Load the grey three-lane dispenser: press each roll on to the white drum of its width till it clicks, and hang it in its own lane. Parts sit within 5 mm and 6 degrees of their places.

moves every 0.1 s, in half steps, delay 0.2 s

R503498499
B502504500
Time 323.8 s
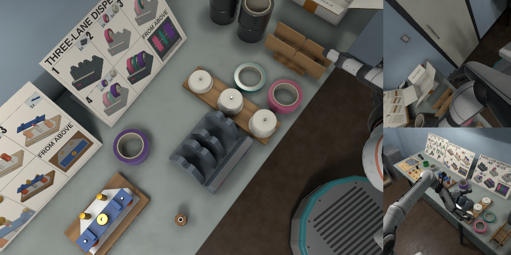C571 R577638331472542586590542509136t521485675i530648677m506649678r482650673l460647646e664597247

B506514500
B511526500
R496502499 B515538500
B519547500
B521553500
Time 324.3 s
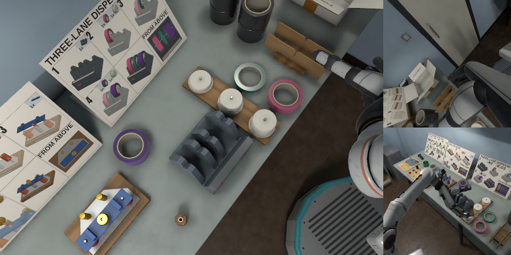C571 R569637329471542586590542509136t521485675i530648677m506649678r482650673l460647646e658597246

B522554500
B522553500
B520548500
B516539500
B512530500
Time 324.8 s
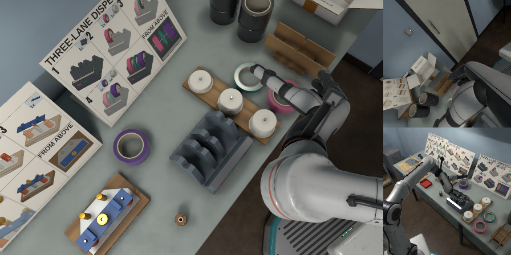C571 R538638322472542586590542509136t521485675i530648677m506649678r482650673l460647646e628597239

B507517500
hold
hold
hold
hold
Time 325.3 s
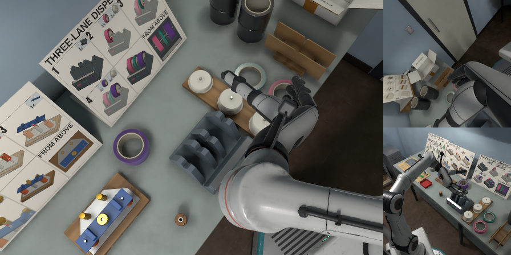C571 R527638319472542586590542509136t521485675i530648677m506649678r482650673l460647646e614597235

hold
hold
hold
R503500502495504504500t500504501i500495501m500495500r500495500l500497502
R507504505488508511500
R512512511479512520500t500504501i500494501m500495500r500495500l500497502
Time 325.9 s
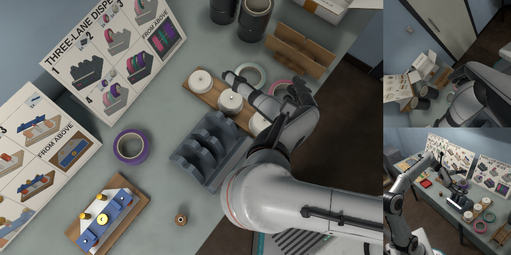C571 R527638319472542586590542509136t521485675i530648677m506649678r482650673l460647646e614597235

R517522517472516527500t500505500i500496500m500495500r500495500l500498501
R525534524467520531500t500509502i500496501m500498500l500497502
R530542528466520532500t500502500i500499500m500498500r500498500
R533546530466520532500t500505501i500498500m500498500
R534550531464520531500t500512502i500494501m500496501
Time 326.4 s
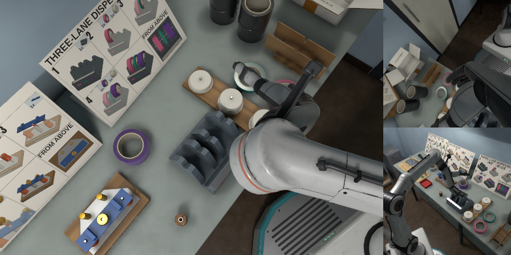C571 R530644322474554580580559486126t521493677i530640678m506641678r482641673l460641649e614597237

R536552532463520533500t500501500i500501500m500499500
R536554532463520533500t500494499
R538556533465520534500t500491498i500504499
R538558536465520534500m500501500
R538558536466520532500
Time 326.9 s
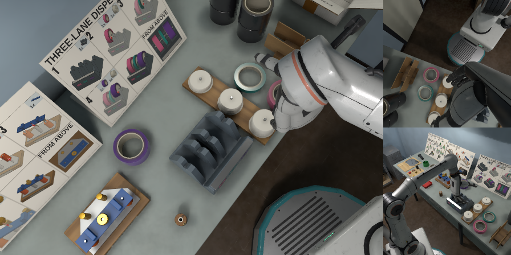C571 R538659330470569565552569451121t521497678i530639679m506639678r482641673l460641649e618597239

R539560534464520531500
R538562533466520532500
R539562534466520532500
R538562533466520532500
R538562533466520532500
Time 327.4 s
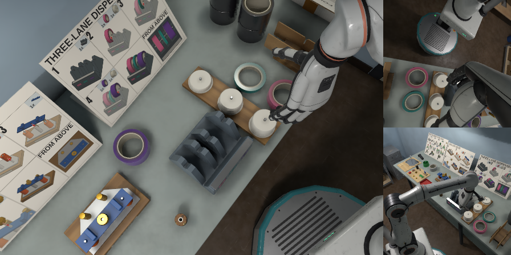C571 R547676339458577548518559421126t521493677i530640678m506640678r482641673l460641649e619598246

R537564531467522533500
R536562529468522532500
R532558527468520532500
R531556526468520532500
R527550521470520530500
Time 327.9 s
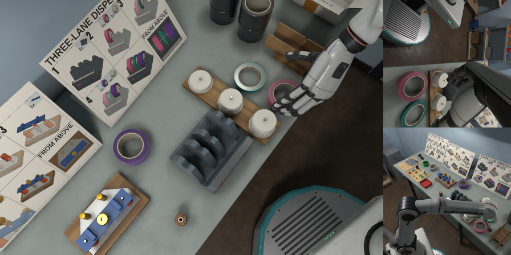C571 R556693348442575533485530406126t521493677i530640678m506640678r482641673l460641649e619602262

R520542514473518525500
R512528508480514518500
R505512503489508512500
hold
R502500497
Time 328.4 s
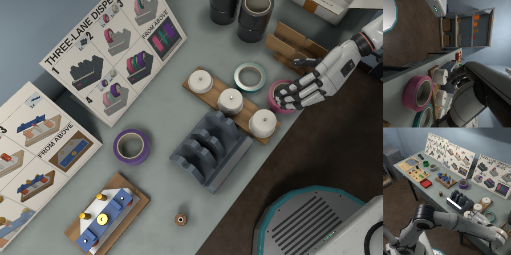C571 R561705353428565524465497406126t521493677i530640678m506640678r482641673l460641649e623610280

hold
hold
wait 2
R499498497
R501498496
hold
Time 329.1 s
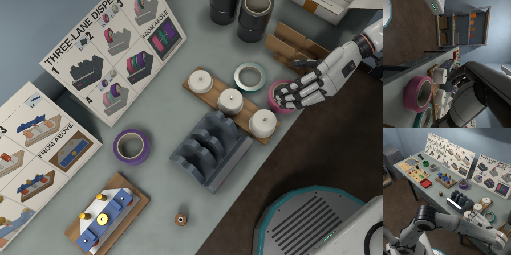C571 R561706353427564524464495407126t521493677i530640678m506640678r482641673l460641649e623610281

hold
hold
R501510498
R504522498
R506534499
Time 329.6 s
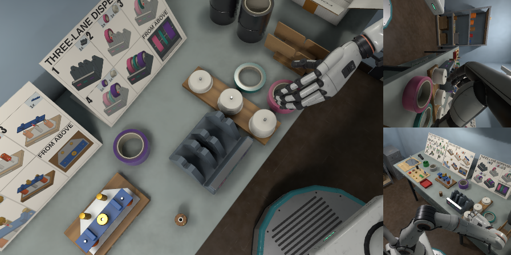C571 R561706352427564524464495407126t521493677i530640678m506640678r482641673l460641649e623610280

R506542499500502500500
R506546499
R507544497
R504538498
R502532497
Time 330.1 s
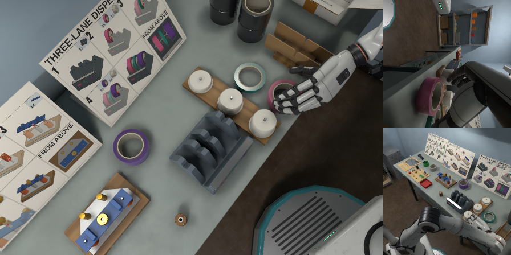C571 R563717353427564525463494407126t521493677i530640678m506640678r482641673l460641649e623613285

R502524497
R501514498
R501504498
R499500497
hold
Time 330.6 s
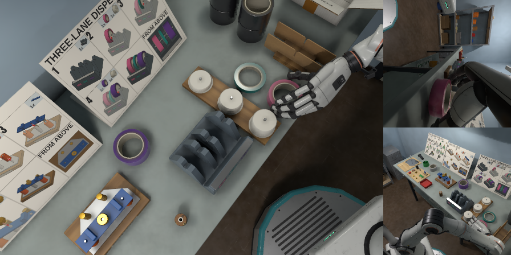C571 R563724353427564525463494407126t521493677i530640678m506640678r482641673l460641649e623616289

hold
Rt502510500i500497500m500491500r500498500l500499501
Rt503522502i501484503m500487500
Rt504532502i502484502
Rt504530501i501484502
Rt504531500i501484501m500495500
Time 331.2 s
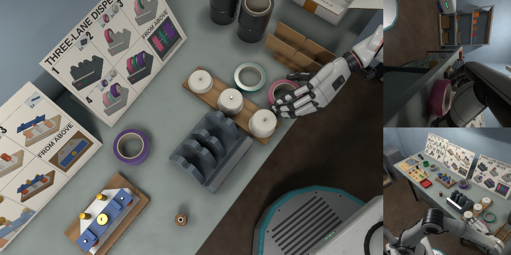C571 R563725352428564525463495407109t523503677i530634679m506632678r482640673l460639650e623616289

R501500498t503531499i501484501m500492499
Rt503530499m500489499
Rt502530500m501487499
Rm502487499
Rm503489500
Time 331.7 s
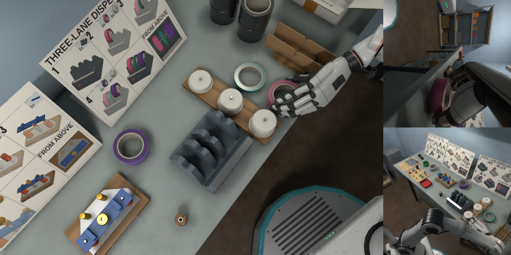C571 R563724353427564525463494407098t525512679i534635679m504628677r482639673l461638651e623616289

hold
hold
R501492498
R501476498498500499500
R496442499500496500500
R483418500500488500500
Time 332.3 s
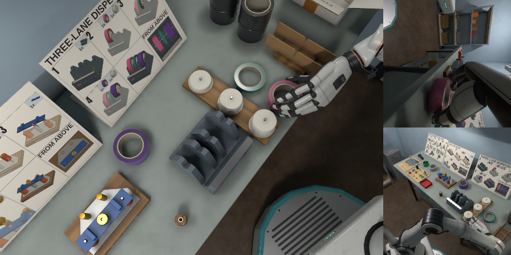C571 R563723353427564525463494407096t525513680i535635679m506625678r482639673l461638651e623616288

R451416498500474500500
R416426498500464500500
R393452497500460500500
R382474494500458500500
R382494494499458502500
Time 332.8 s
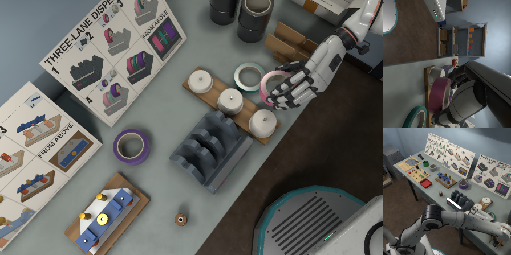C571 R550703352424565509483494402096t526513680i535635679m506625678r482639673l461638651e618615287

R387506495501460503500
R411516495501468503500
R433518495501474503500
R462514498501482503500
R482510498501490503500
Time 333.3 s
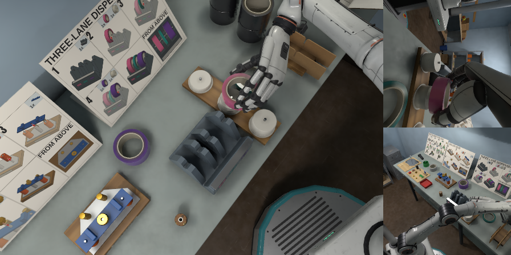C571 R521704349427565480520493402096t526513680i535635679m506625678r482639673l460638651e598635300

R496504499
hold
hold
hold
hold
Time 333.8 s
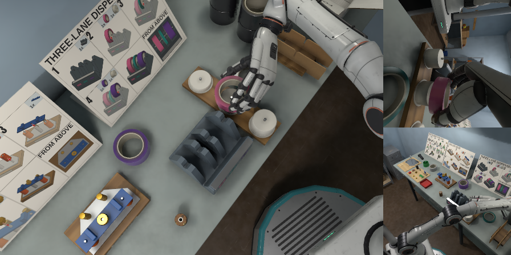C571 R517707349428564475527493404096t526513680i535635679m506625678r482639673l460638651e593644304

hold
R503498499
hold
R503498499
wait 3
R502502497501498503500
R501506496499498504500
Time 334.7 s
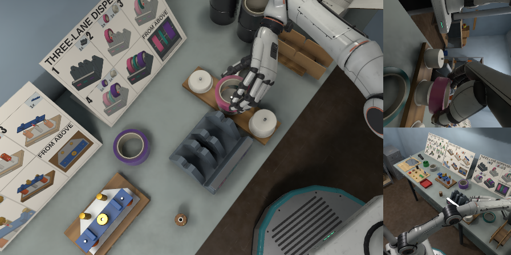C571 R518707349428564475527493404096t526513680i535635679m506625678r482639673l460638651e594644304

R499508497
R499508497
R501510498
R502510497
R501510498499500502500
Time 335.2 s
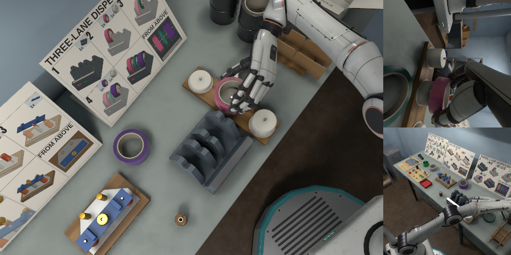C571 R517709349427563474528494404096t526513680i535635679m506625678r482639673l460638651e593645304

R501510498
R503518499
R503524499
R503526499
R501524498
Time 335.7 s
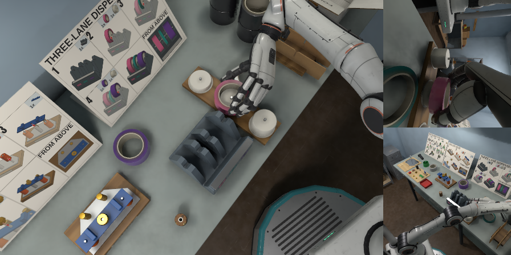C571 R517714349426562474528493404096t526513680i535635679m506625678r482639673l460638651e593646305

R501522498
R501516498
R502508497
hold
R501504498
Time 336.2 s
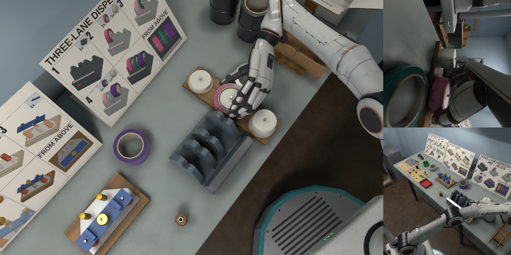C571 R517719349426562474528493404096t525513680i535635679m506625678r482639673l460638651e593649306

hold
R501502498
R501492498
R502476497502498501500
R502446497508496510500
R503418495515494520500
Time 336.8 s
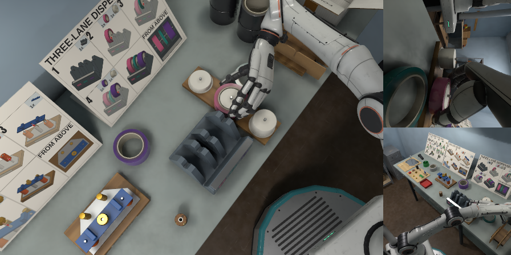C571 R517719349426562474528493404096t525513680i535635679m506625678r482639673l461638651e593649306

R504410491521492529500
R501414488528488536500
R499426487530486538500
R499436484532484539500
R497448483530484538500
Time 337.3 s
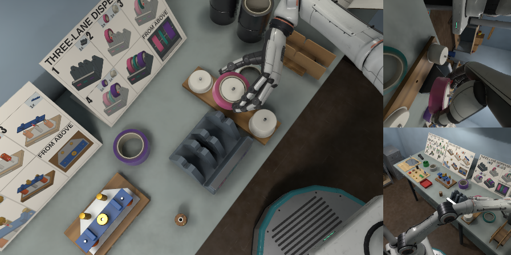C571 R516697347414546478534521408096t526513680i535635679m506625678r482639673l460638651e598634299

R495454482530484538500
R495462479531484536500
R493468478533484537500
R492474480532484534500
R492478480534484535500
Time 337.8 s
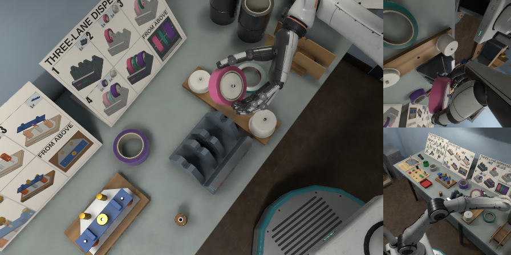C571 R514683342405519475532559426096t526513680i535635679m506625678r482639673l460638651e603621289

R491480477535486534500
R490484476535486534500
R488486475536486532500
R487490477539486532500
R488492475540486530500
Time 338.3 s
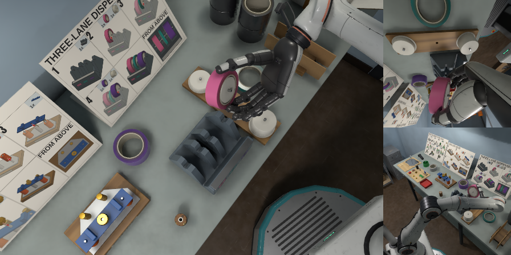C571 R511677336407498464515588455096t526513680i535636679m506625678r482639673l460638651e606614281

R490494476540488527500
R488496475540488527500
R487498474541488526500
R485500475542488524500
R488500475543488522500
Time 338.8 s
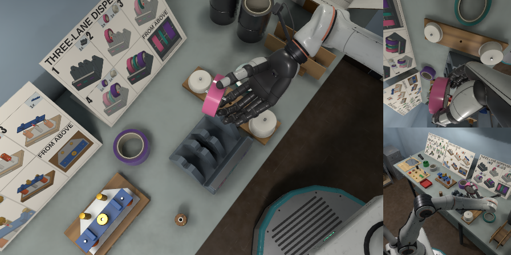C571 R508675329414489450494599489096t526513680i535636679m506625678r482639673l460638651e607609274

R487500474546488522500
R487502474546490522500
R487504474545490519500
R488506472546490517500
R486504471546488515500
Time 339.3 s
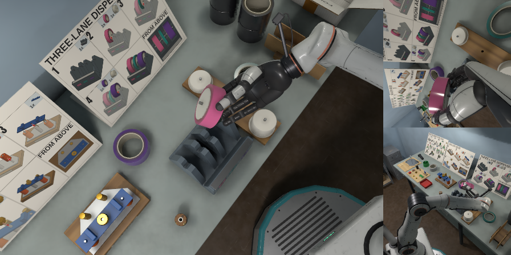C571 R503677321424496435468589532096t525513680i535636679m506625678r482639673l460638651e608606268

R486506471547488513500
R488506472547490513500
R489508470548490511500
R489508470549488510500
R487508469548488509500
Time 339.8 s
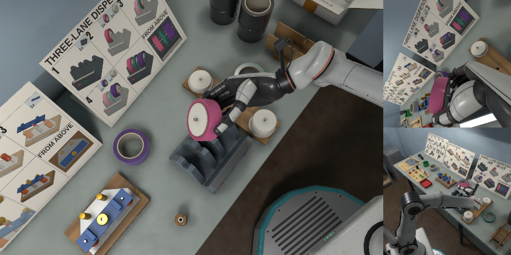C571 R500680314431518430452561563096t525513680i535636679m506625678r482639673l460638651e610603260

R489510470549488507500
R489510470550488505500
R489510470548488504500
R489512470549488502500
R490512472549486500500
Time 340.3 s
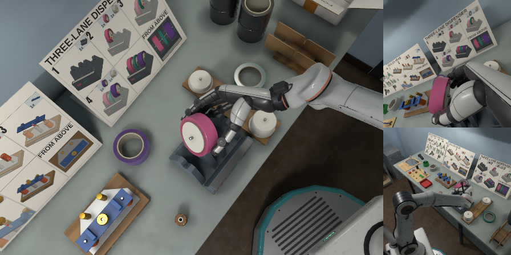C571 R496685306438547437440523576096t525513680i535636679m506625678r482639673l460638651e612600252

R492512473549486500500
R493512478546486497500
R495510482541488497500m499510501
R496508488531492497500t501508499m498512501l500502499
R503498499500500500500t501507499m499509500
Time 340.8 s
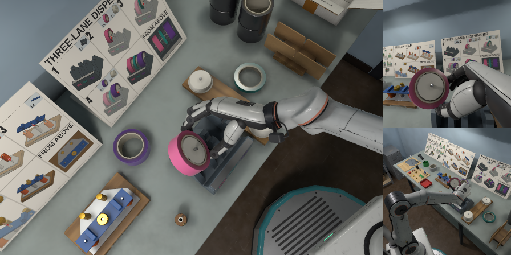C571 R493691301446573457430490571058t526538680i533618681m507616677r482639673l460638651e615598245

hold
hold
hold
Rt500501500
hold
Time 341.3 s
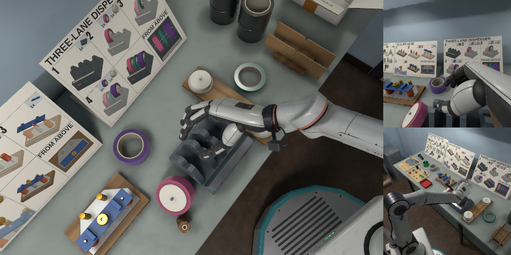C571 R493691301447575460429487570055t527546678i533617681m506628678r482639673l461638651e616598244

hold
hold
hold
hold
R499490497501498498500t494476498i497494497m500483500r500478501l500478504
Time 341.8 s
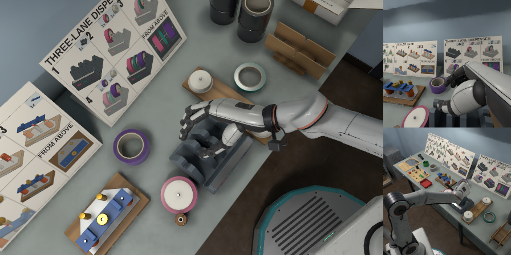C571 R493691301447574460429487570054t527547678i533617681m506628678r482639673l461638651e616598244

R496482492503492495500t494471498i497499497m500489500r500480501l500482504
R482484473511482488500t495468498i498507498m500498500r500489499l500493502
R468496451519472479500t499477499i500515500m500512500r500507499l501507500
R458520434523466474500t500480500i500517500m500516500r500514499l501510498
R452542425524464473500t500482500i500516500m500517500r500516500l500511496
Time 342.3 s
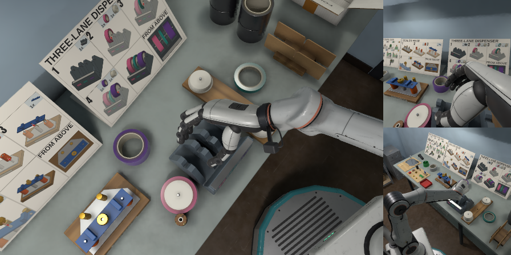C571 R491689298453578459424489564076t521519677i530616678m506617678r482620673l461621655e615598243

R453558424523464474500t500487500i500512500m500513500r500512500l499513495
R455562428521464476500m500507500
R465554445516472480500
R478544461513478485500
R490528479508486491500
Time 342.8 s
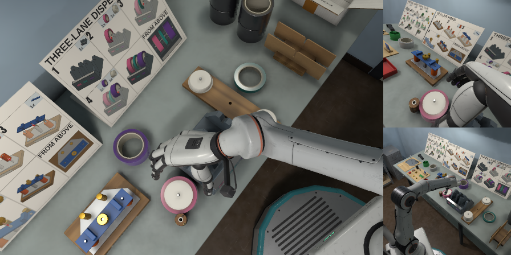C571 R479704278492595469405502531126t521493677i530640678m506640678r482640673l461640649e602601247

R498514492505494496500
hold
hold
R503498499499500502500
hold
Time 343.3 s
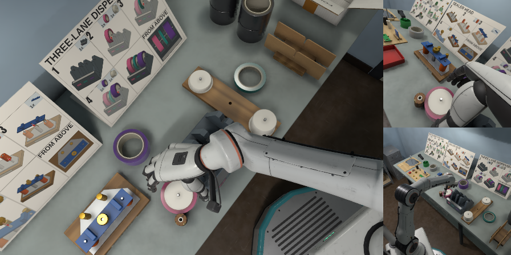C571 R477710274502597474403508523126t521493677i530640678m506640678r482641673l461641649e595604247

hold
R503508499
R504520501
R504532501498500499500
R502538501
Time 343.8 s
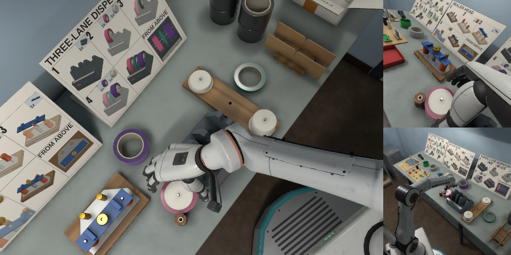C571 R477712273501596474403507523126t521493677i530640678m506640678r482641673l461641649e594604248

R503538499
R503534499500500500500
R503522499
R503514499
R503504499
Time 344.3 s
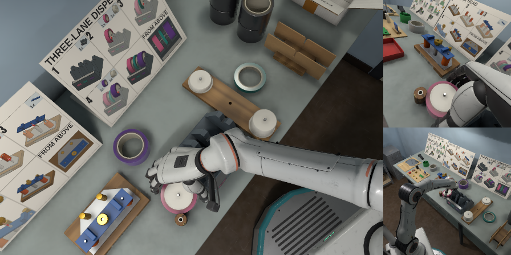C571 R477722274502596473403509522126t521493677i530640678m506640678r482641673l461641649e590606250

hold
hold
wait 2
Rt502510500i500496500m500489500r500499500l500499501
Rt503522502i500484503
Rt504532502i501484502
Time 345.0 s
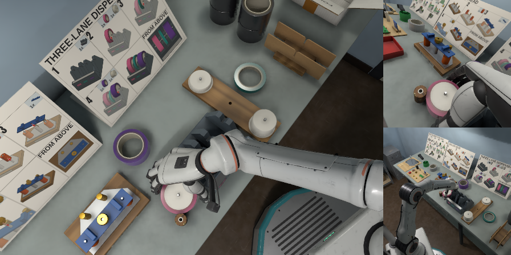C571 R477723274502596473403508523125t521493677i530640678m506640678r482641673l460641649e589607250

Rt504530501i501484502r500499500
Rt504531500i502484501
Rt503531499m499495499
Rm499492499
Rt501530499m499489499
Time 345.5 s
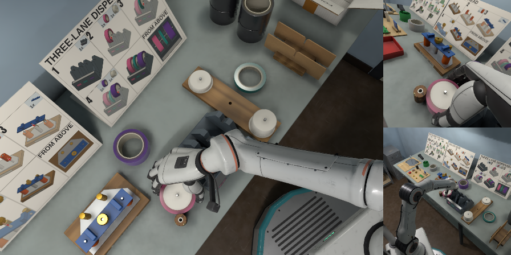C571 R477723274502596473403508523100t525512679i532634679m506632678r482639673l461638651e589607250

Rt501530499m500487499
Rm500486499
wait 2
R503488499
R503472499
R500440500504500498500
R500412500509502497500
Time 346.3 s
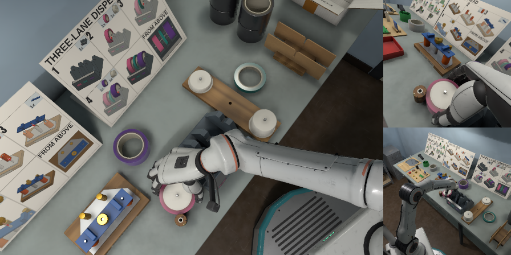C571 R477723274502596473403509522100t525512680i533634679m505631677r482639673l461638651e590606250

R502404501517504493500
R505412503525504488500
R505422506532506486500
R506434512536508483500
R507442515540508481500
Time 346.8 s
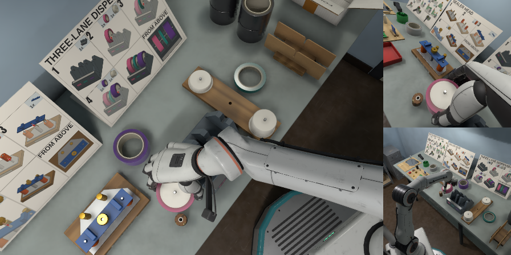C571 R478703275507599484404511526099t525512680i533634679m505631677r482639673l461638651e597602244

R507452517544508479500
R508462520548510480500
R509472523549510478500
R510480524549510478500
R510490524550510476500
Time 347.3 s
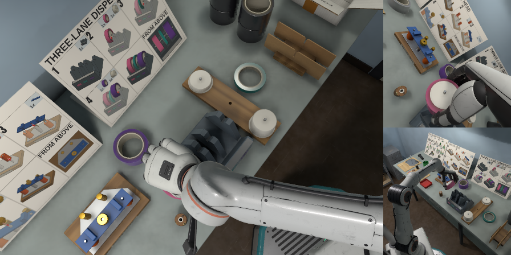C571 R481689281524595519410515541099t525512680i533634679m505631677r482639673l461638651e597602239

R510498524550510476500
R509504523549510475500
R510510524549510475500
R508516520548510477500
R506520516544508479500
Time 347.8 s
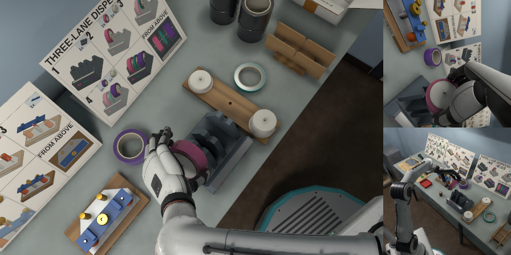C571 R484686289546571553418511556099t526512680i533634679m505631677r482639673l461638651e584607234

R503518509533506484500
R502512504522504489500
R502504501
R503502499
hold
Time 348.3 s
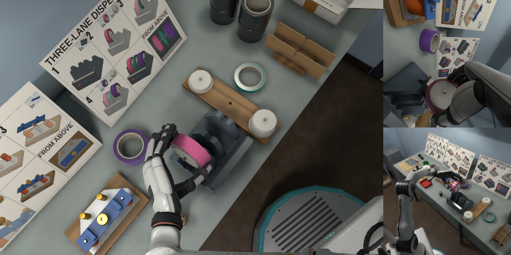C571 R486689294560543568424503565099t526512680i533634679m505631677r482639673l461638651e571616231

hold
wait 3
R503498502
hold
hold
hold
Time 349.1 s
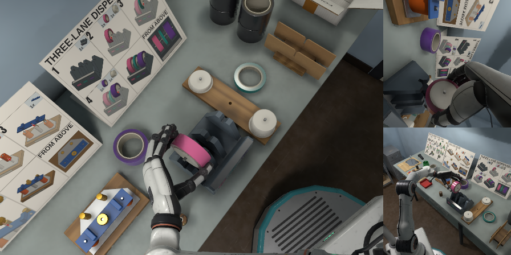C571 R486689294560541569424503565099t526512680i533634679m505631677r482639673l461638651e570617231

R504498501
R506500502501502498500
R507502505501504498500
R507504505500504500500
R505504503
R503506502
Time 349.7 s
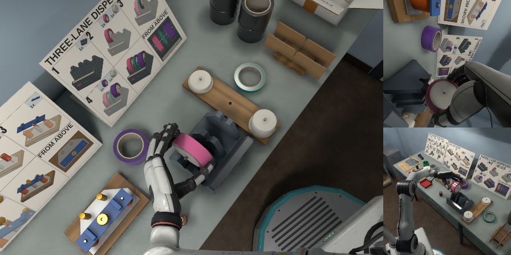C571 R487690295562540567425503566099t526512680i533634679m505631677r482639673l461638651e569618232

R503508499
R503510499
R503510499
R503508502
R504508501
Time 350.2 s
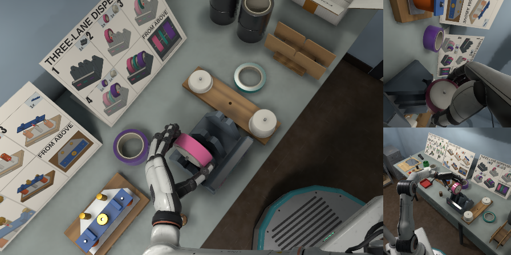C571 R487693295562541567426503567099t526512680i533634679m505631677r482639673l461638651e568618232

R504508501
R503506499
hold
hold
hold
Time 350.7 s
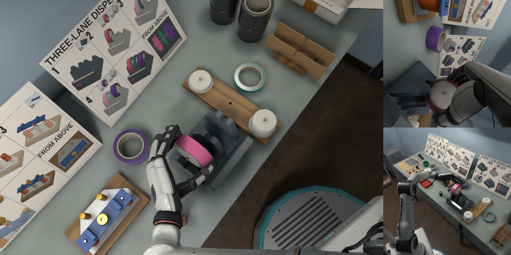C571 R487696296562541567426504567099t526512680i533634679m505631677r482639673l461638651e567619232

hold
R503498499
R503506499
R503518499
R503530499
R503538499
R503538499
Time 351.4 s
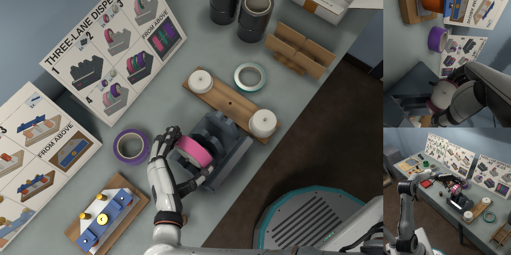C571 R487699296562541567426503567099t526512680i533634679m505631677r482639673l461638651e567620232

R503532499
R503524499499500502500
R503518499
R502510501
R503506499
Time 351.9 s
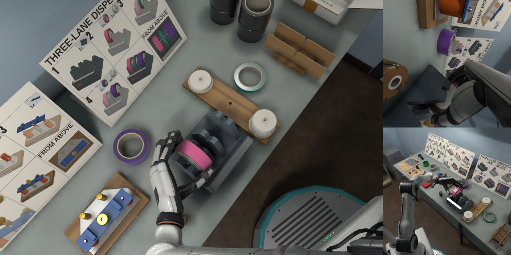C571 R487708296562541567426503567099t526512680i533634679m505631677r482639673l461638651e563623232

R503502499
hold
hold
Rt498493497i500501501m500510500
Rt498494496i501507499m500515499
Ri501509498m500515499
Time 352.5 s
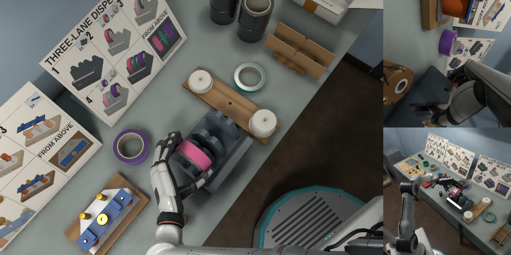C571 R487710296562541567426503567100t525512680i533634679m505631677r482639673l461638651e562624232

R503498499i501514496m500505499
Ri499508498m500496501
Ri497505499m501493501
Ri497503499
Ri498504499
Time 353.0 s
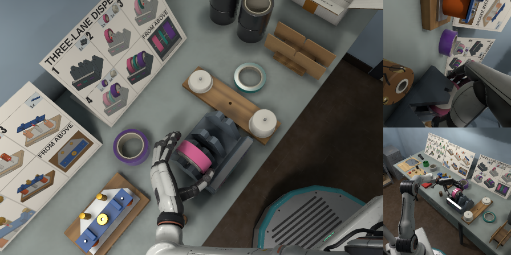C571 R487710296562541567426503567118t524506676i534648676m505642677r482639673l461638651e562624232

Ri499505498
Ri500505498
Ri500504498
hold
hold
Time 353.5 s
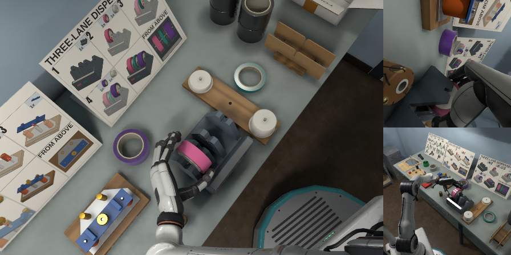C571 R487710296562541567426503567118t524506676i531652676m506639678r482639673l461638651e562624232

R503488502496498499500i500505498
R505476506489494498500
R515462517476490496500
R523454530464486492500
R533456547458482493500
R541464560455478498500
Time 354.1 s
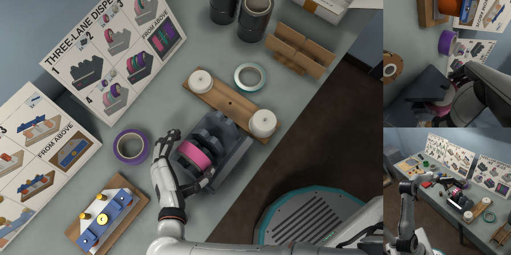C571 R488706297560545566423511563120t524506676i531656674m506639678r482639673l461638651e568619234

R550472571456476504500
R558478581457476509500
R562488586465478519500
R562492589473480525500
R565498586481484528500
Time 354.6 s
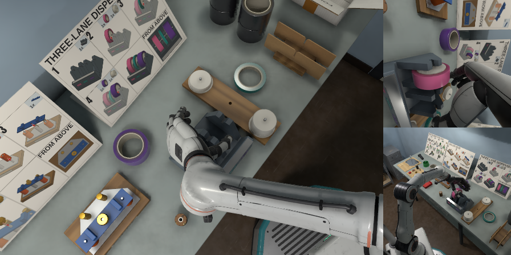C571 R499699314548568555413534535120t524506676i531656674m506639678r482639673l461638651e591605243

R561504584490488529500
R559508580498492528500
R553512571503496524500
R546514563507498522500
R548520567514502519500
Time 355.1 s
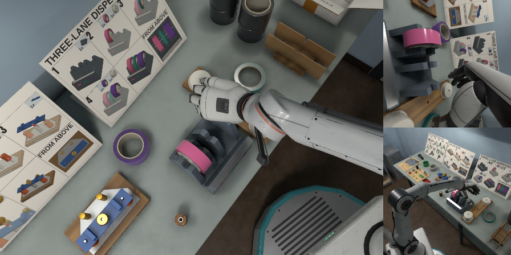C571 R514700336521584550403515517120t523506676i531656674m506639678r482639673l461638651e609599246

R556526577521506519500
R552528570521506515500
R538520548517506507500
R528514534514506500500
R523514526514506497500
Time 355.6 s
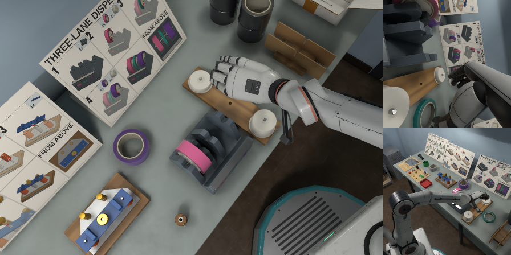C571 R526706356507579561402495519120t523506676i531656674m506639678r482639673l461638651e612599249

R522518525513506499500
R520516524512506501500
R519518522513504499500
R519526525518506495500
R519532525520508492500
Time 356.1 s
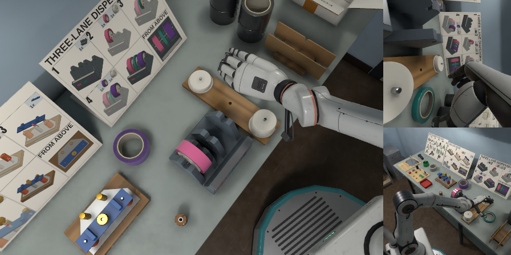C571 R532710364510572569403491524120t524506676i531656674m506639678r482639673l461638651e610600253

R514528515516506491500
R507516505510504492500
hold
hold
hold
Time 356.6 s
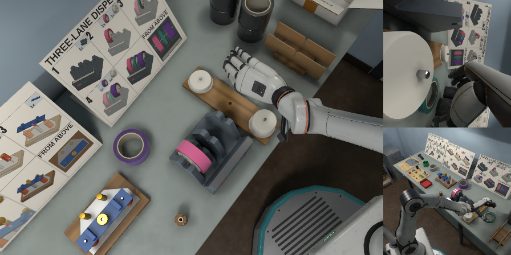C571 R536717370518561577404493528120t524506676i531656674m506639678r482639673l461638651e605603258

hold
R499498497
R498498496
hold
hold
R503500499t499498500i500498501m500495500r500496500l500498501
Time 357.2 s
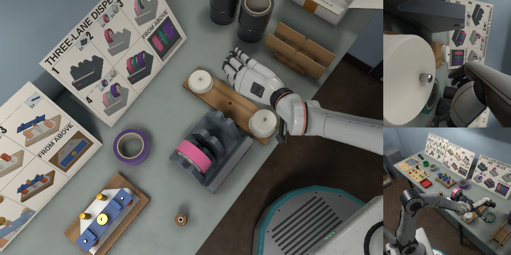C571 R536717370519560578404494528120t524506676i531656674m506639678r482639673l461638651e605603258

R503508499t498488501i499487504m500501501r500501500l500503499
R503516499t498487501i499488503m500503500r500503500
R500526500i500491502
R500534500500498500500i500496501
R503534499i500497500
R504530498
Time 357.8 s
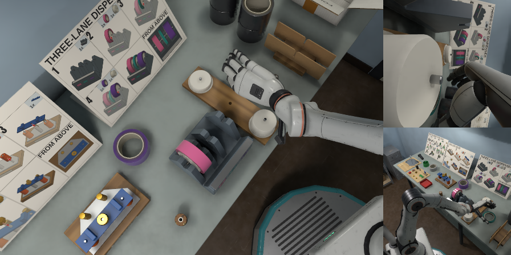C571 R536720370519560578404494528128t521493677i530643678m506640678r482641673l461638650e603604260

R501520498
R501512498
hold
hold
R503500499499500502500
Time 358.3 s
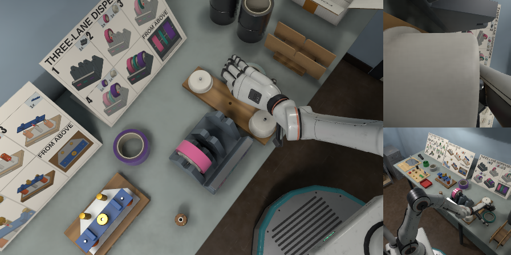C571 R536728370518560578404494527127t521492677i530640678m506641678r482641673l461638650e599607264

hold
Rt502500500
Ri500494501m500491500r500498500l499508496
Ri501485502m500487500l499507496
Rt503507500i501484502l499507496
Rt504515500i502484501l499505497
Rt504514501i503484501l499503499
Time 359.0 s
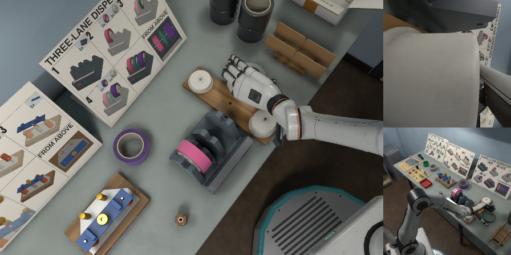C571 R536728370518561577404494527119t520493677i530634679m506632678r482639673l461644648e599607264

Ri504484500
Rt503507501i504484500l500501500
Ri503484500
hold
Rt502509501i501485500
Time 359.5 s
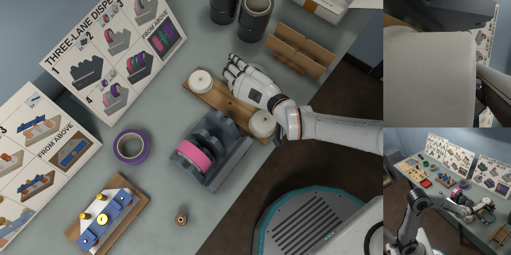C571 R535727370518560578404492527104t522500677i533623680m506628678r482639673l460648646e600607264

hold
Rl500499501
hold
R504504498l500500501
R501494498498500499500
R498480499500500500500
R487454498502496501500
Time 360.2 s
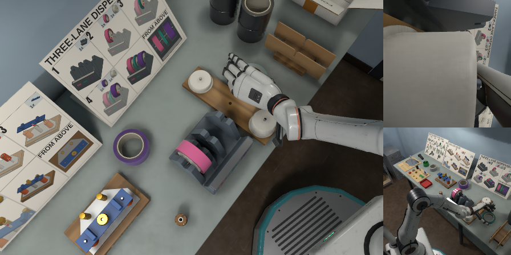C571 R535727370517560578404492527104t523499677i534622680m506628678r482639673l459649645e600607264

R469434496500494500500
R442434492498494499500t501511501i499487500
R416444491500492500500i500486499
R403464489500490500500
R400482487500488500500
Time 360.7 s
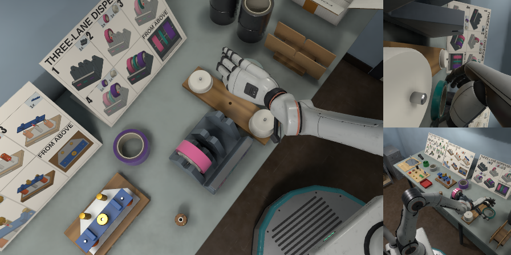C571 R528715369515560578403492524105t523498676i536620680m506628678r482639673l460648645e602604259

R398494486500488500500
R404502487500490500500
R426510491500490500500
R450514492502492501500
R472512495502494501500
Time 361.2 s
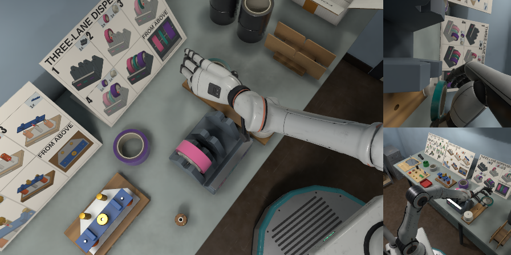C571 R502711367509561579402494516105t523497676i538619680m506628678r482639673l460648645e592609261

R489508498
R502502501501498503500
hold
hold
hold
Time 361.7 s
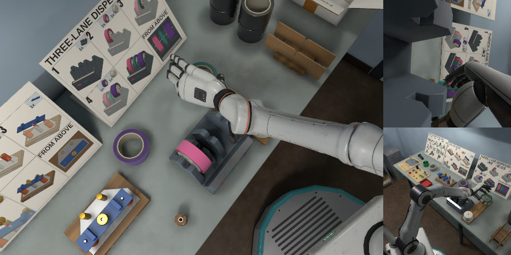C571 R491714366505560580401494511105t523497676i538619680m506628678r482639673l460648645e587612263

hold
hold
R504498501
hold
hold
hold
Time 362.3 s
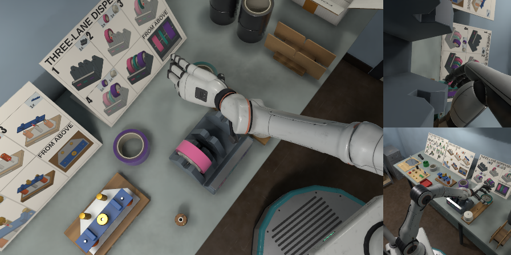C571 R492714366505560580401493511105t523497676i538619680m506628678r482639673l460648645e587612263

hold
R503496499501498503500
R503496499502498504500
R504496498502498504500
R501500498
R503504499
R503510499
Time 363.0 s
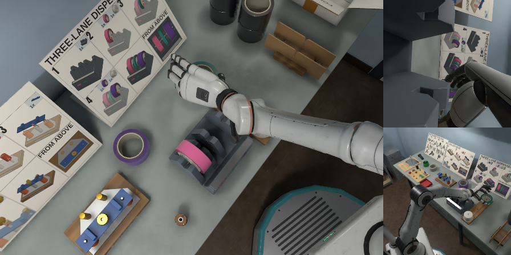C571 R492714366503559580401491510105t523497676i538619680m506628678r482639673l460648645e588611263

R503512499
R503512499
R503514499
R503514499
R503518499
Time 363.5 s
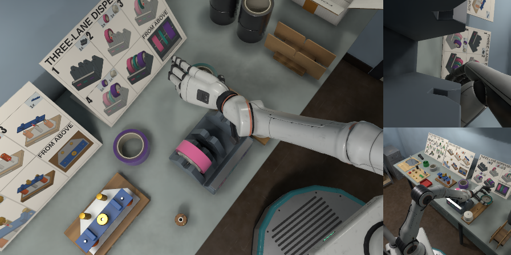C571 R492717366502559580401491510105t523497676i538619680m506628678r482639673l460648645e587612264

R503516499
hold
hold
hold
R504500498
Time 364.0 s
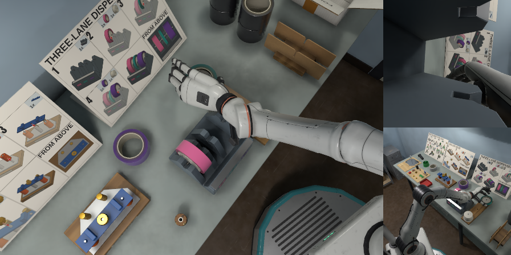C571 R492721366502559581401491509105t522498676i537619680m506628678r482639673l460648645e585614265

R503504499
R503506499
R503508499
R503508499
R503508499
R504512498
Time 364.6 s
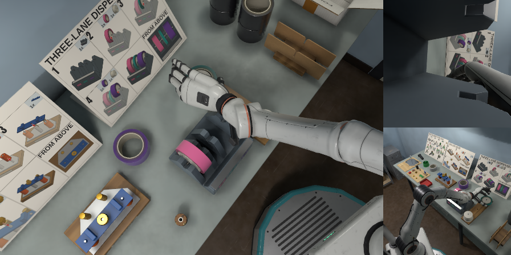C571 R492722366502559580401491509105t522497676i537619680m506628678r482639673l460648645e585615266

R503498499500500500500
hold
hold
hold
hold
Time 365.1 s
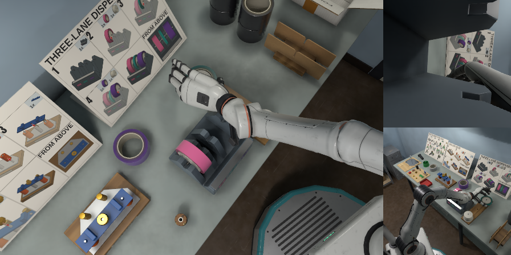C571 R492722367502559581401491509105t523497676i537619680m506628678r482639673l460648645e584615266

hold
R504488498
R504476498499500502500
R502448494492504509500
R504422488481508516500
R504416473470510523500
R507424458460510526500
R511434449457510527500
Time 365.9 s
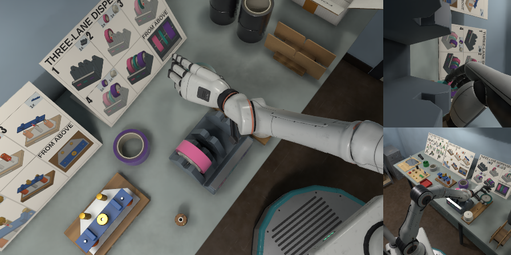C571 R492713365500565576402485513105t523497676i538619680m506628678r482639673l460648645e590610262

R513440446456512525500
R514450441455510523500
R513456439454510521500
R516462438452510520500
R518466439450510516500
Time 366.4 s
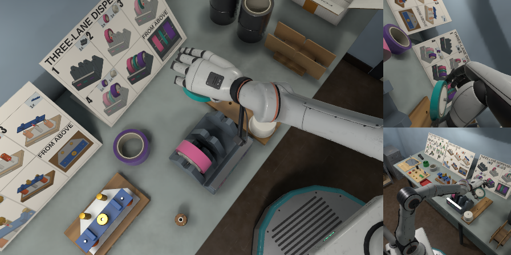C571 R493696349487588546410470531105t523497676i538619680m506628678r482639673l460648645e603602253

R519468440449508514500
R519472440449510514500
R517478444449510511500
R515484447448510508500
R514494451448510505500
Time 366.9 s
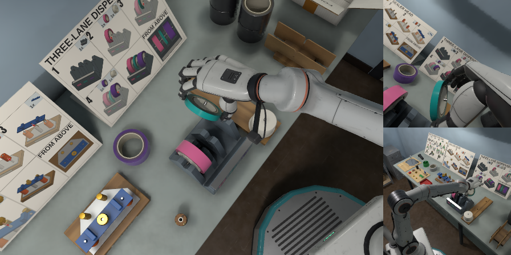C571 R496688329474596505419475552105t523497676i538619680m506628678r482639673l460648645e612599246

R512504457449510504500
R507516468453510501500
R505522479457508499500
R505520489468506497500
R505512496482504498500
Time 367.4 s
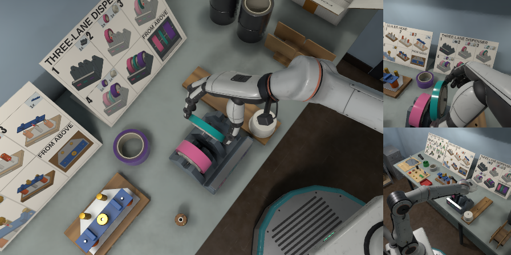C571 R498687315466587464426499567105t523497676i538619680m506628678r482639673l460648645e613599247

R503504499493502500500
hold
R503500499
hold
hold
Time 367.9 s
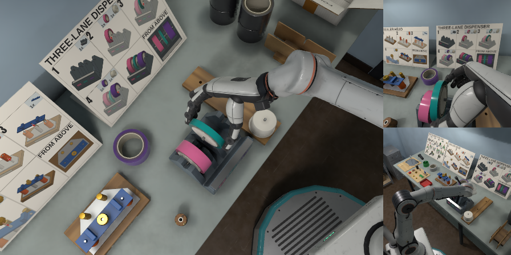C571 R498690312466580451428511568105t523497676i538619680m506628678r482639673l460648645e610600251

hold
R501500498499502502500
R499504497495502504500
R497506498494502505500
R498508499495502507500
R499508497497502505500
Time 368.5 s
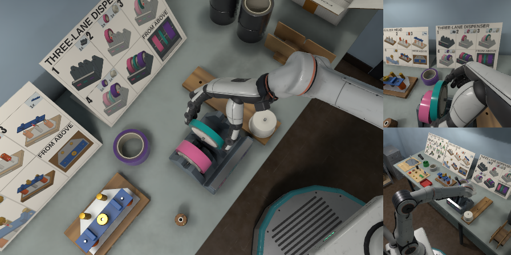C571 R498690312465580451428510569105t523497676i538619680m506628678r482639673l460648645e610600252

R501510498
R500508500499500502500
R501508498499500502500
R501508498
R503510499
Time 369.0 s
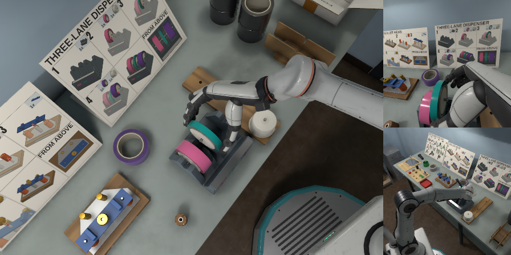C571 R497693312461577449429510569105t523497676i538619680m506628678r482639673l460648645e609601253

R503508499
R504508501
R504508501
R504508501
R503506499
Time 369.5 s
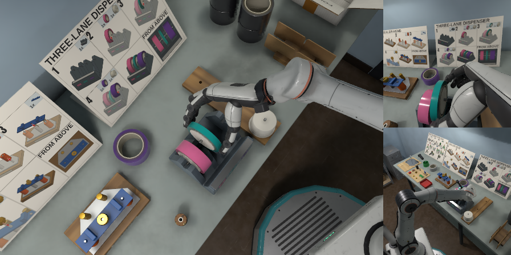C571 R496696312461576448429510569105t523497676i538619680m506628678r482639673l460648645e608601254

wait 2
R503498499
hold
R503502499
R503512499
R501526498
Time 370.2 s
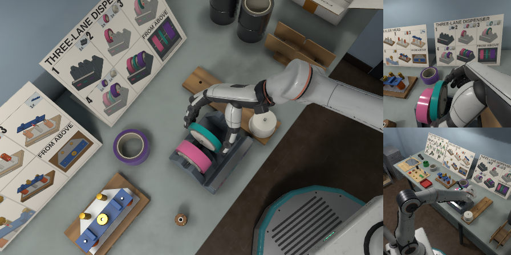C571 R497698312461576448429510569105t523497676i538619680m506628678r482639673l460648645e608601255

R501536498
R502538497
R504534498
R503530499
R503522499
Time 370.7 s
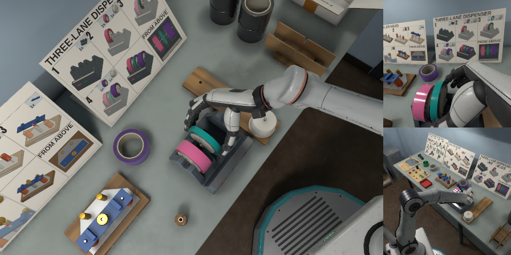C571 R496706312461576448428510569105t523497676i538619680m506628678r482639673l460648645e605603258

R503516499
R503508499
R503502499
hold
hold
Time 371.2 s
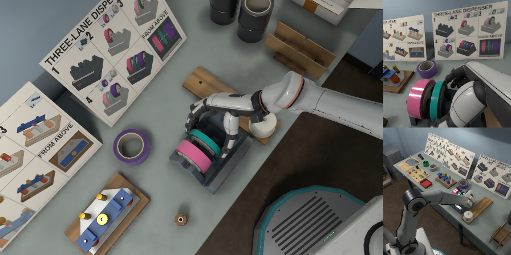C571 R497712312461576448428510569105t523497676i538619680m506628678r482639673l460648645e603604260

Rt498498502i501508500m500498500
Rt498504503i499501501
Ri498499501
R501500498t498498499i498499501
Rt498491497
Rt498487496i501500501
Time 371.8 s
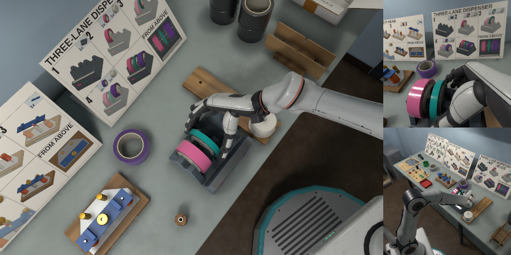C571 R497713312461576448429510569107t522496678i537622680m506626678r482639673l460648645e603604260

Rt499489497i502503500
Rt501497500i502506500
Rt501501501i499509499
Rt502504501i499508499
Rt502504501i499506499
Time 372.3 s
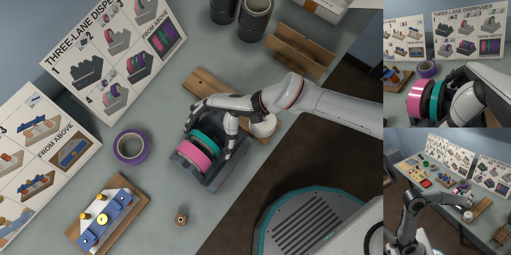C571 R497713312461576448429510569119t520486675i538626681m506626678r482639673l460648645e603604260

Rt501502500i498505499
Rt499500500i496506499
Rt499499500i495506499
R503496499i496505499
R503486499i497504499
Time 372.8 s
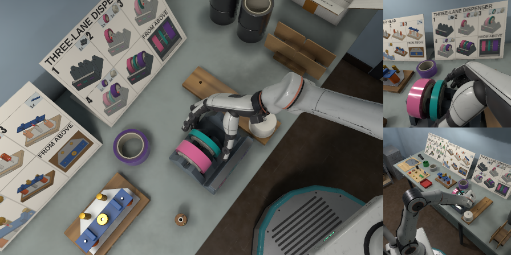C571 R497713312461576448429510569121t522490676i535637680m506626678r482639673l460648645e603604260

R500468500503498499500i498503499
R494436498509494497500
R482408495519490494500
R461396493528486490500
R441402491538482487500
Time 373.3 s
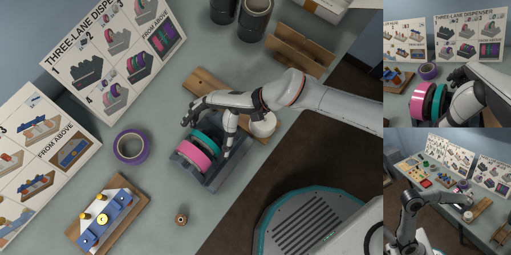C571 R496706312462578450427509568125t521489677i530643678m506626678r482639673l460648645e605603257

R423422488545478485500
R414450487547476484500
R410480486546476486500
R408498485546478486500
R409516484546478486500
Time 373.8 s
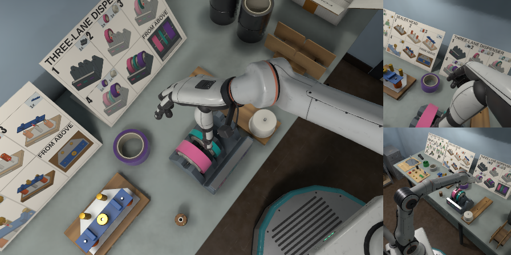C571 R480685311481595476417497556125t521489677i530644678m506626678r482639673l460648645e602602251

R409528484548476487500
R411544485548476487500
R414558484548476487500
R424574484545478487500
R437582486544478489500
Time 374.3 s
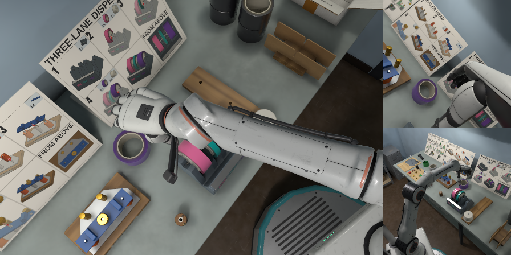C571 R455690310498598517406492533125t521489677i530644678m506626678r482639673l460648645e583611252

R456578489536482491500
R478562492523488494500
R495540497514492497500
R503522499508496498500
R504510501
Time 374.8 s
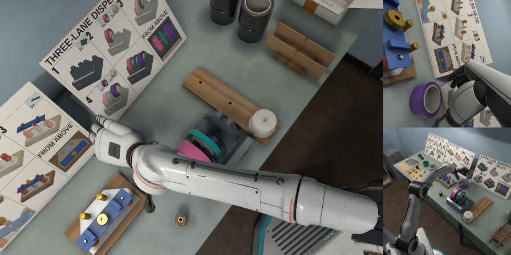C571 R439709309503587550401495515125t521489677i530644678m506626678r482639673l460648645e566622249

hold
hold
hold
R504506501t500504500i500497500m500514500r500502500l501493504
R504518501500498500500
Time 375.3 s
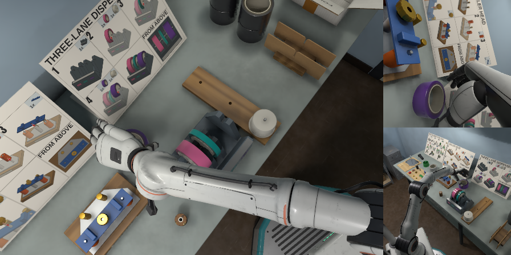C571 R439712309503585553401496513125t521489677i530644678m506626678r482639673l460648645e565623249

R506528502m500511500
R506534502
R504534501
R504532501
R503520499
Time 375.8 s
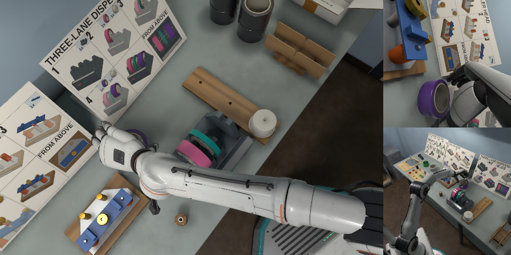C571 R439718309503585553401496512126t521493677i530640678m506640678r482641673l461641649e564624249

R503510499
hold
R503500499
hold
hold
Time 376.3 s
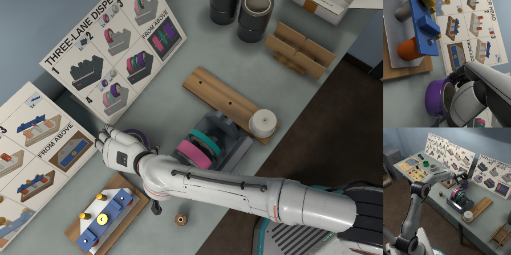C571 R440723309503585553401496512126t521493677i530640678m506640678r482641673l461641649e563626250

Rt502510500i500496500m500490500r500498500l500498501
Rt504522502i501485503
Rt505533502i502484502m500492500
Rt504530501i501484502
Rt504531500i501484501m500497500
Rt504530500i500484502m499494500
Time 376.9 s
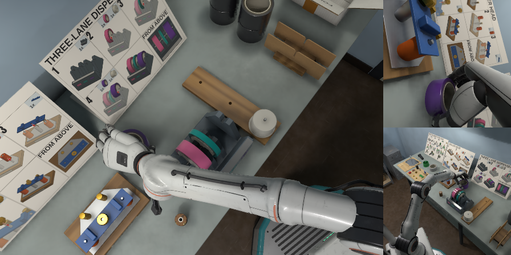C571 R440723309503585553401496512102t524509678i532633679m506632678r482639673l461639650e563626250

Ri500484501m499491499
Rt503529499m499488499
R503500499499500502500m500486499
Rm500485499
hold
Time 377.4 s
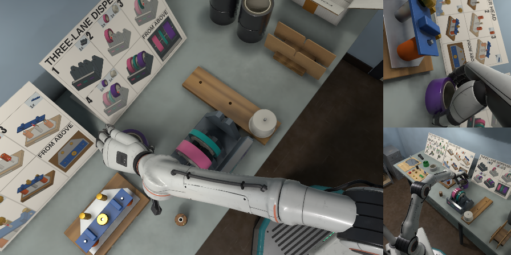C571 R440723309503585553401496512100t524512680i533634679m505632678r482639673l461639650e563626250

hold
R503488499
R506472499
R509438501500502500500
R515408503500504500500
R527394504499506502500
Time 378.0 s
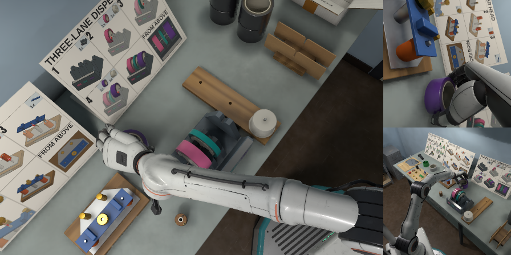C571 R440722309503585552401496512100t527511680i533634679m505631678r482639673l461639650e564625250

R543394508500508500500
R561398513500510500500
R577410515498510499500
R592428518499512497500
R604444518499512497500
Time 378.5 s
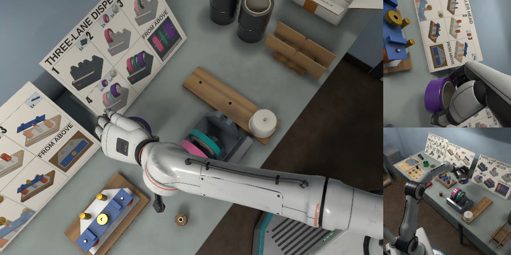C571 R449695311505585552402495518100t527511680i533634679m505630678r482639673l461639650e576614247

R608464519499512497500
R615474521499514497500
R617488520499514497500
R617496520499514497500
R617506520499514497500
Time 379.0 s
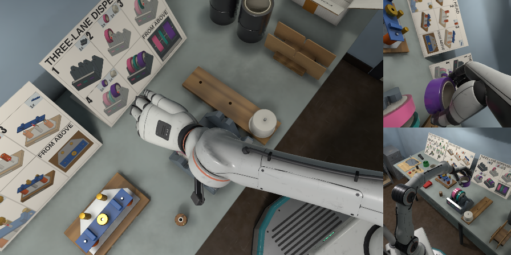C571 R477682316511585551404495528100t527511680i533634679m505630678r482639673l461639650e598602243

R615512521499512497500
R615520521501512496500
R613526519499514497500
R613534519499514497500
R610538520499514497500
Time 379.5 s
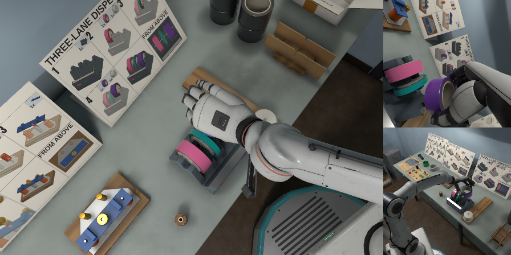C571 R508685321516585550408495538100t527511680i533634679m505630678r482639673l461639650e619597237

R604546518499514497500
R591548516499514497500
R570546512501512496500
R548538509499508497500
R524526504499506497500
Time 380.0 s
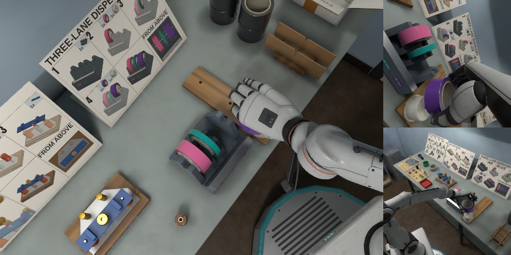C571 R537696325522586547413495549100t527511680i533634679m505630678r482639673l461639650e631596230

R509514501501504498500
hold
R501500498
hold
hold
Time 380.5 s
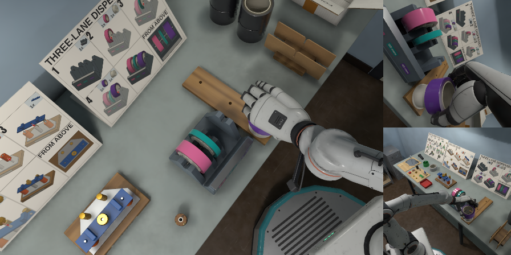C571 R544703327525585546415496553100t527511680i533634679m505630678r482639673l461639650e631596230

hold
hold
hold
R500498500
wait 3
R502504501498500499500
R501512503497500498500
R501516503
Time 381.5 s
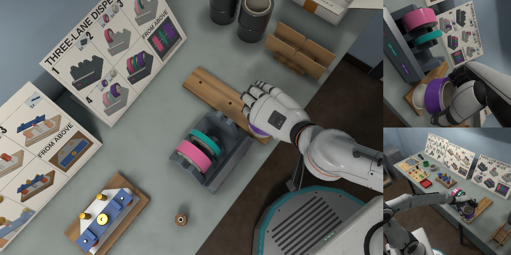C571 R543703327525585546415497553100t527511680i533634679m505630678r482639673l461639650e631596230

R502514501
R501510498500502500500
R501510498
R501516498
R503522499
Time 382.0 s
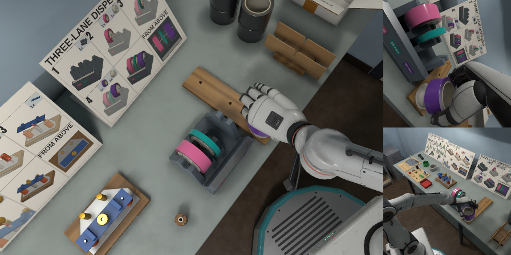C571 R543707327527585545416499554100t527511680i533634679m505630678r482639673l461639650e628596232

R503526499
R502526501
R503526499
R501528498
R501524498
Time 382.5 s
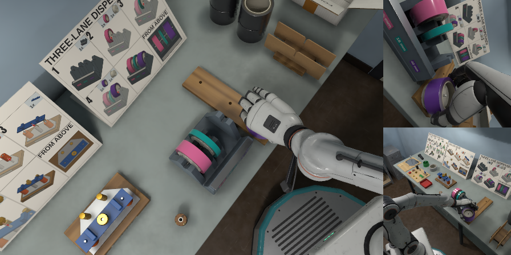C571 R543714327527585545416499554100t527511680i533634679m505630678r482639673l461639650e624596235

R501518498
R503510499
R503506499
hold
hold
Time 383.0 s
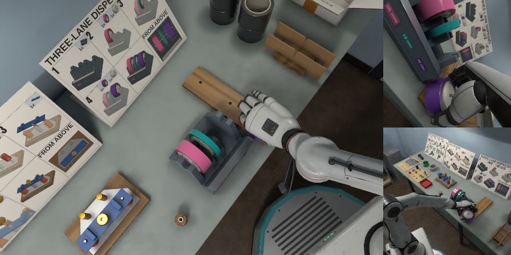C571 R543719327527585545416498554099t526511680i533634679m504630678r482639673l461639650e621597237

R503492499
R500474500
R496442502498508506500
R490416500494514508500
R481420499486518510500
R473436501477518509500
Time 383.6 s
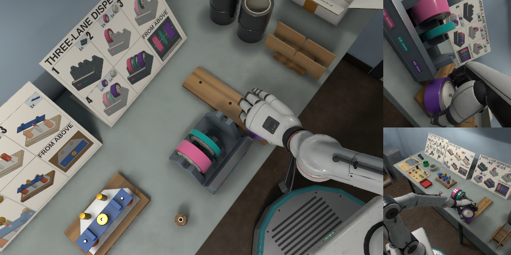C571 R543713327527586544417497556099t528511680i533634679m504630678r482639673l461639650e624596235

R469446503474516509500
R466452501470514511500
R464458499464512514500
R464464502460510516500
R463468504458506519500
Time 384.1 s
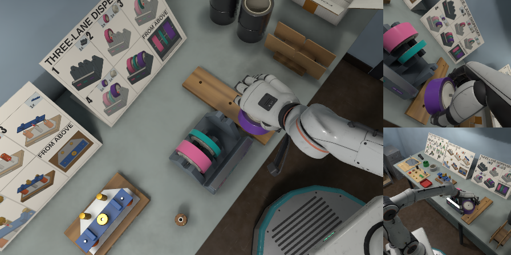C571 R536698326524594524426502567099t528511680i533634679m504630678r482639673l461639650e624596235

R464474502457502524500
R464478502457500531500
R469484503458498532500
R471490504461498536500
R472496502461498539500
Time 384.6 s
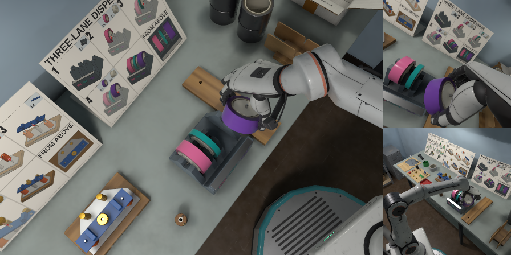C571 R523689324505598481427516566099t527511680i533634679m504630678r482639673l461639650e616598244

R477500501464498541500
R480506501465500544500
R481512499468504543500
R484518499468508543500
R489524498470510540500
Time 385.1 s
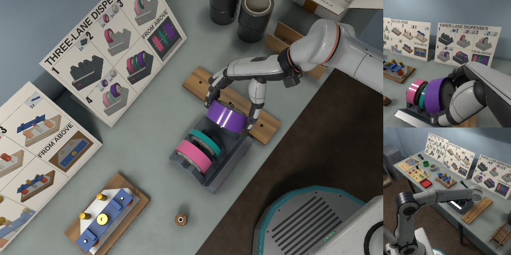C571 R513688323473581449419510558099t527511680i533634679m504630678r482639673l461639650e612601257

R497526498475512533500
R499522497481510524500
R503516499489508512500
hold
hold
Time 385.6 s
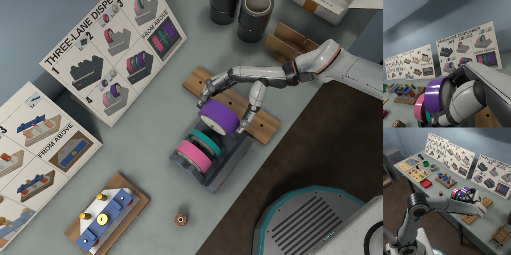C571 R508692322446554436422497563099t527511680i533634679m504630678r482639673l461639650e609606268

R502498497500500500500
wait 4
R501496498
hold
hold
hold
R502498497499500502500
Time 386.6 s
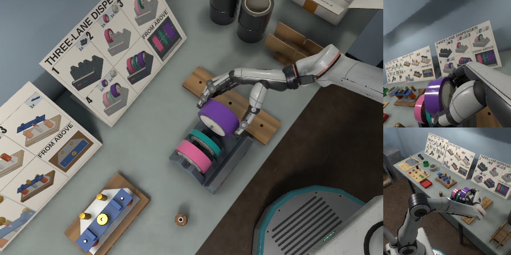C571 R508693322444552436423496564099t527511680i533634679m504630678r482639673l461639650e609606268

R499500494498500503500
R499500494498498503500
R499500497
R501502498
R502506497
R504508498
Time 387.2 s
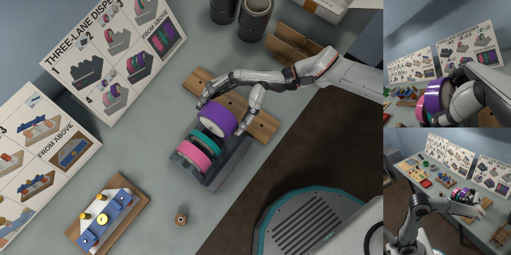C571 R508694321444551435423496564099t527511680i533634679m504630678r482639673l461639650e608606269

R503508499
R502508501
R502508501
R504508501
R503508499
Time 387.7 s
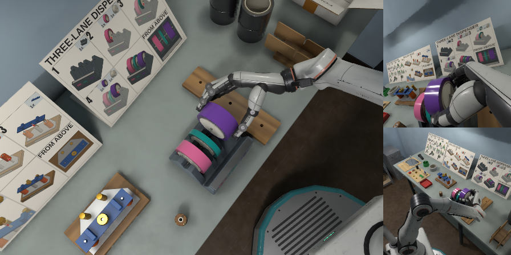C571 R508696321443550435423496564099t527511680i533634679m504630678r482639673l461639650e608607270

R503504499
R501500498
hold
hold
hold
R503506499
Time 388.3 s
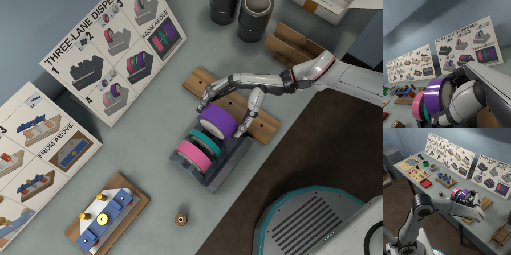C571 R508699321443550435423496564099t527511680i533634679m504630678r482639673l461639650e607608272

R503518499
R503530499
R501536498498502499500
R501536498
R501530498
R503526499
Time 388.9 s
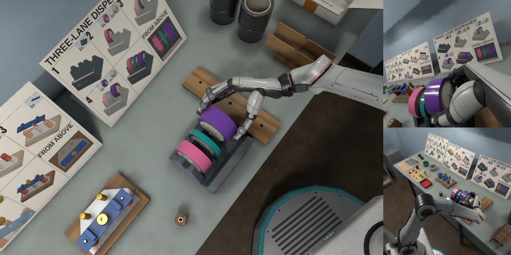C571 R508705321443550435423497564099t527511680i533634679m504630678r482639673l461639650e606610275

R503518499
R503512499
R503508499
hold
hold
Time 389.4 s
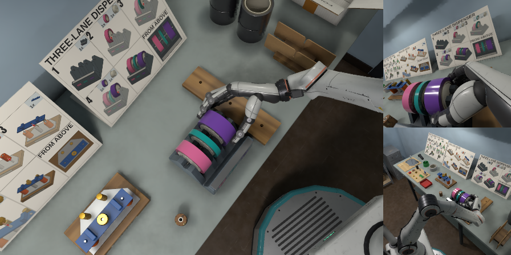C571 R508712321443550435423497564099t527511680i533634679m504630678r482639673l461639650e604613278

Rt499517499i500499500m500504500
Rt497494496i501509499m500515500
Ri501511498m500515499
R500498500i501512497m500512499
Rt499498499i500508498m500499500
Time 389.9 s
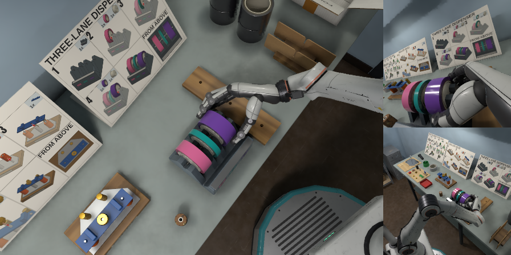C571 R508713321443550435423497564109t526510678i534640678m504640678r482639673l461639650e604613279

Ri498504499m501495501
Ri497503500
Ri498504499m501497500
Ri499506498
Ri499507497
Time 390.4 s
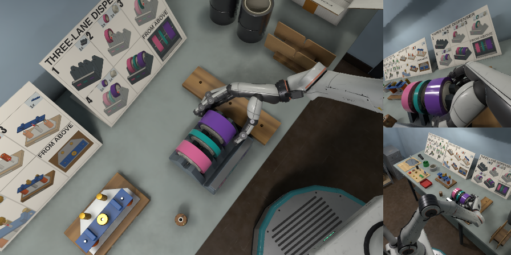C571 R508713321443550435423497564119t524506676i532652676m505641678r482639673l461639650e604613278

hold
hold
R501490498
R503476499
R504446501
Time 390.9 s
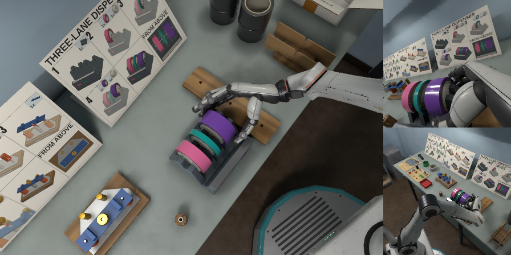C571 R508713321443550435423497564122t524506676i531660673m505640678r482639673l461639650e604613278

R513420502
R533406505
R556404510
R571412513499498502500
R575428515
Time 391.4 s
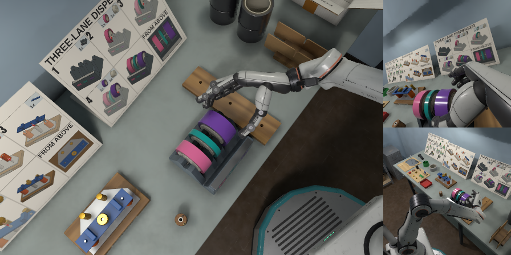C571 R513694322443551435424497565122t524506676i531660672m505640678r482639673l461639650e609607270

R566448514
R552470509
R533490505
R515502503
hold
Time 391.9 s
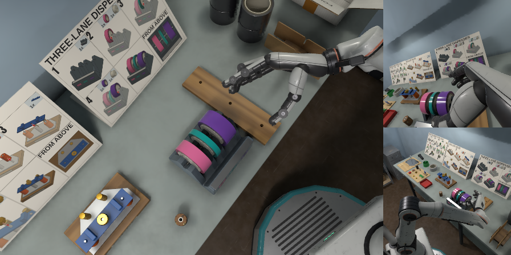C571 R530679325443550435424496565122t524506676i531660672m505640678r482639673l461639650e618602261

hold
hold
hold
hold
hold
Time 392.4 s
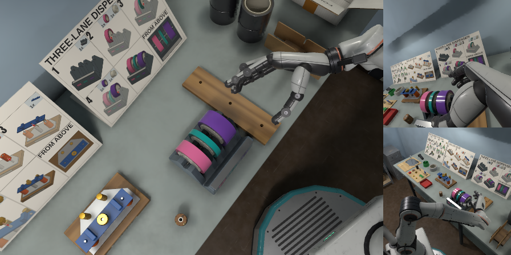C571 R531680326443550434423497564122t524506676i531660672m505640678r482639673l461639650e618602263

hold
hold
hold
hold
hold
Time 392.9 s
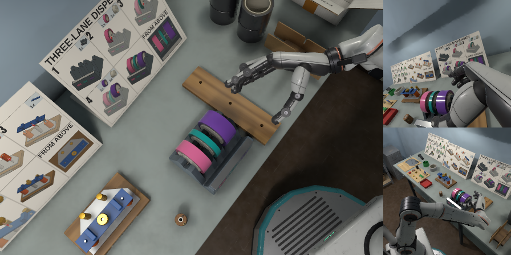C571 R531680326443550434423497564122t524506676i531660672m505640678r482639673l461639650e618602263

done
